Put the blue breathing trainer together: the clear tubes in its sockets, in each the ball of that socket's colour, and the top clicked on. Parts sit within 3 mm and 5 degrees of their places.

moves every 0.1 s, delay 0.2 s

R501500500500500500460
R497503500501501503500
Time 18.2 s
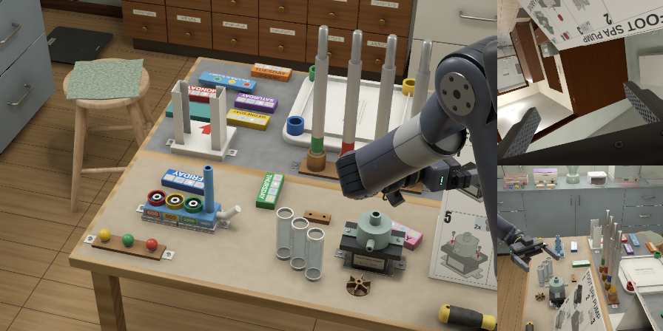C538 R601712527594506533467510594110e575640469

R491507500503504509500
R484513501504507516500
R477520502506510522500
R472524503507512526500
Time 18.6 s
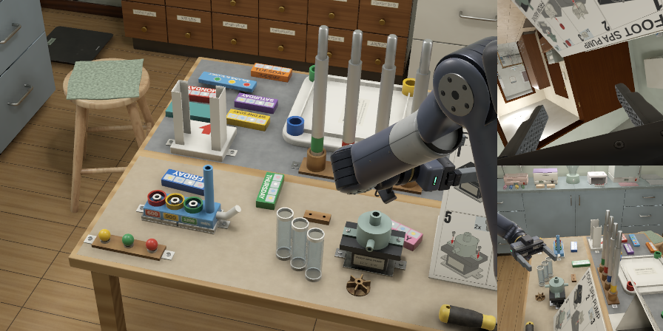C538 R596716527594521526473500596076e574640469

R470524503508513527500
R469523503508513527500
R468524503508513527500
R469523504507512527500
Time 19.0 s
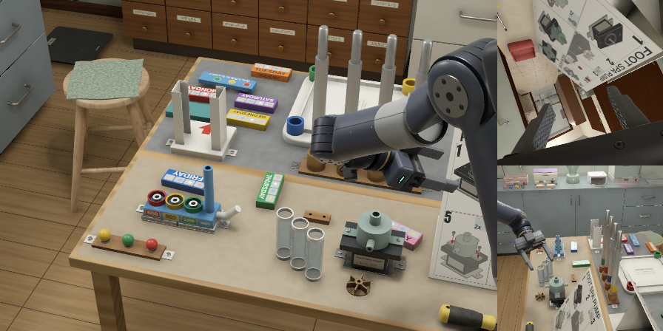C538 R583726529585551515493484598070e573641470

R468523505508512528500
R467522505508512528500
R466522504508512528500
R467520505508512527500
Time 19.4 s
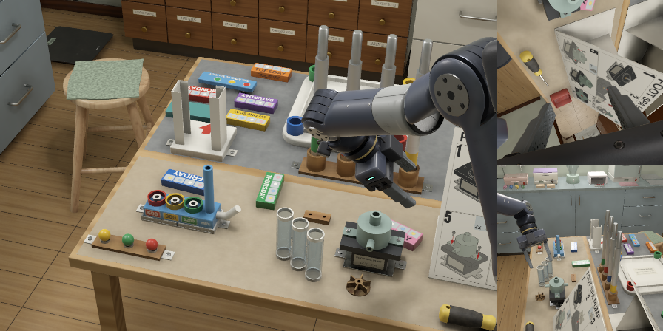C538 R569736531560579509520475595070e574641471

R467520506507512527500
R466520506507512528500
R466519506508512528500
R466518506508513527500
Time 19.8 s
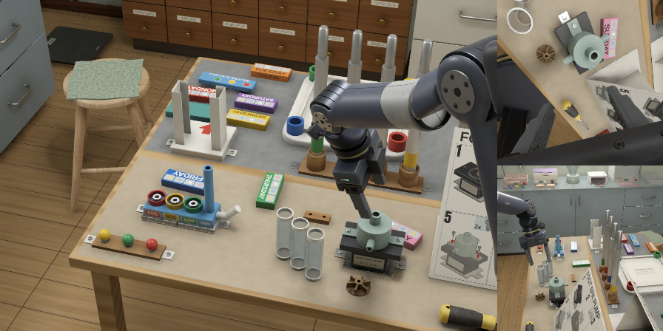C538 R551747534521597511550479584070e576640471

R466518506508513528500
R469516506507511525500
R475512505506509521500
R482509503505506515500
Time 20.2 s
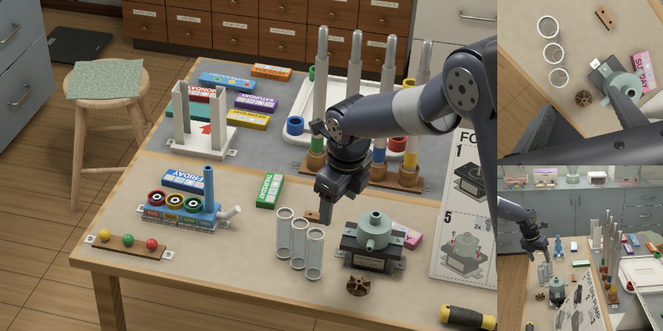C538 R538753536490598520568492573070e578641472

R490505502504504510500
R495502500502502505500
R500501499
R501500499500500501500
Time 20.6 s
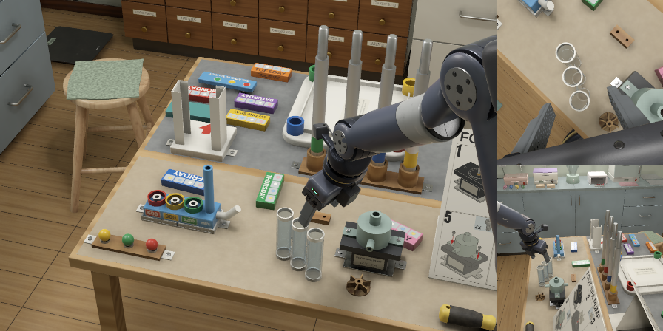C538 R532756538477594526574500567070e577641473

hold
hold
hold
hold
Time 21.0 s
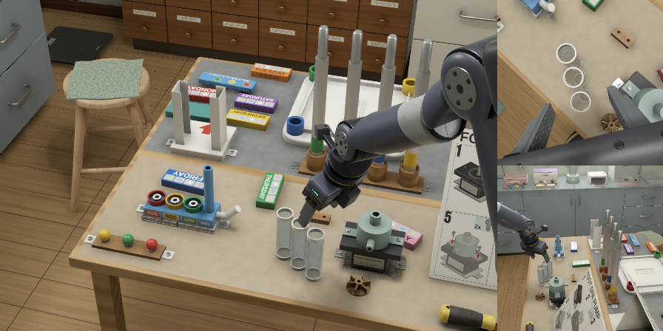C538 R532756538476593526574500567070e577641473

hold
R501499499
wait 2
R501501500500500500488
R496509503
R491520507500499500500
R486532511
R484537513500499500500
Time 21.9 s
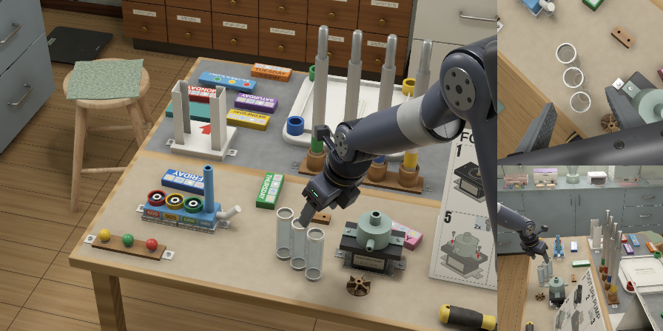C538 R531759539476593526574500568058e575644476

R487535511
R492528508
R495521505
R497515503
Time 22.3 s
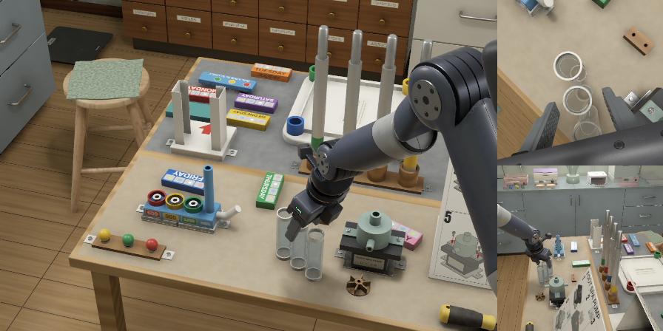C538 R525774544476594525573500569058e568655485

R498507501
R500501500
hold
R502499500500500500460
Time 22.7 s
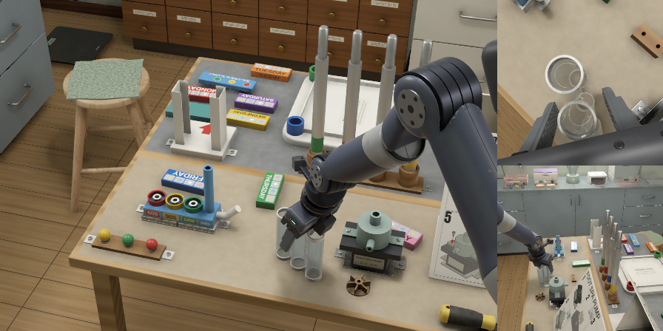C538 R523780545476594525573500569058e566659487

R501499499500500500460
R501499499501500500460
R501499499501500500460
R501499500500500500461
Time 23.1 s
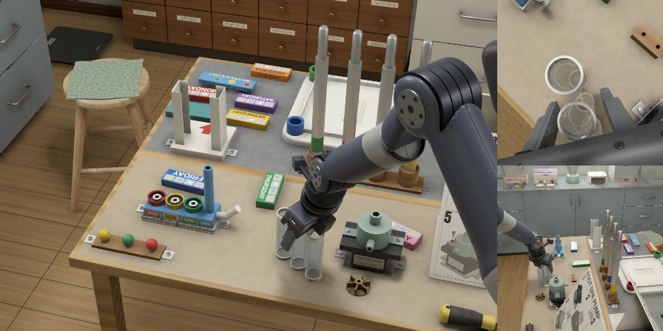C538 R523780545476594526573500569044e566658487

hold
hold
R501499499
hold
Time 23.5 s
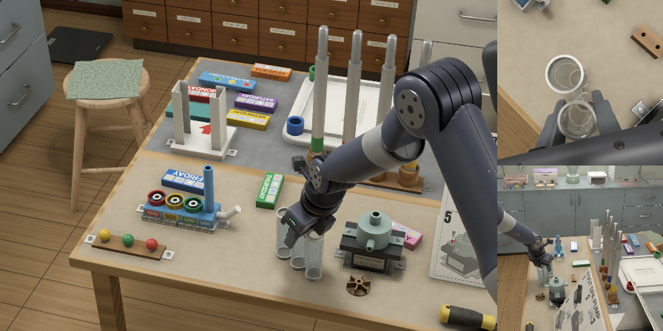C538 R523780545476594526573500569033e566659487

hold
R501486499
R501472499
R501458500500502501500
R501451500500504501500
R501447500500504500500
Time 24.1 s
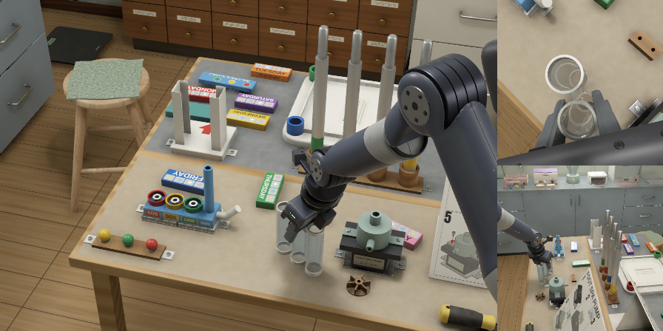C538 R523772545476594526573500568033e569652483

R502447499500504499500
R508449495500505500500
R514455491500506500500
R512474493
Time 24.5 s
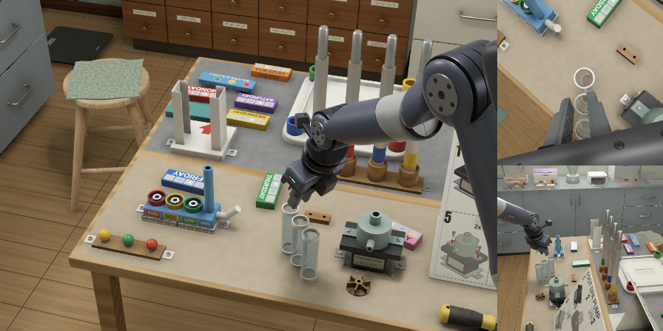C538 R524749545478593528577500563011e575642472

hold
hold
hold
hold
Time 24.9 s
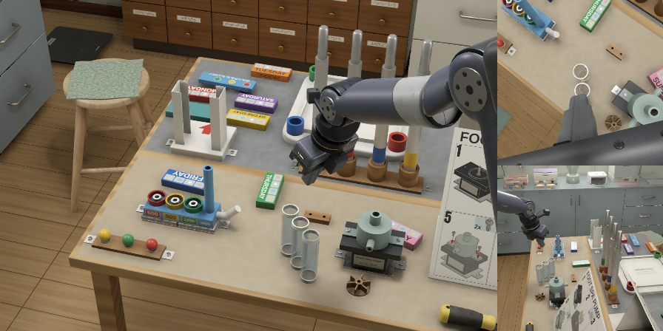C538 R528740543479593529580500560000e578638468

R502508494500503500540
R504518489500507500540
R505526486500509501540
R505528485500510501540
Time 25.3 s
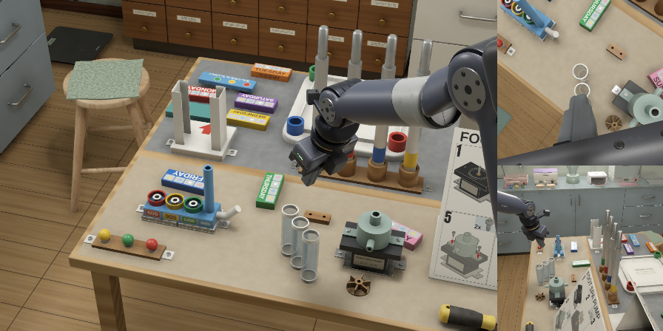C538 R528743541480594529582500557003e577639468

R504522487500508500540
R503514491500506500540
R502507495500503500536
hold
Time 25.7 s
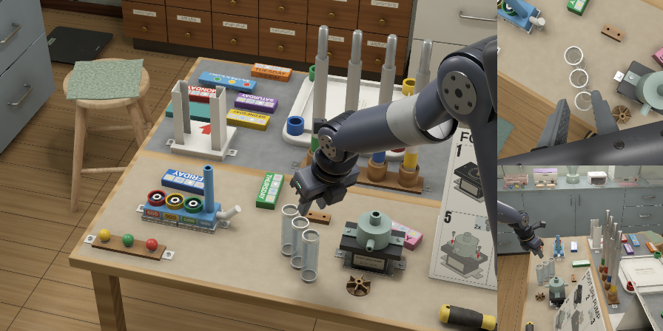C538 R530754536484593532589500546039e575640469

hold
hold
R498510506500500500488
R495523512
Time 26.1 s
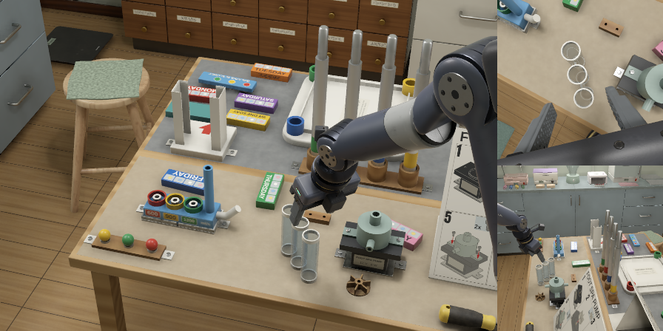C538 R530755535484593532589500545071e574640469

R493534517
R492538520
R493536517
R495530512
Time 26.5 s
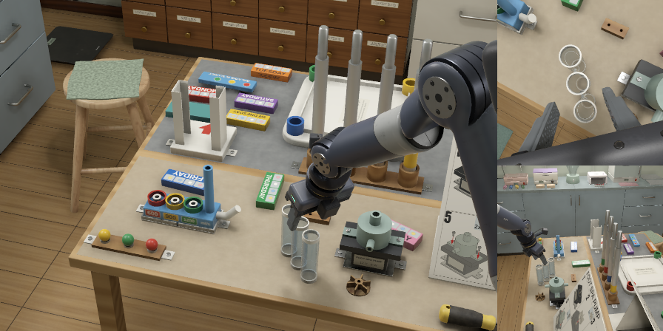C538 R527766541485594532589500545058e568650479

R497522508
R499516505
R500508502
hold
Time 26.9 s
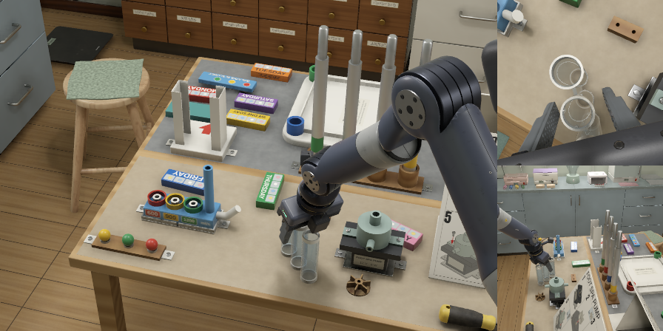C538 R524778546484594532589500545058e564658486

hold
R501498499500500501460
R501499499500500501460
R501499500500500500460
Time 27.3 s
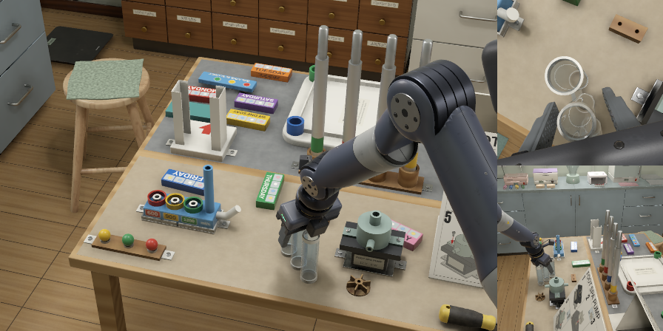C538 R524780547484593532589500545058e564659486

hold
hold
R501499499500500500460
R501499499500500500460
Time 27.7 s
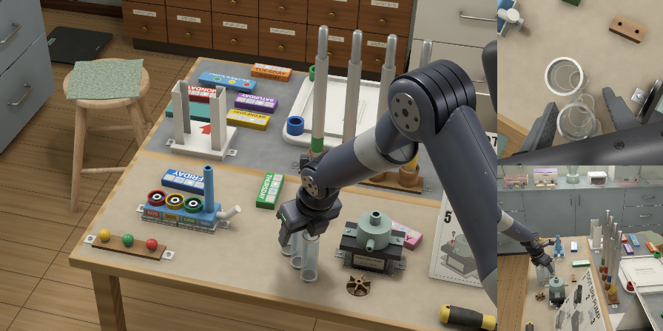C538 R524780547484593532589500545051e564659486

R501499499500500500462
hold
hold
hold
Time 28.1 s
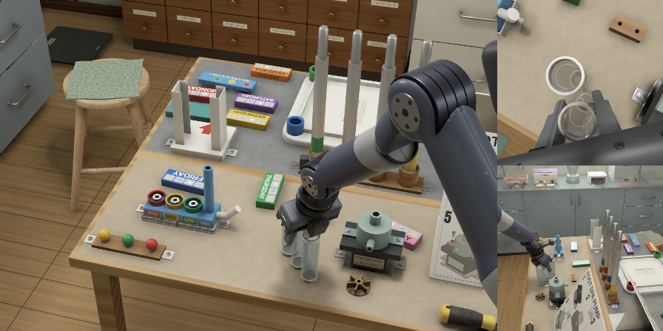C538 R524780547484594532589500545033e564659486

hold
R501486500
R501471500
R501456500
R502449499
R506447496500501500500
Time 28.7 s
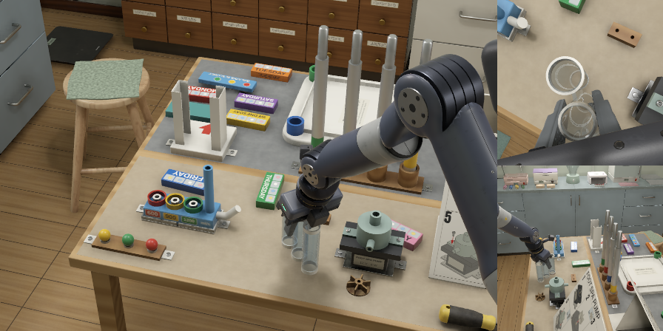C538 R524769547484594532589500545033e567653482

R513449491
R523457484
R532464477
R538472473
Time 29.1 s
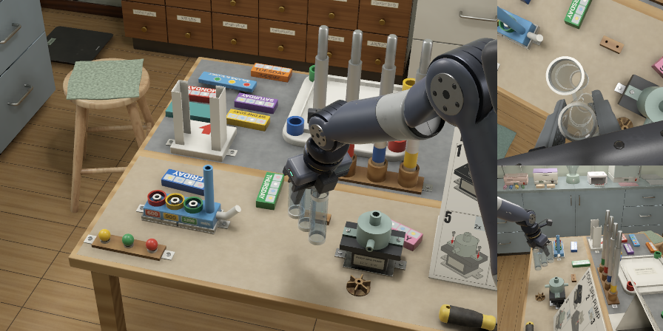C538 R532746542484593532590500544033e576640470

R541478472
R542483471500501500500
R544485469
R543486470
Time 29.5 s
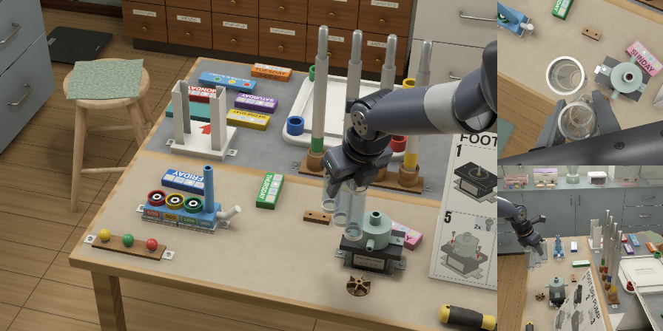C538 R549737529484593532590500544033e589630455

R544487470
R545488469
R543490470
R541493472
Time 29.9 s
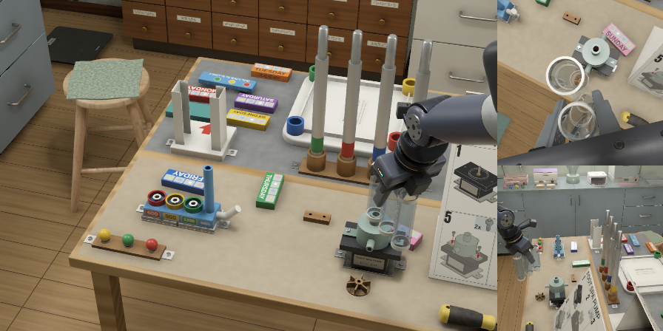C538 R566732517484593532590501544033e600625438

R537498475500501499500
R527504482
R515509490
R507508497
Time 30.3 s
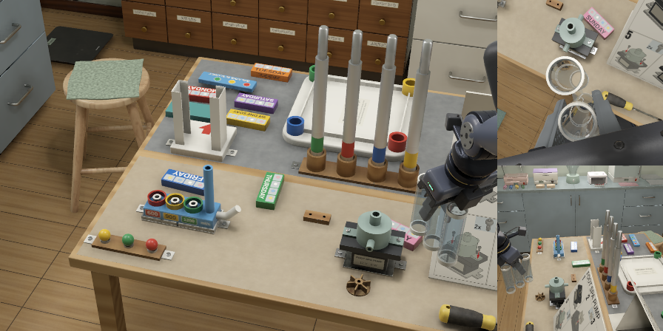C538 R581731507484593533590500543033e605625424

hold
R501500500
hold
hold
hold
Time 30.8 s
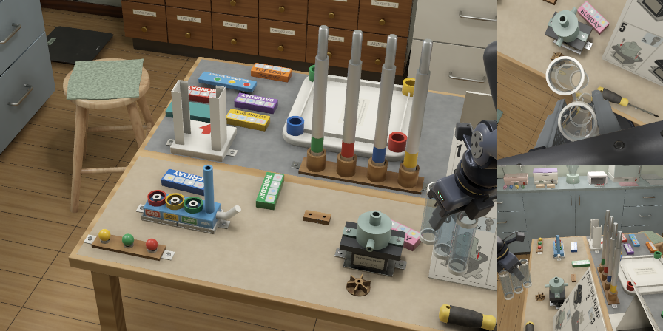C538 R582733506485593533590500543033e605625424

R500500501
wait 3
B500501500
B500504498
B501508496
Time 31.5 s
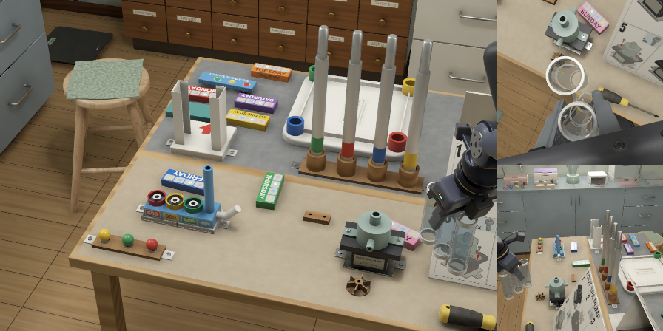C538 R582734506485593533590500543033e605625425

B502512494
B502516493
B503520491
B503524488
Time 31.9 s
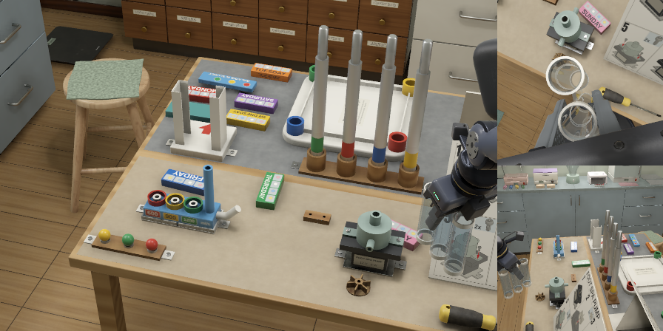C538 R580734506485593533591500542033e600625424

B504529486
B505533485
B505535483
B505540481
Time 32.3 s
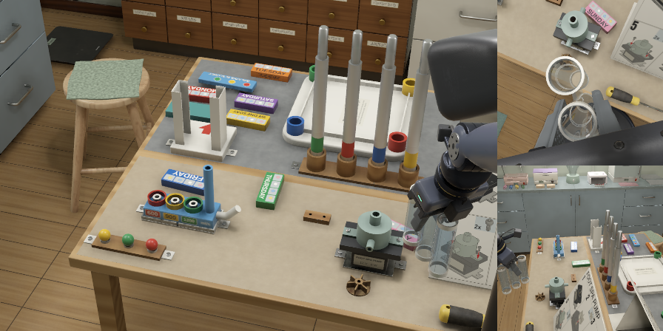C538 R570734505486593533593500538033e589625422

B506543480
B507546478
B508550476
B508552476
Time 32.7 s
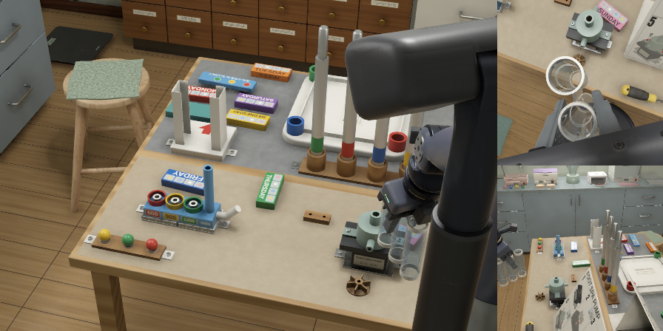C538 R560734504488593534595500533033e571625420

B508555474
B508557472
B509561470
B510563470
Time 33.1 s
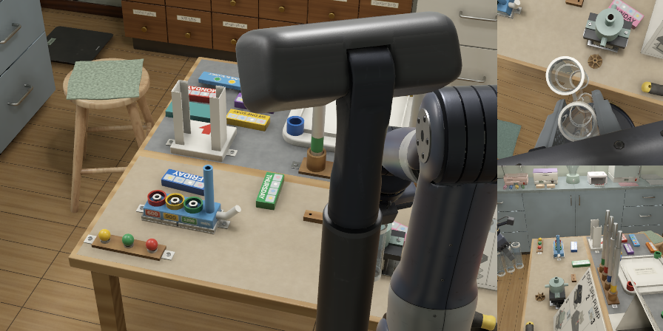C538 R544734504491593535597500525033e547625420

B510566469
B511568468
B511568468
B511571466
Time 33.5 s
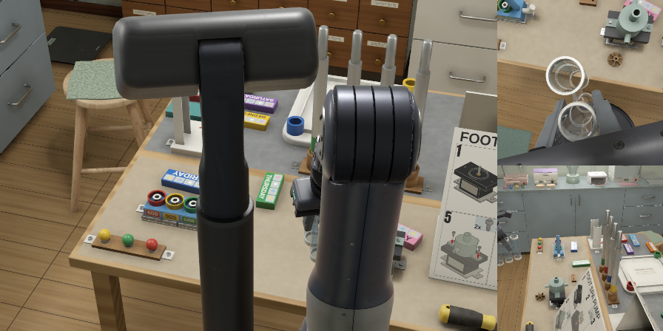C538 R524734506494593536599500516033e520625422

B511573465
B511572466
B512573465
B512575464
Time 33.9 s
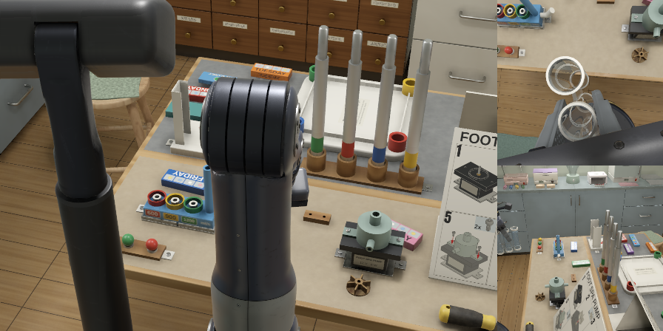C538 R503734509498593536600500506033e490625426

B512575465
B512575465
B511574465
B511573464
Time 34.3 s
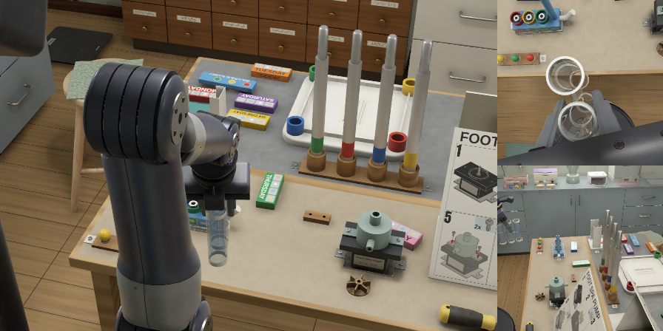C538 R481734516502593536600500495033e459625435

B512575464
B512574465
B511571466
B511570466
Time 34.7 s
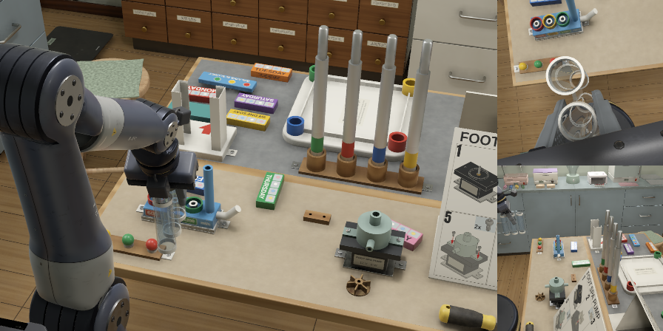C538 R460734525506593536599500485033e430625446

B511569468
B511569468
B510566469
B509563470
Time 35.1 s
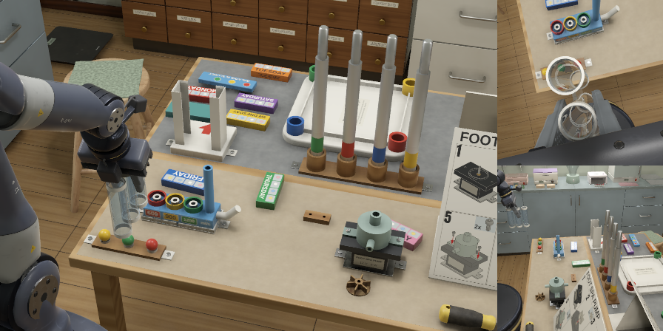C538 R442734535509593535597500475033e404625460

B509561470
B509558472
B509556473
B508553475
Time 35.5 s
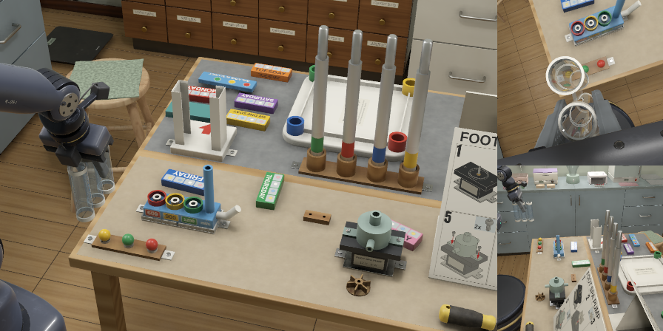C538 R426734546512593534594500466033e382625474

B507550476
B507546478
B507544479
B506540481
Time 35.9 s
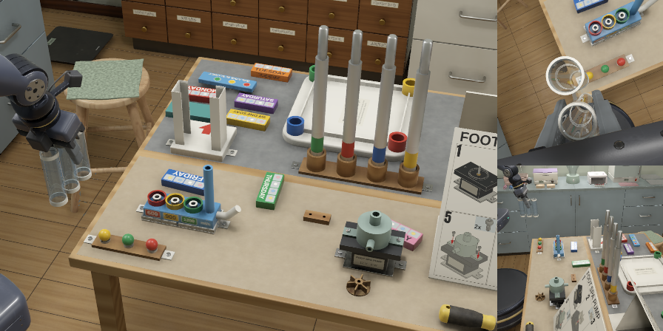C538 R413734557515593533591500458033e365625487

B505536483
B504532485
B504529486
B503526488
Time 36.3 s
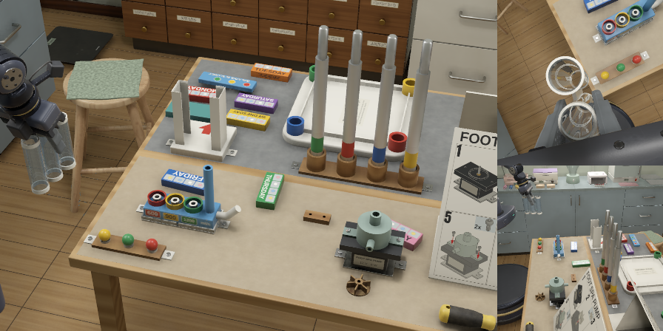C538 R405734564517593532589500454033e353625498

B503521490
B502517492
B502513494
B501509496
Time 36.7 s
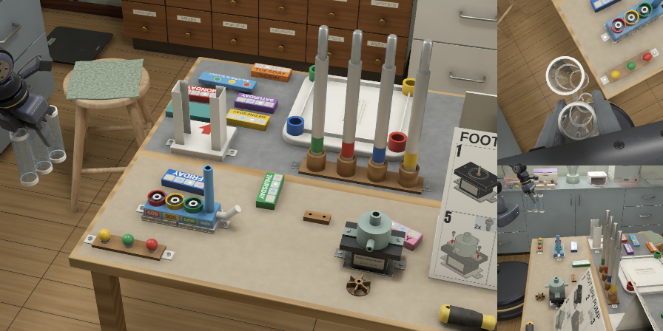C538 R400734569518593531587500451033e346625504

hold
B501503498
B503506493
B506512486
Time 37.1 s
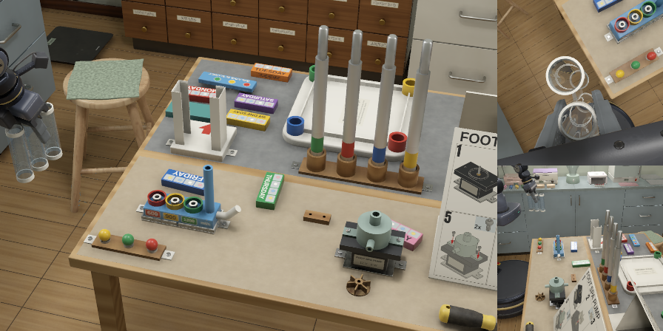C538 R399734571518593531586500450033e345625506

B509518478
B512524471
B515530464
B518535458
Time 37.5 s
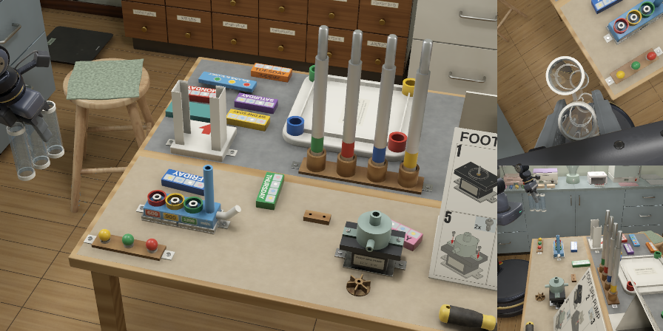C538 R400734573520593530584500445033e342625513

B521540451
B523545445
B525549440
B528553436
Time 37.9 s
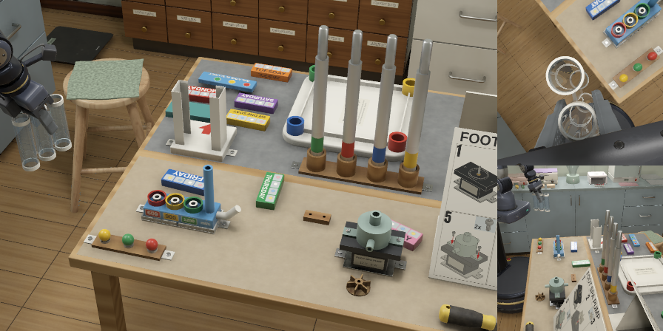C538 R402734581524593527576500435033e336625530

B530556432
R501500501 B532558429
B534560425
B535562423
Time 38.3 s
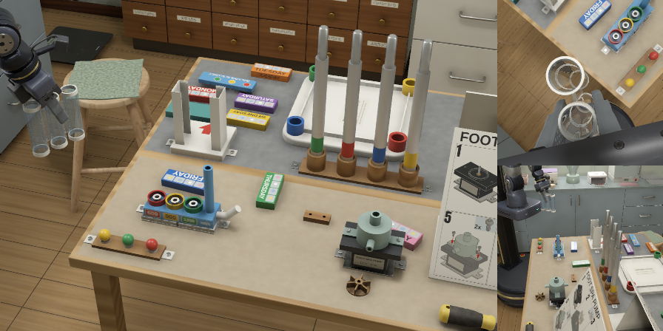C538 R408734591529593522561500421033e333625555

B534562423
B535564421
B535565421
B535564422
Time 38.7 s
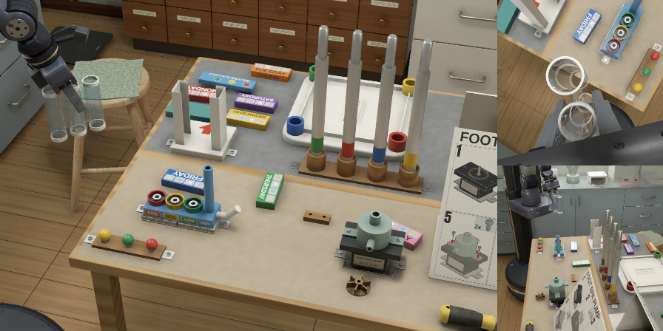C538 R418734602533593514538500408033e336625583

B534561425
B532558428
B531557430
B529555433
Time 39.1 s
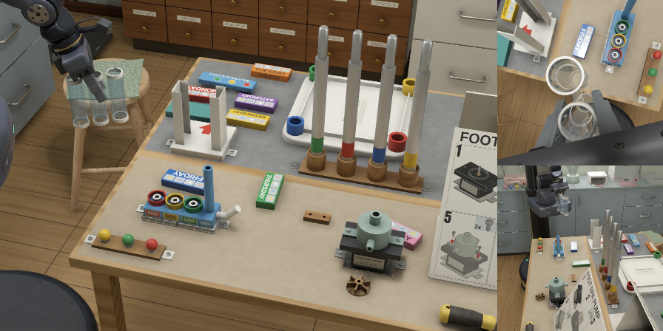C538 R428734609535593507519500402033e345625610

B527551438
B524545444
B522541450
B519537455
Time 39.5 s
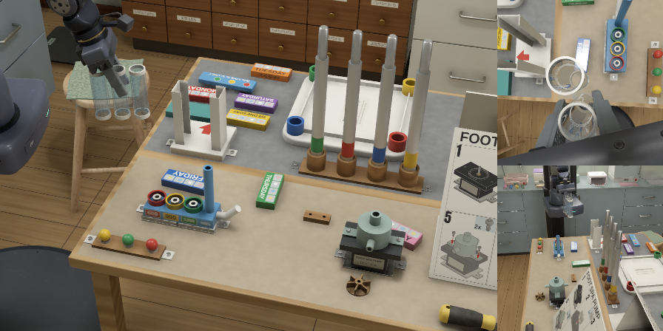C538 R439734614536593500499500400033e357625630

B516532462
B513527468
B510520476
B507514483
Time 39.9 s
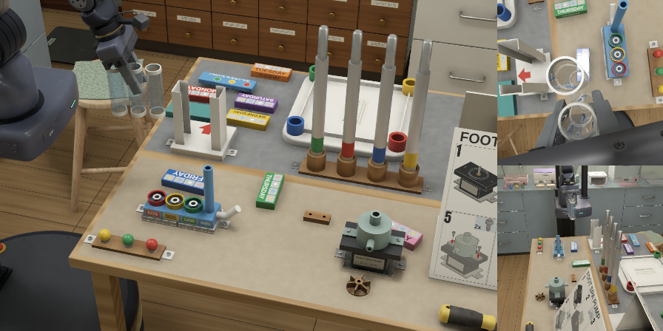C538 R446734615536593495487500401033e366625641

B504508491
hold
hold
hold
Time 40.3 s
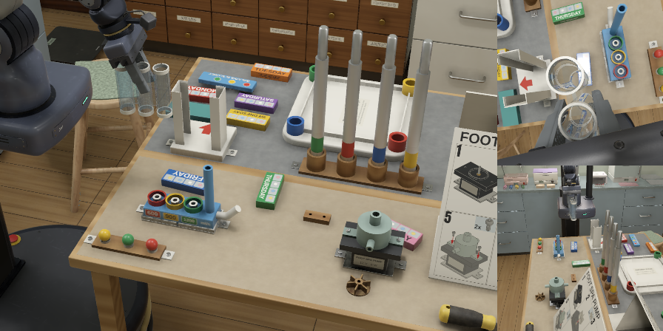C538 R449734615535593494482500402033e369625644

R504508493500501500500
R509518486500502500500
R514527479500503500500
R517532475500503500500
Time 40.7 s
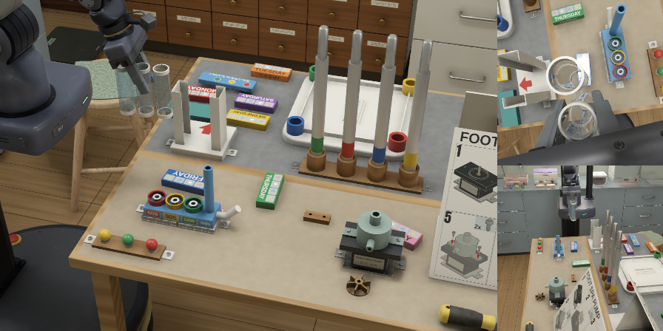C538 R450736613535593493481500402033e375625641

R518536472500503500500
R518536472500504500500
R516532475499504500500
R514528478499503500500
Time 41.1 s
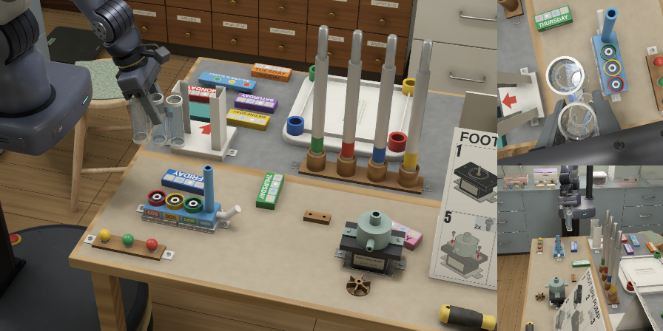C538 R458751603535594492477501403033e396629629

R510520484
R506513490500501500500
R502505495
hold
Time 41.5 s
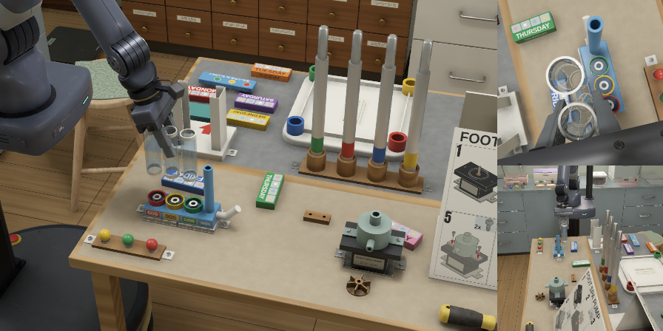C538 R464761594534594491473500404033e407635621

hold
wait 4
R499499501
hold
hold
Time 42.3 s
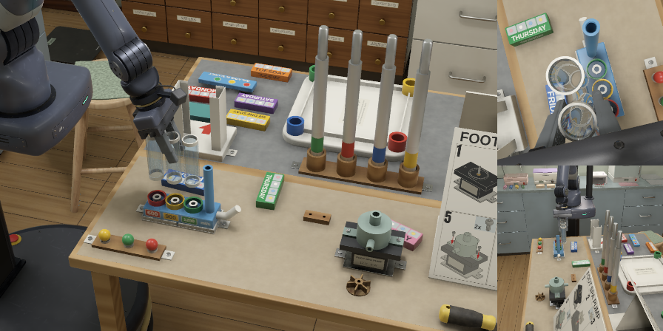C538 R464762594534594490473500404033e408635621

hold
R500500487
R500502476
R500507476
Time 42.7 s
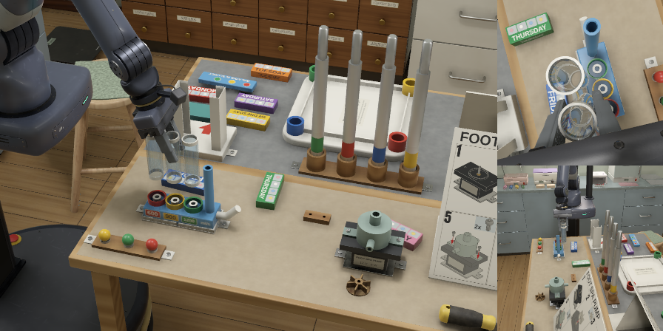C538 R464762592534593490473500404033e408635620

R500511483
R500511491
R499509497
R499509500
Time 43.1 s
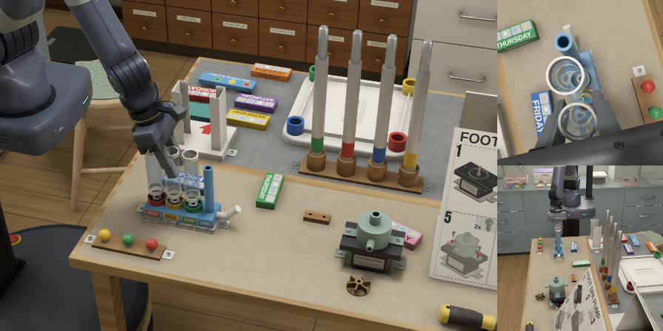C538 R465766584534594491473500404033e411639614

R499509501500499500500
R499509500
R499508500
R499505500
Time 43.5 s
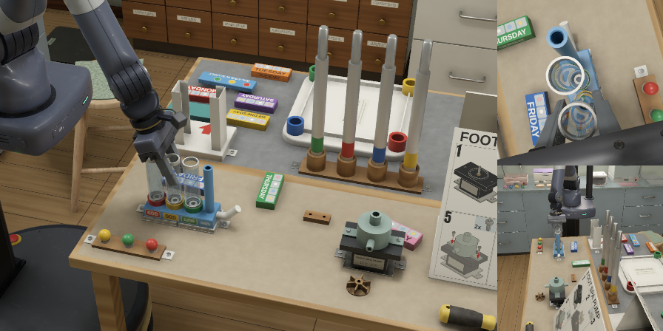C538 R464771584534593491474500403033e414641611

hold
hold
R500499500500500500500
hold
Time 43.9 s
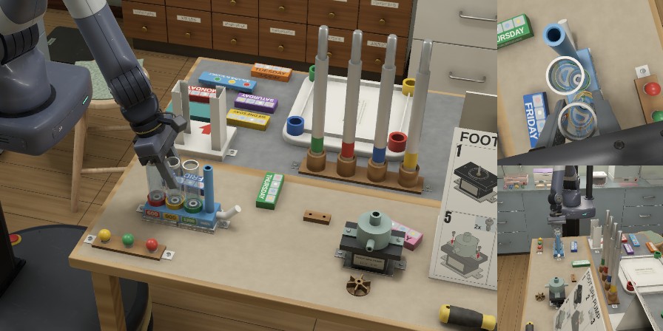C538 R465771584535593491474501404033e414641611

hold
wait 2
R499500500500500500519
hold
hold
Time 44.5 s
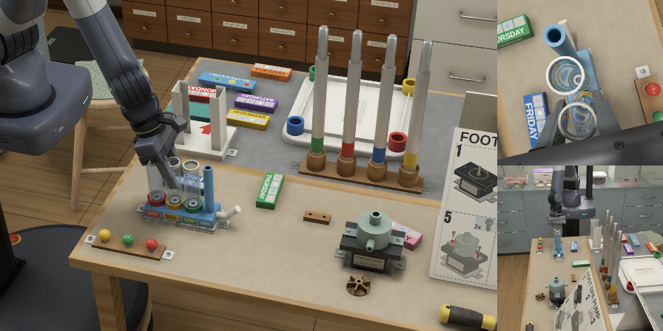C538 R465771584535593491474500403034e414641611

hold
hold
hold
R498496501
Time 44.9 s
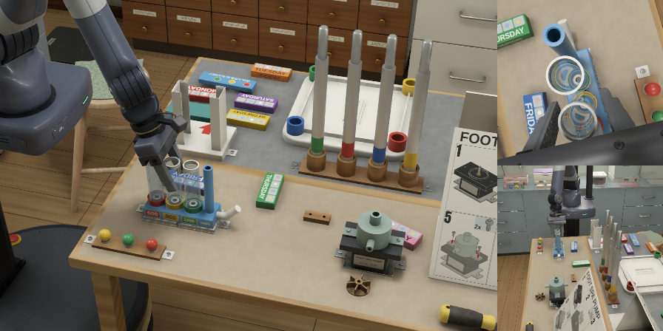C538 R465771584535593491474500403052e414641611

R494487502
R490476503500501500494
R487464503499502500500
R482458502499504501500
R473464497499508502500
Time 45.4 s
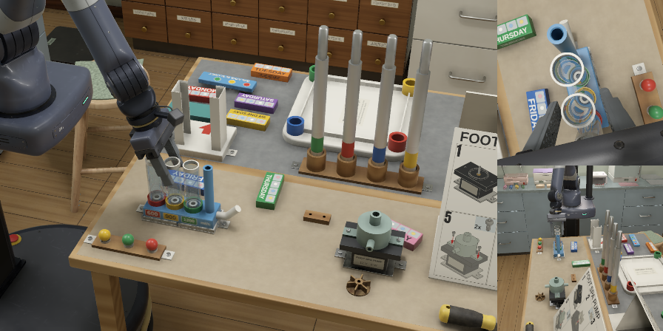C538 R462764585534593491473500404046e406635617

R464476491500511503500
R458491484500510503500
R454503481499508503500
R454510480499508503500
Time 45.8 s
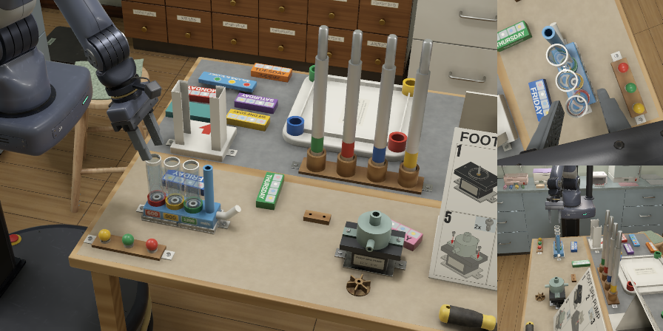C538 R449751583530594485461498408046e392629624

R456517479499509503500
R462527480499510503500
R469535482499511503500
R481539486498510503500
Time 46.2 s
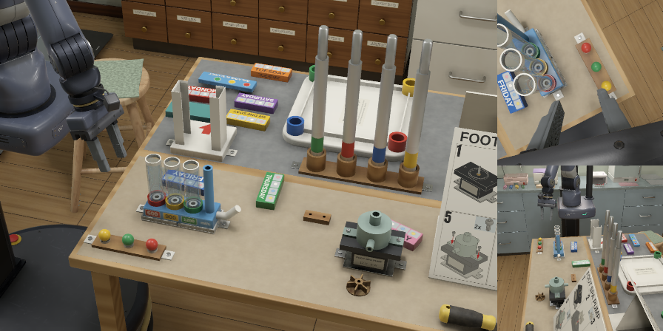C538 R430756574525595481450496413046e389630618

R491537491499508503500
R497529495499505502500
R499518497499503501500
R500508500
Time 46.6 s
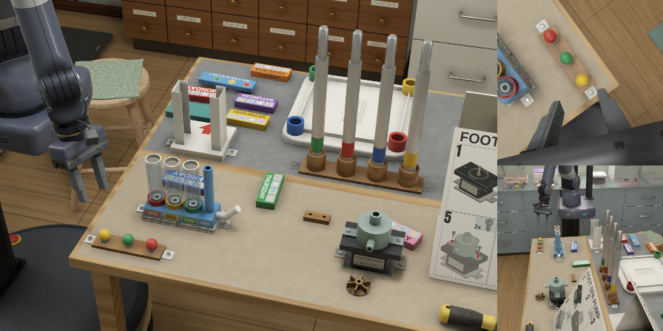C538 R423772569518596477439492421046e398637604

hold
hold
R504511495
R508523491
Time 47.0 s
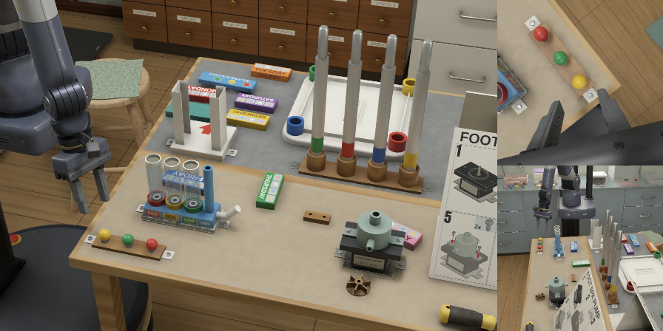C538 R423775568517596476438491422046e399639602

R510530490
R508530491
R505524493500500500500
R502516496
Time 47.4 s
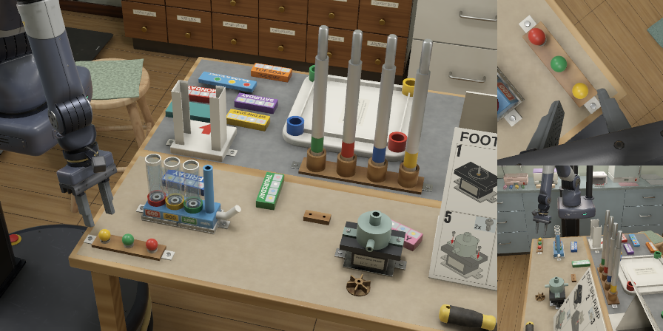C538 R427785565517596476438491422046e407649592

R501508498
hold
hold
R499499501500500500470
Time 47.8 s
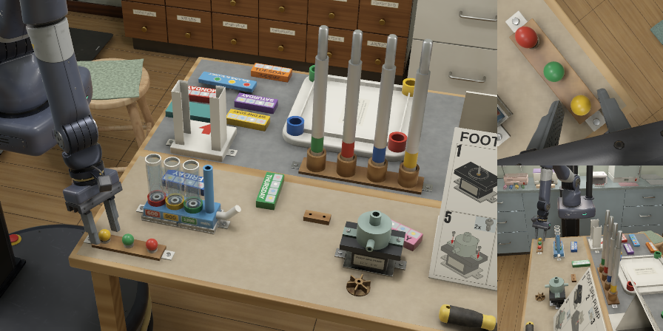C538 R428791563517596476438491422046e409653588

hold
hold
hold
hold
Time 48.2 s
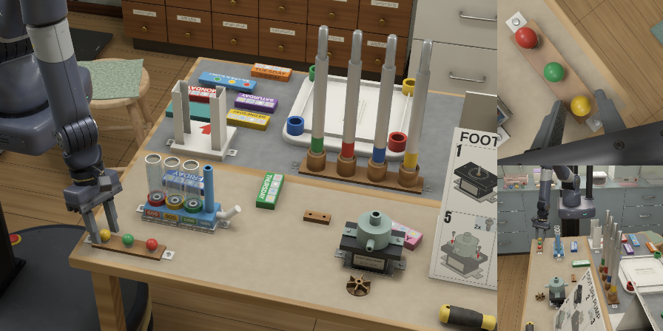C538 R428791563517596476438491422031e409652589

hold
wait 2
R500485500500500500490
R500469500
R500455501501499499500
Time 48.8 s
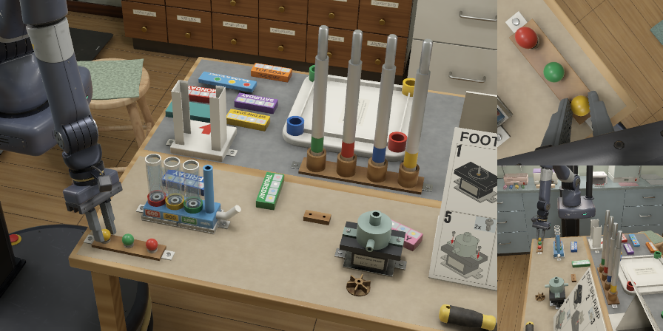C538 R428791563517596476438491422024e408651590

R502450502501498498500
R510448506501497498500
R520452511502496498500
R530460517502497498500
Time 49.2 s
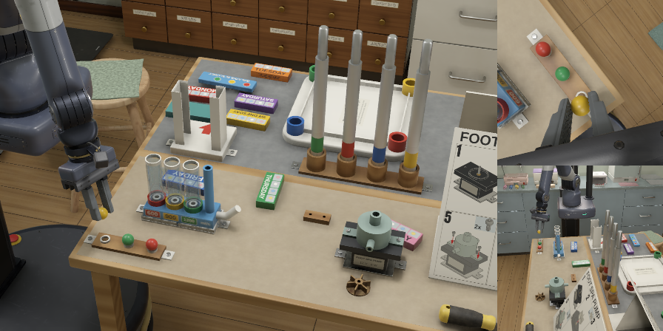C538 R429771564519595477439493421023e397636606

R538467522502497498500
R543474525501497498500
R545479526501498497500
R544483526502498498500
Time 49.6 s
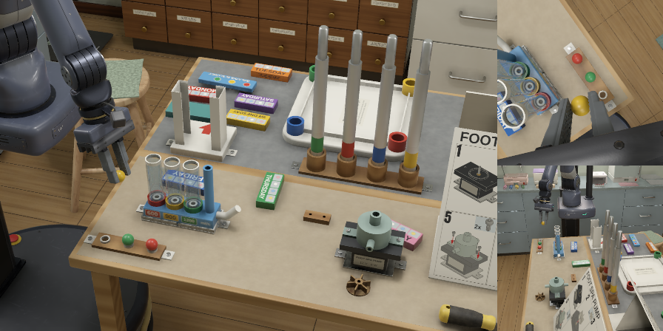C538 R442754572522595480443496418023e395630620

R538487522502498498500
R528491516501498498500
R518494511
R508497505
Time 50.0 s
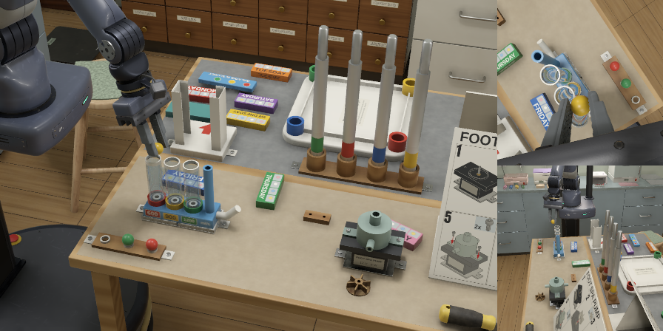C538 R460747582525595483445499416023e398630625

R502499501
hold
hold
hold
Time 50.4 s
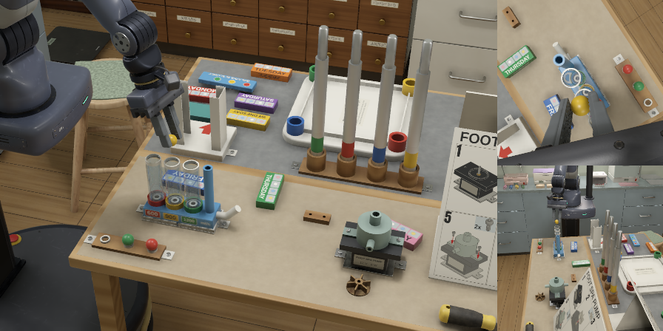C538 R463746584526595483446500416023e399630625

R499509500
R498518500
R498521500
R498519501
R499515501
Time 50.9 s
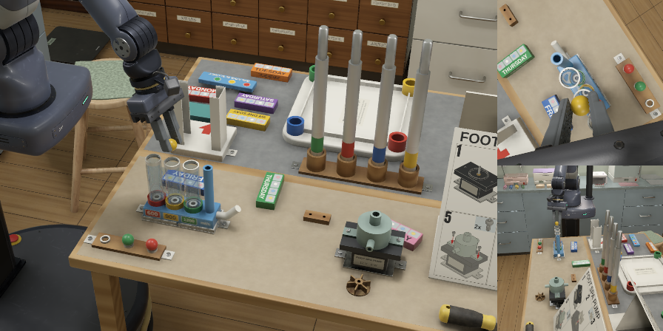C538 R463751584526595483446500416023e402632623

R499511500
R499506500
R499502500500500500513
hold
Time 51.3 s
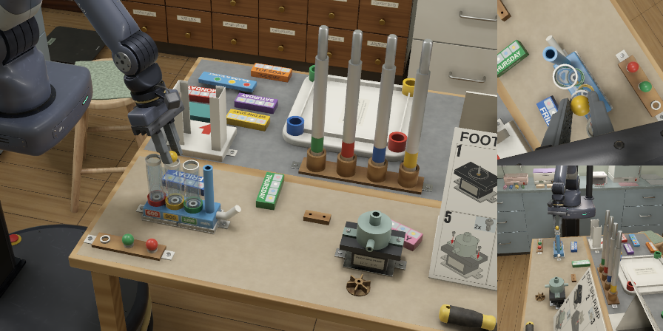C538 R462758584526595483446500416023e406634620

hold
hold
hold
hold
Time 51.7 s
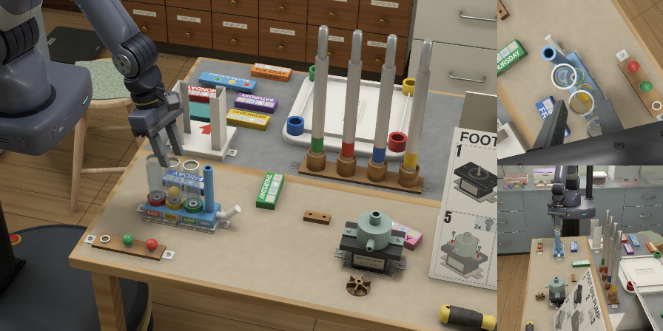C538 R462758584526595483446500416036e406634620

hold
hold
hold
hold
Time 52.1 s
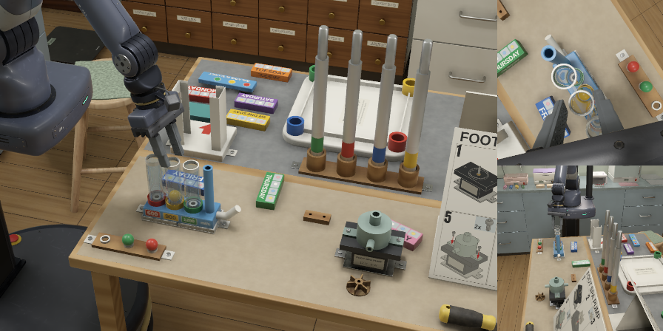C538 R462758584526595483446500416036e406634620

R494491496500503500510
R486484492500506500500
R473487484501507500500
R463496478501507500500
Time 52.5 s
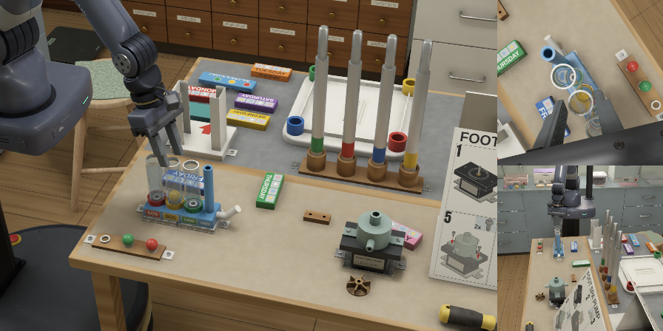C538 R461755583525595482443500418041e402632622

R459504475500508500500
R459510475500508501500
R465521476500509501500
R473531479500510501500
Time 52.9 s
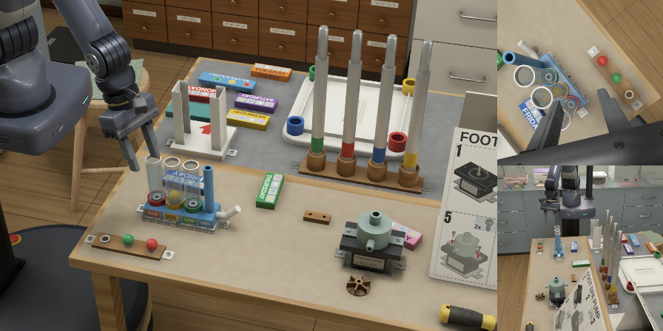C538 R445755574524595480434501425046e396631618

R483537484500509501500
R492536490500507501500
R498528495500505500500
R500518497500503500500
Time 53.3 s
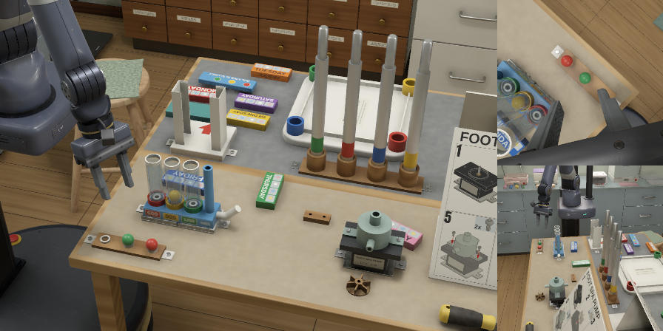C538 R436768565520596478425500434046e402638605

R500508499
R500502500
hold
hold
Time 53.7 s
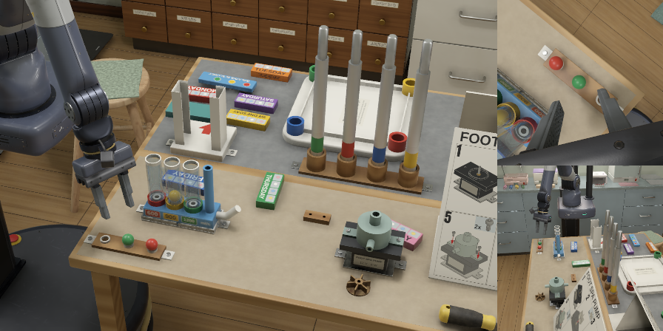C538 R436775564518596478422500437046e405641602

R504511495
R508523491
R509530490
R507529491
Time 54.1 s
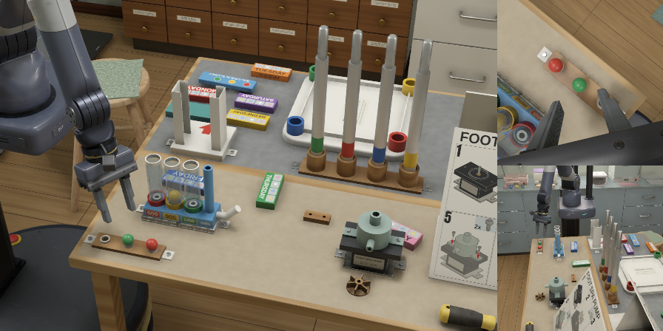C538 R437780562518596478423500437046e408645597

R505524494
R503516496
R501508498
hold
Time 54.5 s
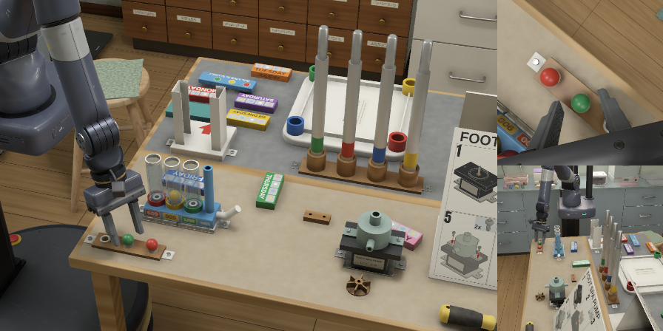C538 R440791559518596478423500437046e414654590

hold
R500499501500500500470
hold
hold
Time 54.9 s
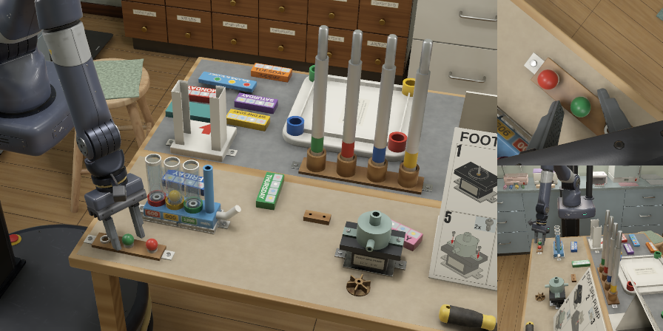C538 R440791559518596478423500437044e414655590

hold
hold
hold
hold
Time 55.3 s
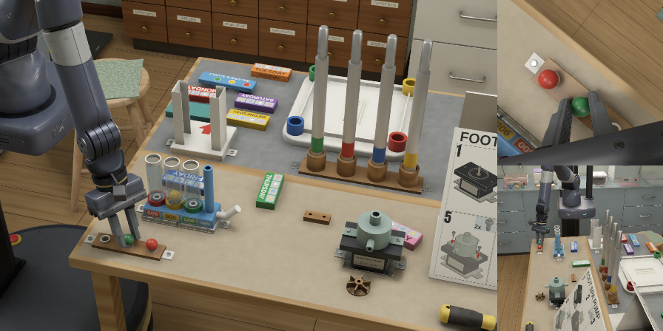C538 R440791559518596478423500437024e414655590

hold
R499486500500499500490
R499470500499498500500
R500456500499495499500
R502450501500493499500
R509449506500491500500
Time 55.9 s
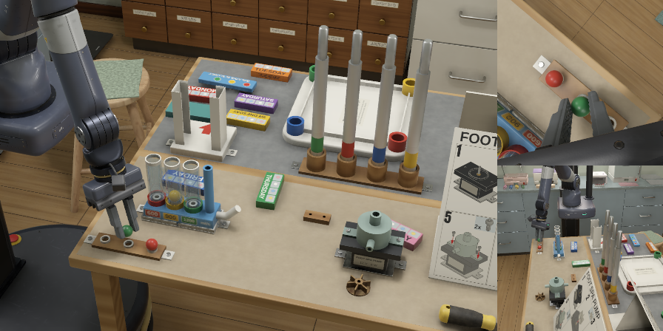C538 R440780559520595477425500434023e409646596

R517452512499490500500
R527458518499490499500
R535466523500491499500
R540474527500492499500
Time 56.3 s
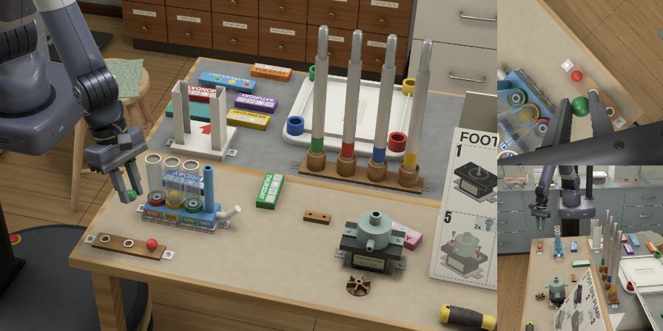C538 R447759564524595479435500424023e400635611

R541479528500493499500
R539483527500494499500
R535486524500494499500
R526490517500495499500
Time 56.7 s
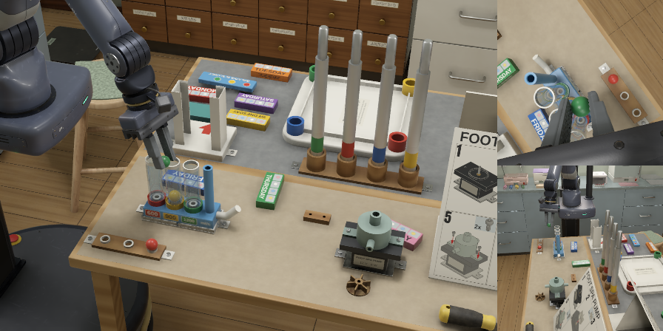C538 R465749576526595482444500417023e403633620

R516494511
R508498505
R502499502500499500500
hold
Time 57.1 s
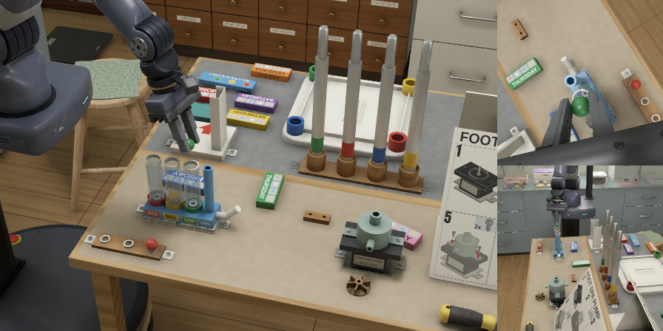C538 R473747581528595483447500415023e405633622

hold
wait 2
R499509500
R499518500
R499520500
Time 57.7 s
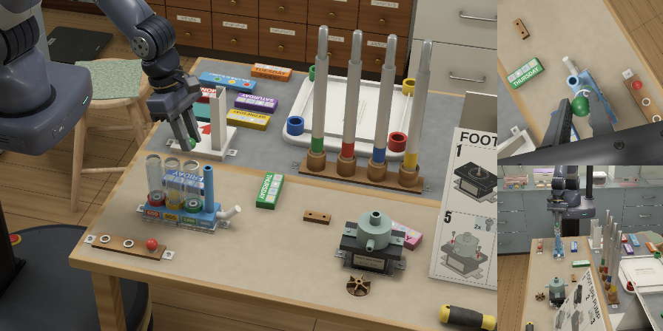C538 R473747581528595483448500415023e406634622

R499518500
R499515500
R499512500
hold
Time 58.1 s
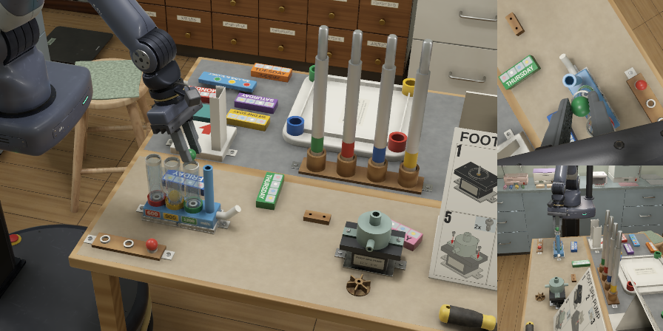C538 R473755581528595483448500415023e410637619

R499501500500500500513
hold
hold
hold
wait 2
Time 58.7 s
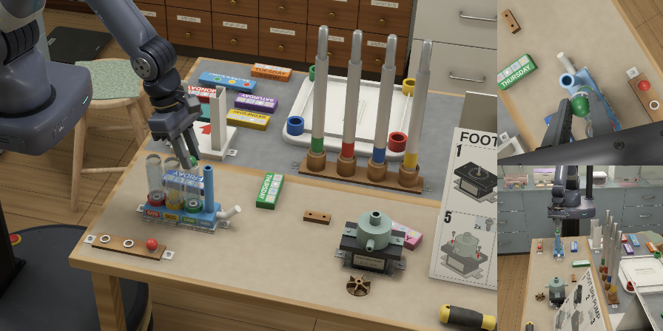C538 R473758581528595483448500415023e411637618

hold
hold
hold
hold
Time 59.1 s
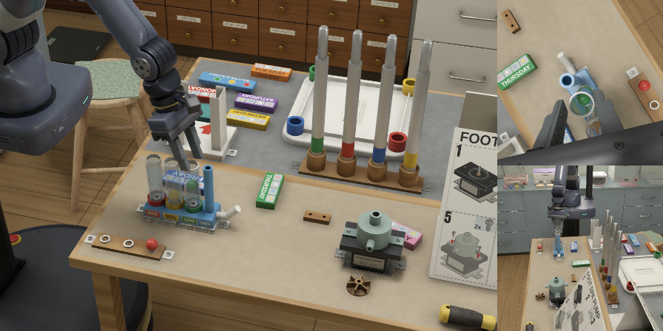C538 R473758581528595483448500415036e411637618

hold
hold
R494492496500500500510
R486485491501501500500
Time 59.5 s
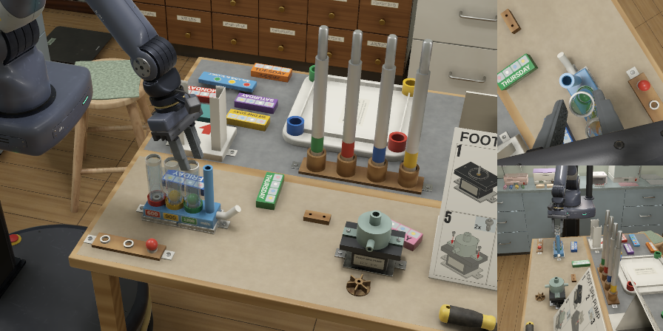C538 R473758581528595483448500415036e411637618

R473487482
R463495474
R459503471500501501500
R460510472
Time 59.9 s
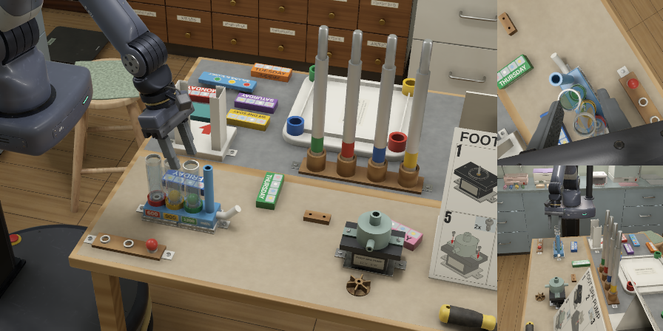C538 R465753575528595484447501415046e403634617

R467521474500501501500
R473531477
R483537483500501501500
R493536490
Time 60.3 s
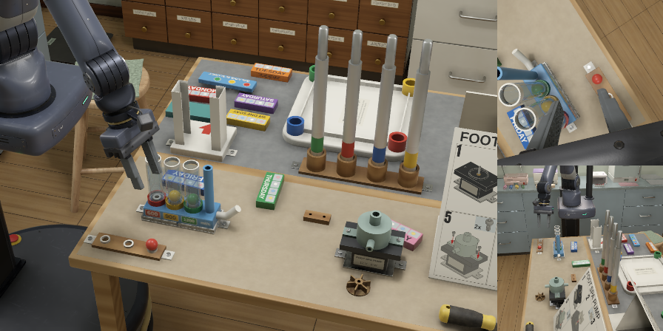C538 R449760564527595484446501416046e401637607

R499528495
R500518498
R500508500
hold
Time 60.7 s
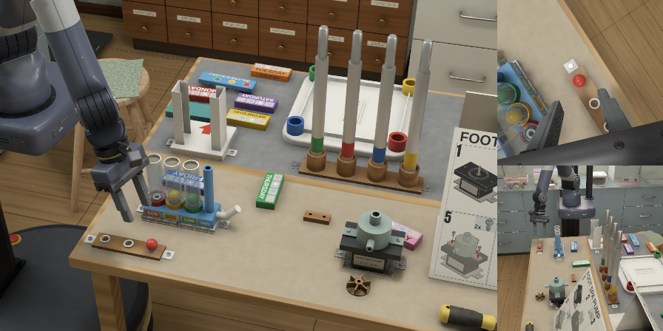C538 R447774559526595484446500416046e407644598

hold
R506511497
R512523494500500501500
R514530493
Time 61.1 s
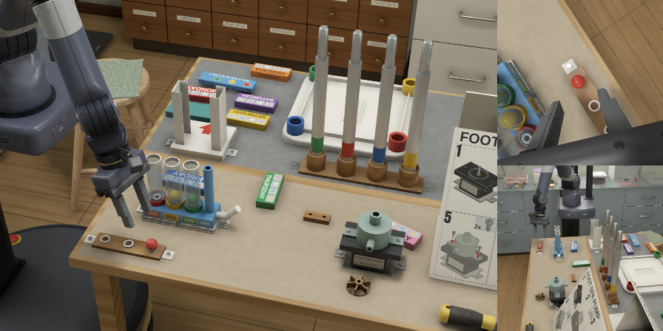C538 R448777559526595484446500416046e409646597

R511529494
R508524496
R505516498
R502507499
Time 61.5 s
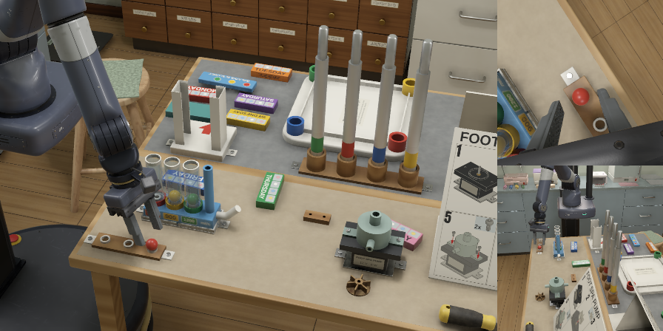C538 R452788556525595484446500416046e416656590

hold
hold
R499500500500500500470
hold
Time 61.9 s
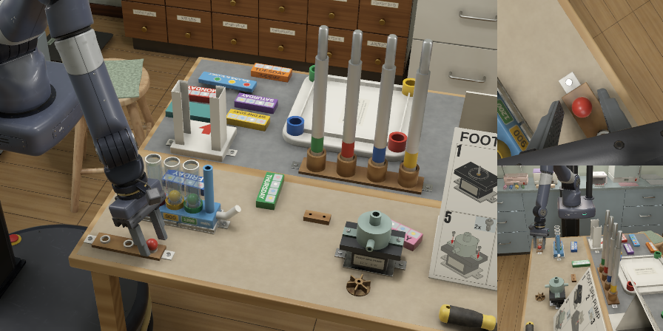C538 R453791556525595484446500416046e417658589

hold
R499499501
hold
hold
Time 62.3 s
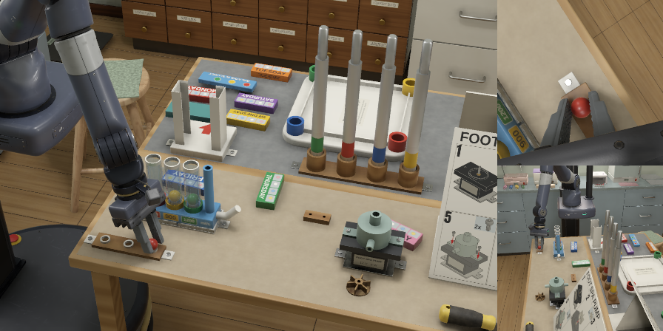C538 R453791556525595484446500416024e417658589

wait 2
R500487500500500500490
R500474500
R500461500500501499500
R500454501
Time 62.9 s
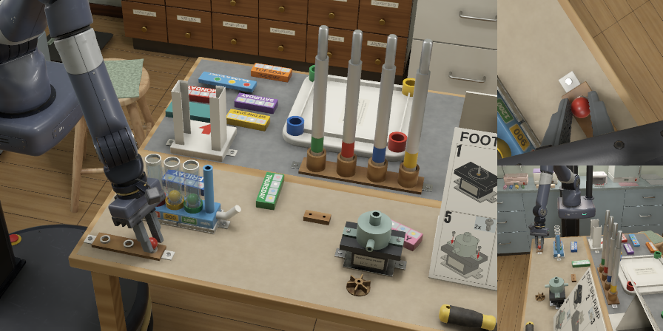C538 R453788556525595484446500416023e415654592

R500451506500501500500
R500453513
R499457522500501500500
R500463531501501500500
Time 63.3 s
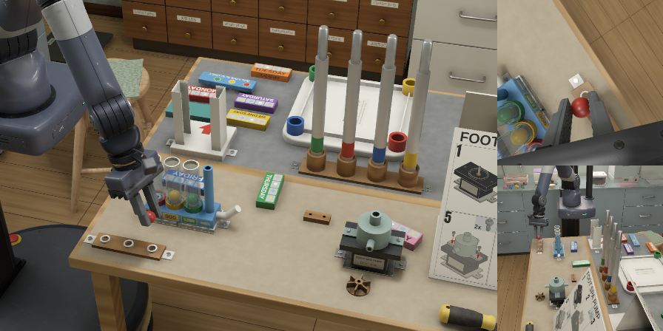C538 R453768558525595483445500417023e406641604

R500469538
R500475541
R500479540500501500500
R500484535
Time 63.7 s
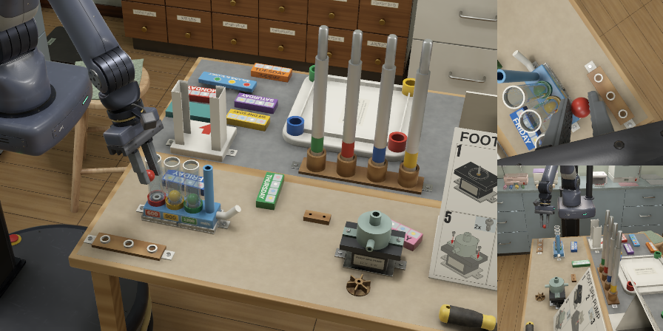C538 R453753572525595483444500417023e398632619

R500489527
R499494517
R500497508
R500499502
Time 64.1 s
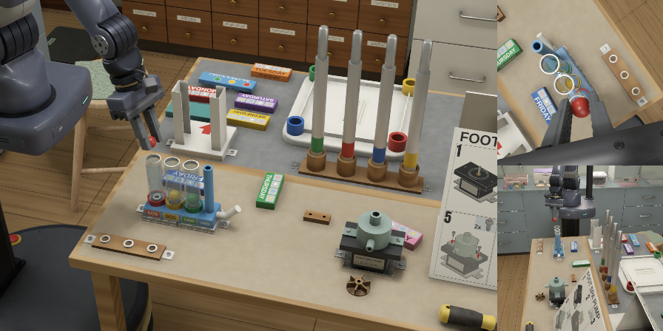C538 R453747585525595482443500418023e393628628

hold
hold
hold
R500509500
R500518500
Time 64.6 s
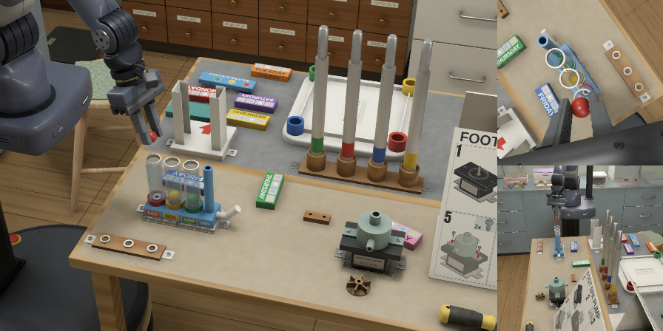C538 R453747586525595483443500418023e393628628

R500520500
R500518500
R499515501
R499512501
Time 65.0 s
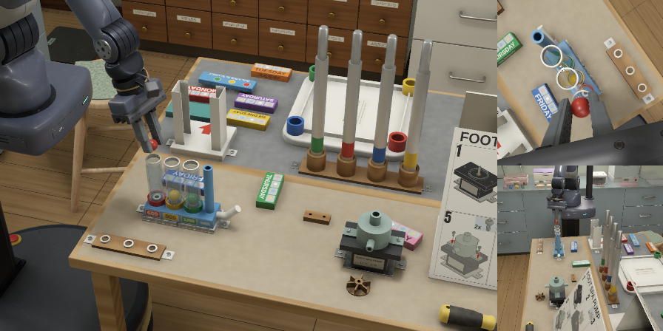C538 R453754586524595483443500418023e398630624

R499507500
R499502500500500500513
hold
R500499500
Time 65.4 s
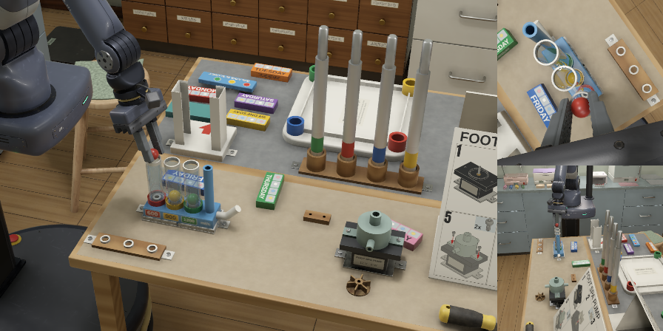C538 R453758587525595483443500418023e401632622

hold
hold
hold
hold
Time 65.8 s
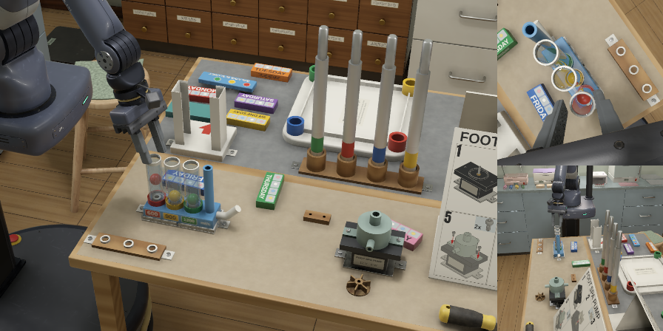C538 R453758587524595483443500418036e401632622

hold
hold
hold
R500491501500492499539
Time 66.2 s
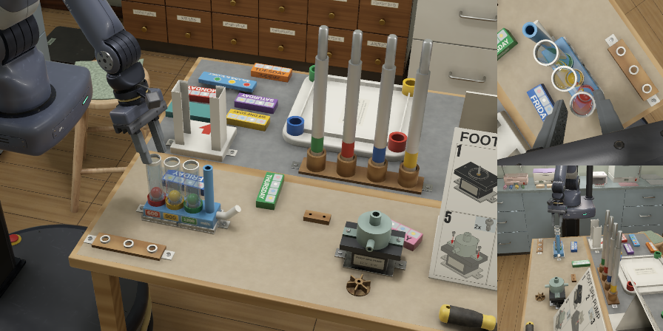C538 R453758587524595483443500418036e401632622

R502483504499484499500
R504478512499477498500
R508478521499471498500
R512480532498469498500
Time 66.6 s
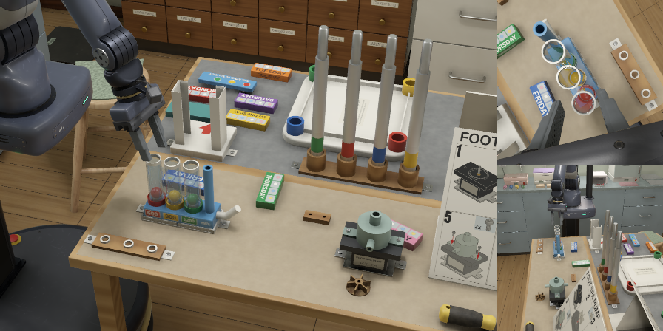C538 R454753588528595486457500410053e396629625

R516484542498469498500
R518489549498471498500
R519492553498473498500
R519495554498473499500
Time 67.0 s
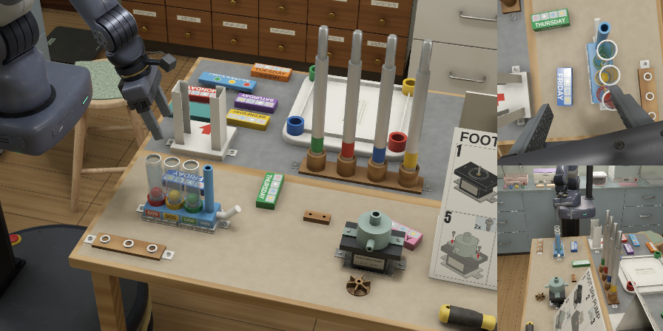C538 R460745603535594498501498400075e391627632

R519497554498472499500
R519497554497470498500
R518497554497469498500
R518498554497469499500
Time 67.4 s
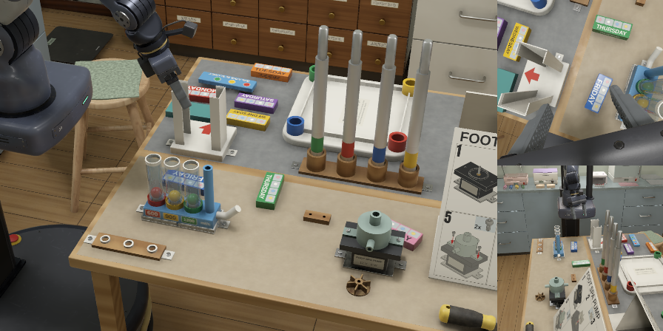C538 R468743627535593509541493409075e393627637

R518498553496469499500
R518498554496469498500
R518498554496469499500
R518498553495469499500
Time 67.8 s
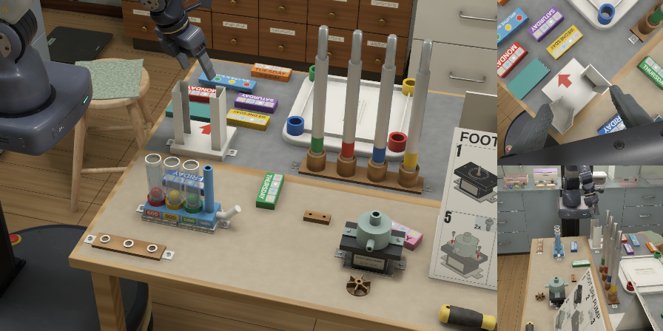C538 R476742650530594519578487438075e399629642

R518498553495469499500
R517498552495470499500
R517499551494470499500
R516500551494470499500
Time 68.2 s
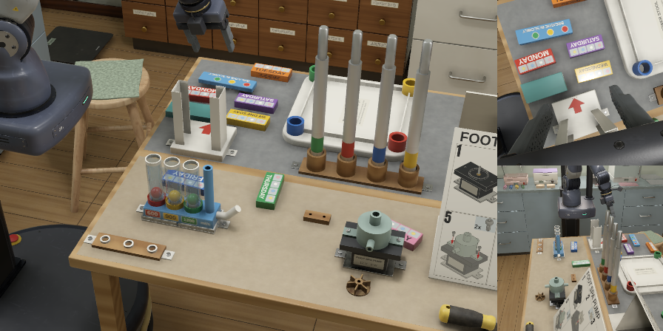C538 R483741673521595523597483481075e409633649

R515502548494470499500
R514506544493470499500
R513512539493470500500
R510518533493470500500
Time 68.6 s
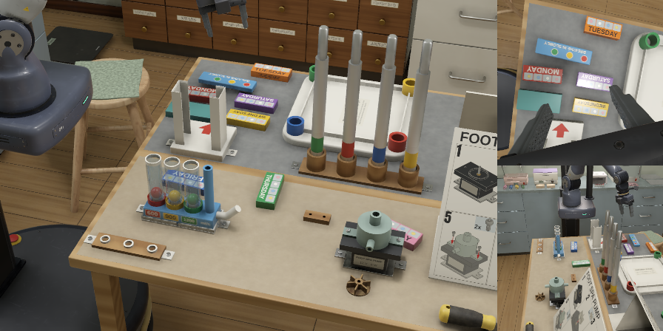C538 R490742695512597521595483528075e419640660

R508523526493471500500
R506529520492470500500
R505533514492471500500
R502536509492472500500
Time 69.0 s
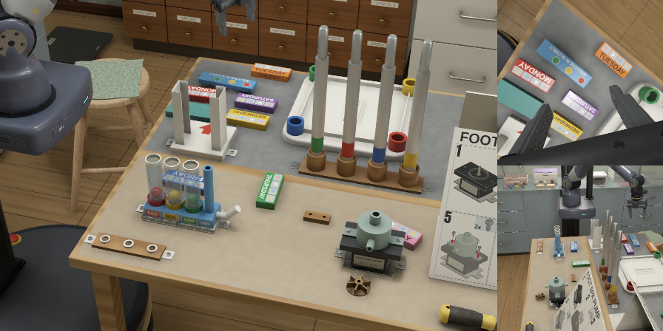C538 R495752709502599512569490572075e430651670

R501535504493476499500
R500529501495482499500
R499520499497488500500
R499509498498494500500
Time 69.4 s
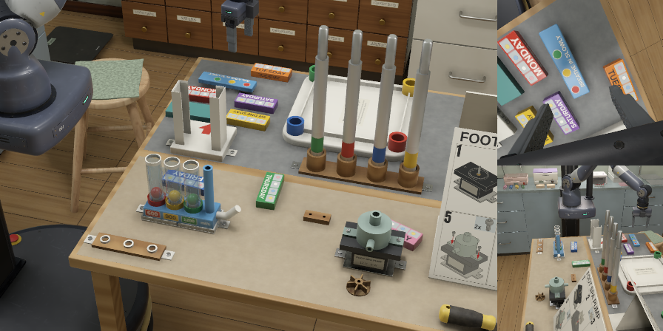C538 R496766712500600502540498591075e436661677

R499502499
hold
hold
hold
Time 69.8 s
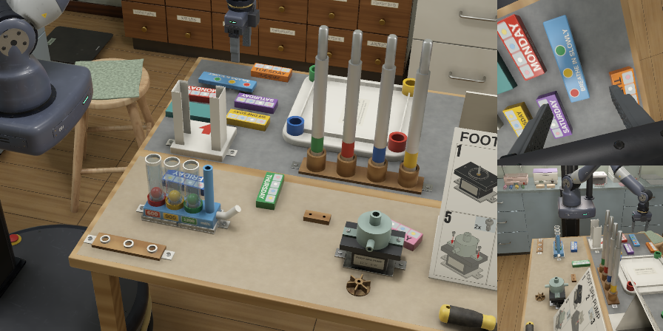C538 R497770712500600499533501594075e437663678

hold
R498499499
hold
R499499499
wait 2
R492509499500500500482
R484520500
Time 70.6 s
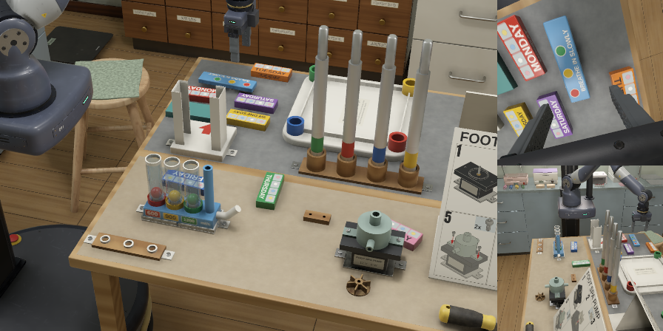C538 R496770712500600500533501594075e437663678

R479531501
R478537501
R485535500501501500500
R494530499
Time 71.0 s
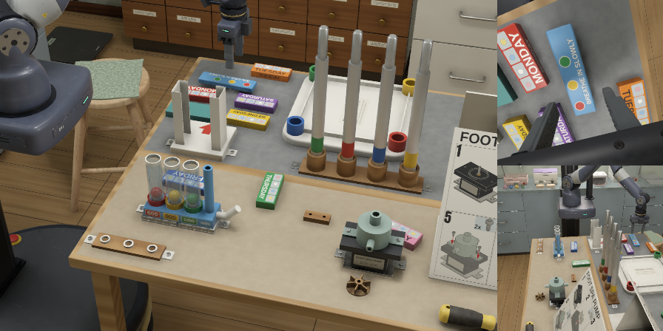C538 R490781712500600499533501594057e438665681

R498523499
R499516500
R499507500
R499502499
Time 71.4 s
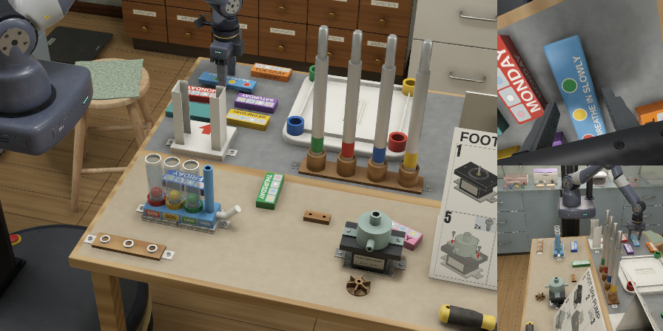C538 R487794712499600500534500594057e441671683

hold
R499499499500500500460
R500499499500500500460
R500499500500500499460
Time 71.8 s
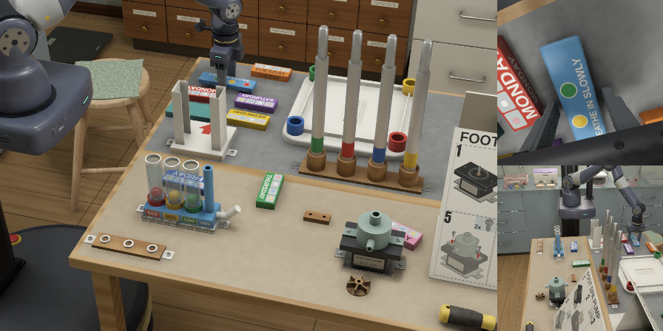C538 R487794712499600500534500594054e441672683

R499499500500500499460
R499499499500500500490
R499499499500500500490
R499499499500500500490
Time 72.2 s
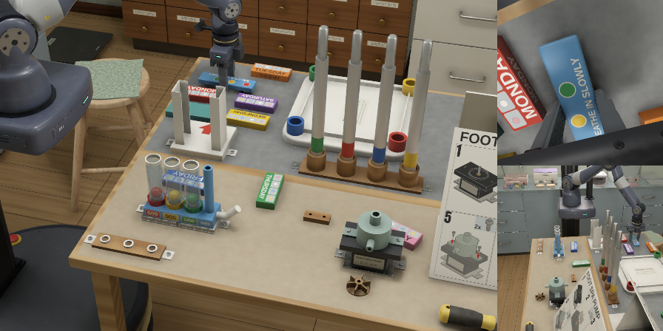C538 R487794712500600500534500594039e441672683

hold
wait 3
R499486500500504500500
R500471500500509500500
R500457500500517500500
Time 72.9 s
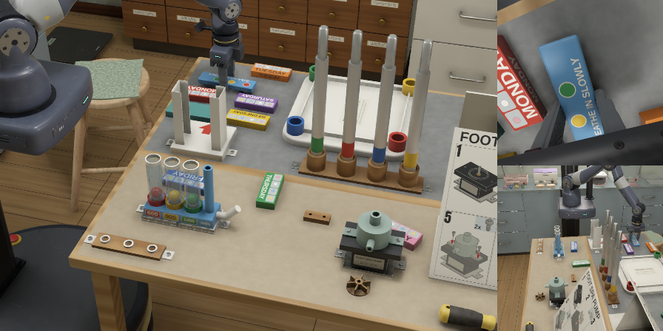C538 R487794712500600500535500594039e440670683

R499450499500524500500
R499446499500527500500
R499445499500528500500
R500448498500528500500
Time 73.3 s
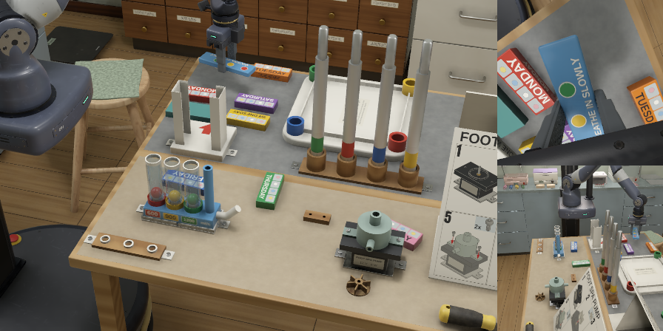C538 R487775712500600500560500580039e433658679

R499449496500529500500
R498455490500529501500
R498459484501530501500
R497466477500530500500
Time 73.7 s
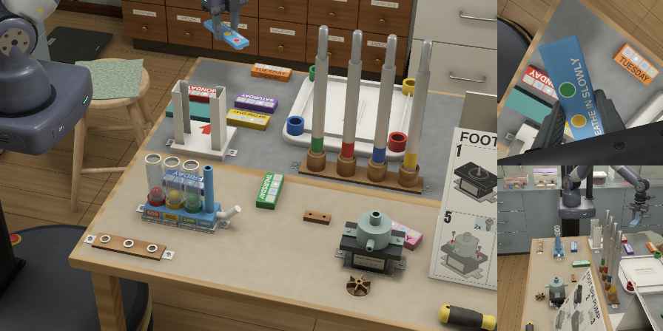C538 R487750710500600500591500543039e425648673

R495472472500529500500
R494479465500530500500
R493485459500530500500
R493492454500529500500
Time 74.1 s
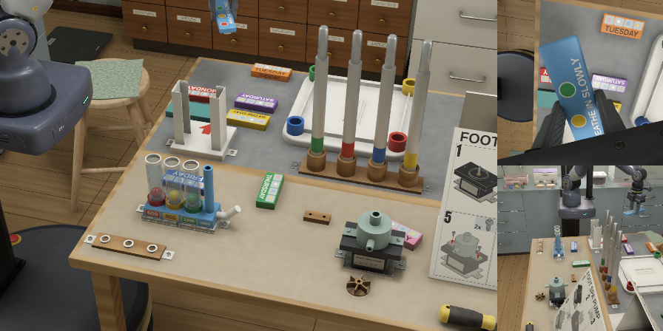C538 R486739700500600500600500504039e418640665

R492497449500529500500
R492501448500528500500
R492503448500527500500
R492504447500527501500
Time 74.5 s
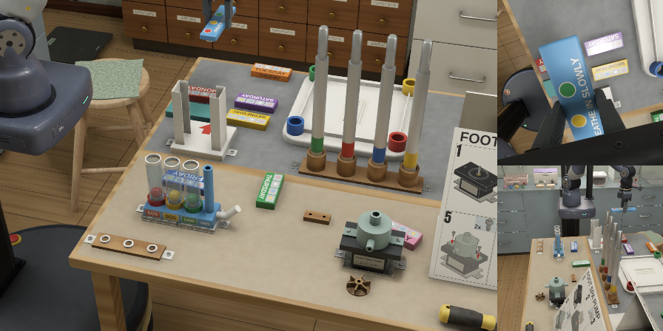C538 R483736680500600501592500460039e413635655

R491504447499528501500
R491504446499528500500
R492503447500527499500
R492503446500527500500
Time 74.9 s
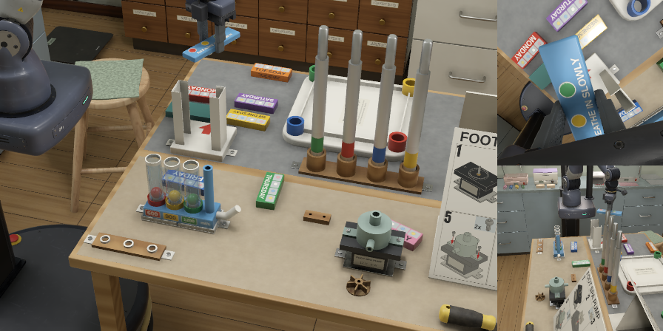C538 R479738657500600500568500426039e410633646

R491504447499525500500
R491504447499522500500
R491505447500521500500
R492508448500523500500
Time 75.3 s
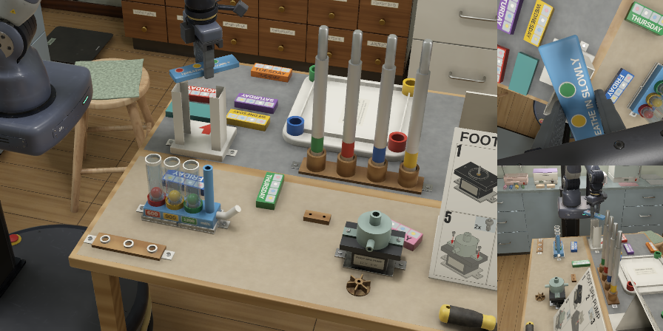C538 R476740634500600500534500406039e408632638

R493510452499525500500
R494512462499526500500
R496512475499524500500
R498510487500519500500
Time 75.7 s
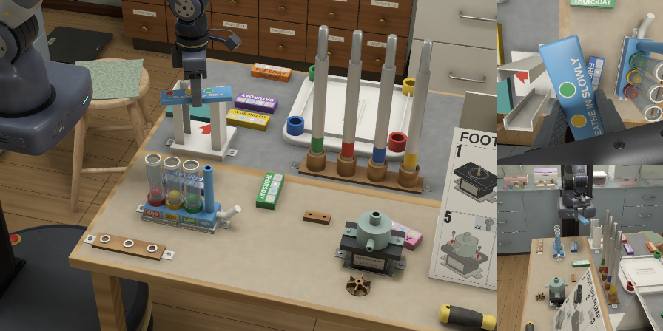C538 R473744613500600500499500400039e410634630

R499508495500513500500
R499504499
R499501501500502500500
hold
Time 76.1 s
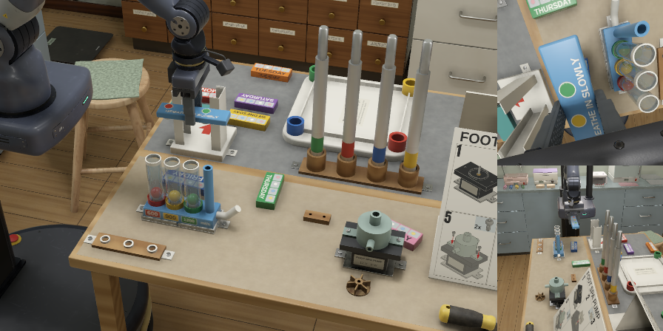C538 R472749608500600500474500404039e412635628

hold
hold
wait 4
R496501489
R492502475
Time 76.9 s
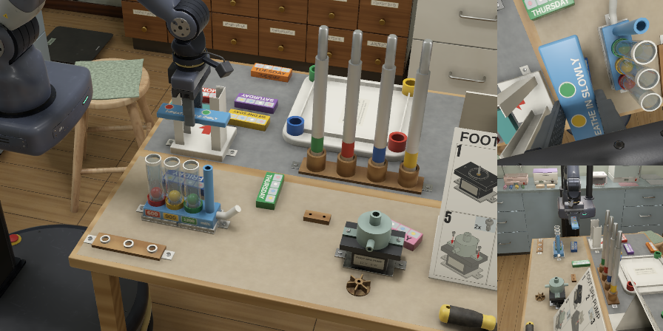C538 R472749608500600500473500404039e412635628

R489502462
R487503455499500500500
R486506456
R489508464
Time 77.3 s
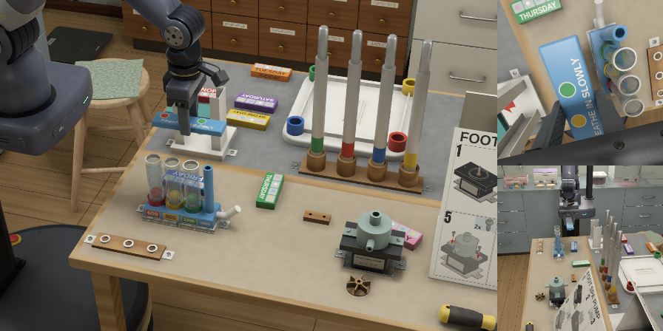C538 R469750596500600501473500404039e412636622

R493512478
R497514492
R499513500
R499510501
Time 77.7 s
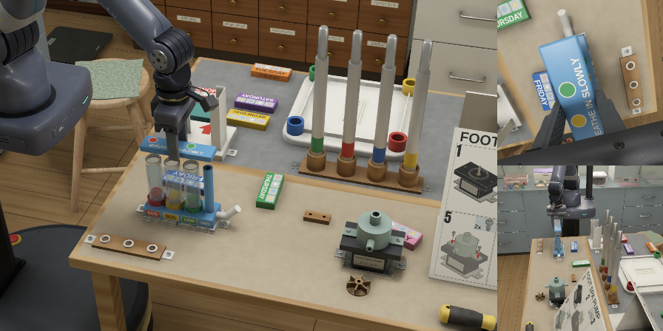C538 R465755583500600500473500404039e414639616

R499509500
R499508500
hold
R500503500
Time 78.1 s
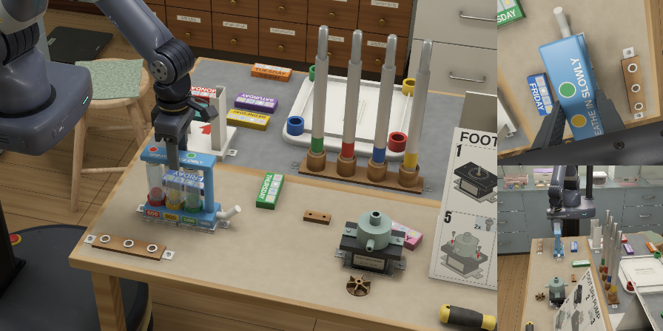C538 R465759583500600500473500404039e416641614

R500503500499500500500
hold
hold
R499505500
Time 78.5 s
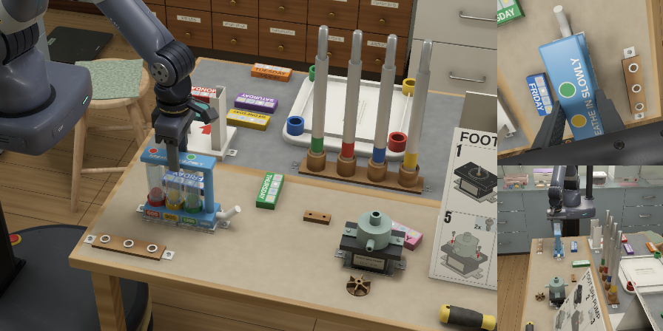C538 R465759583499600500473500404039e416641614

R499507500
R499509500
R499510500
R499512500
R499513500
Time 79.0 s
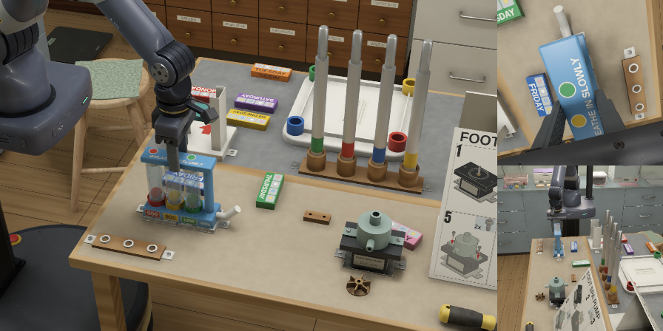C538 R465759583499600500473500404039e416641614

R499514500
hold
hold
hold
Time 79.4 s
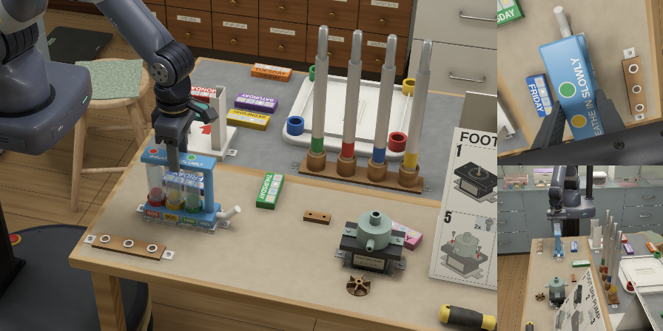C538 R465759583500600499473499404039e416641614

R499509500
R499504500
R499501500
R499498500
R499497500
hold
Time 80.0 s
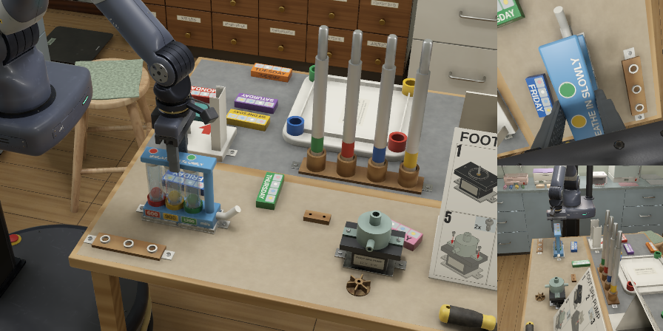C538 R465759583500600499473499404039e415641615

hold
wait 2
R499500500
R499501500500500500523
R499501500
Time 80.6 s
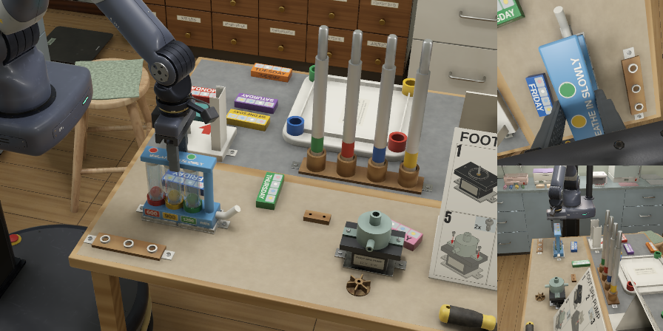C538 R465759583500600499473499404039e416641615

hold
hold
R499498500
R500487500
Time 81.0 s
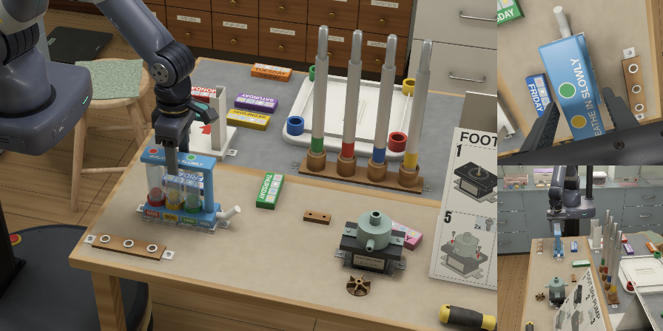C538 R465759583500600499473499404062e416641615

R499476500499501498500
R493475504498506494500
R485479509496510491500
R474480516496511490500
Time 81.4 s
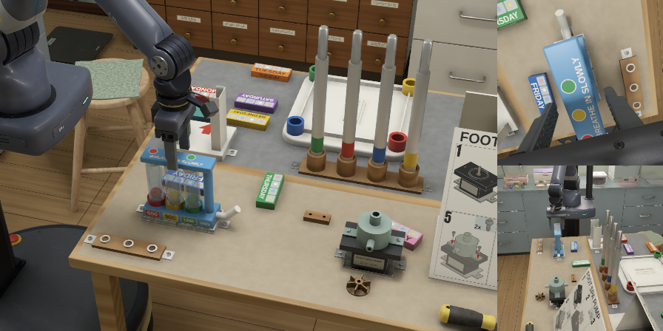C538 R465753583502600498471499404062e410636618

R466477521496510491500
R461475523497508493500
R461476523498507494500
R464479521498507494500
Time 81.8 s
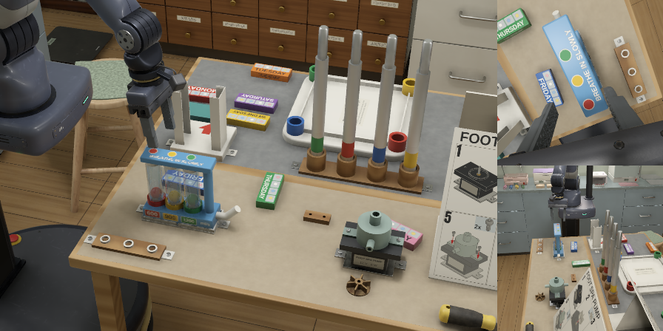C538 R451742592516598490455498410062e390627631

R469482518497507494500
R478487513498505495500
R486492508499503497500
R494496503500502499500
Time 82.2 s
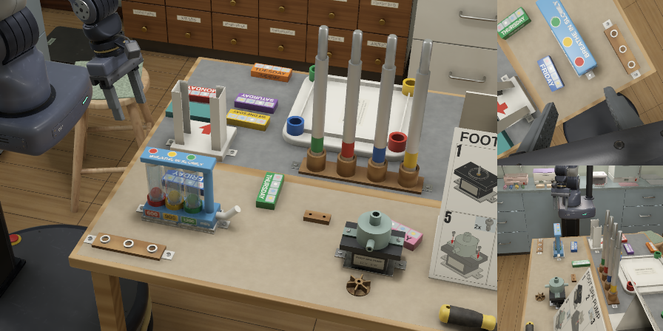C538 R439735599523596485447499415062e370624644

R498499501
R500500500
hold
hold
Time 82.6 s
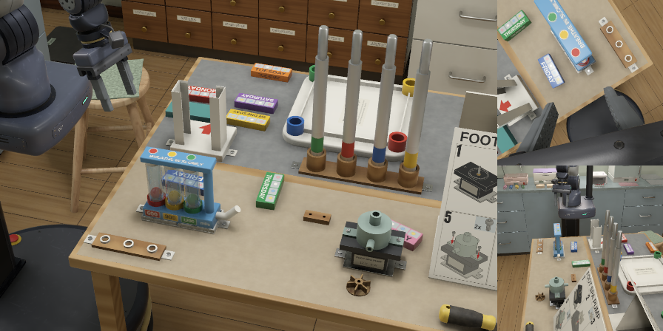C538 R436734601525596484445500416062e367625646

hold
hold
hold
hold
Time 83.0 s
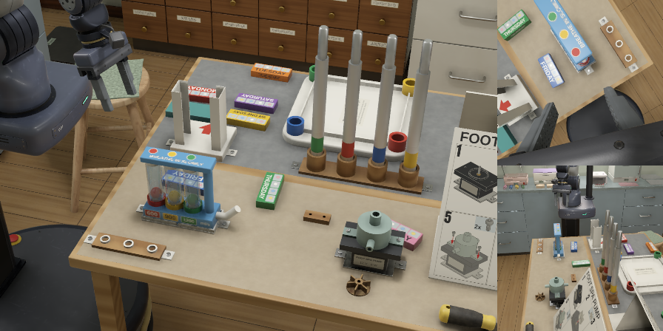C538 R436734601524596484446500416062e367625646

hold
hold
hold
hold
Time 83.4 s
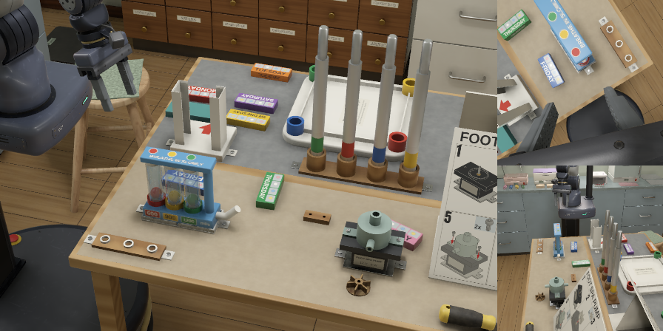C538 R436734601524596484446500416062e367625646

done
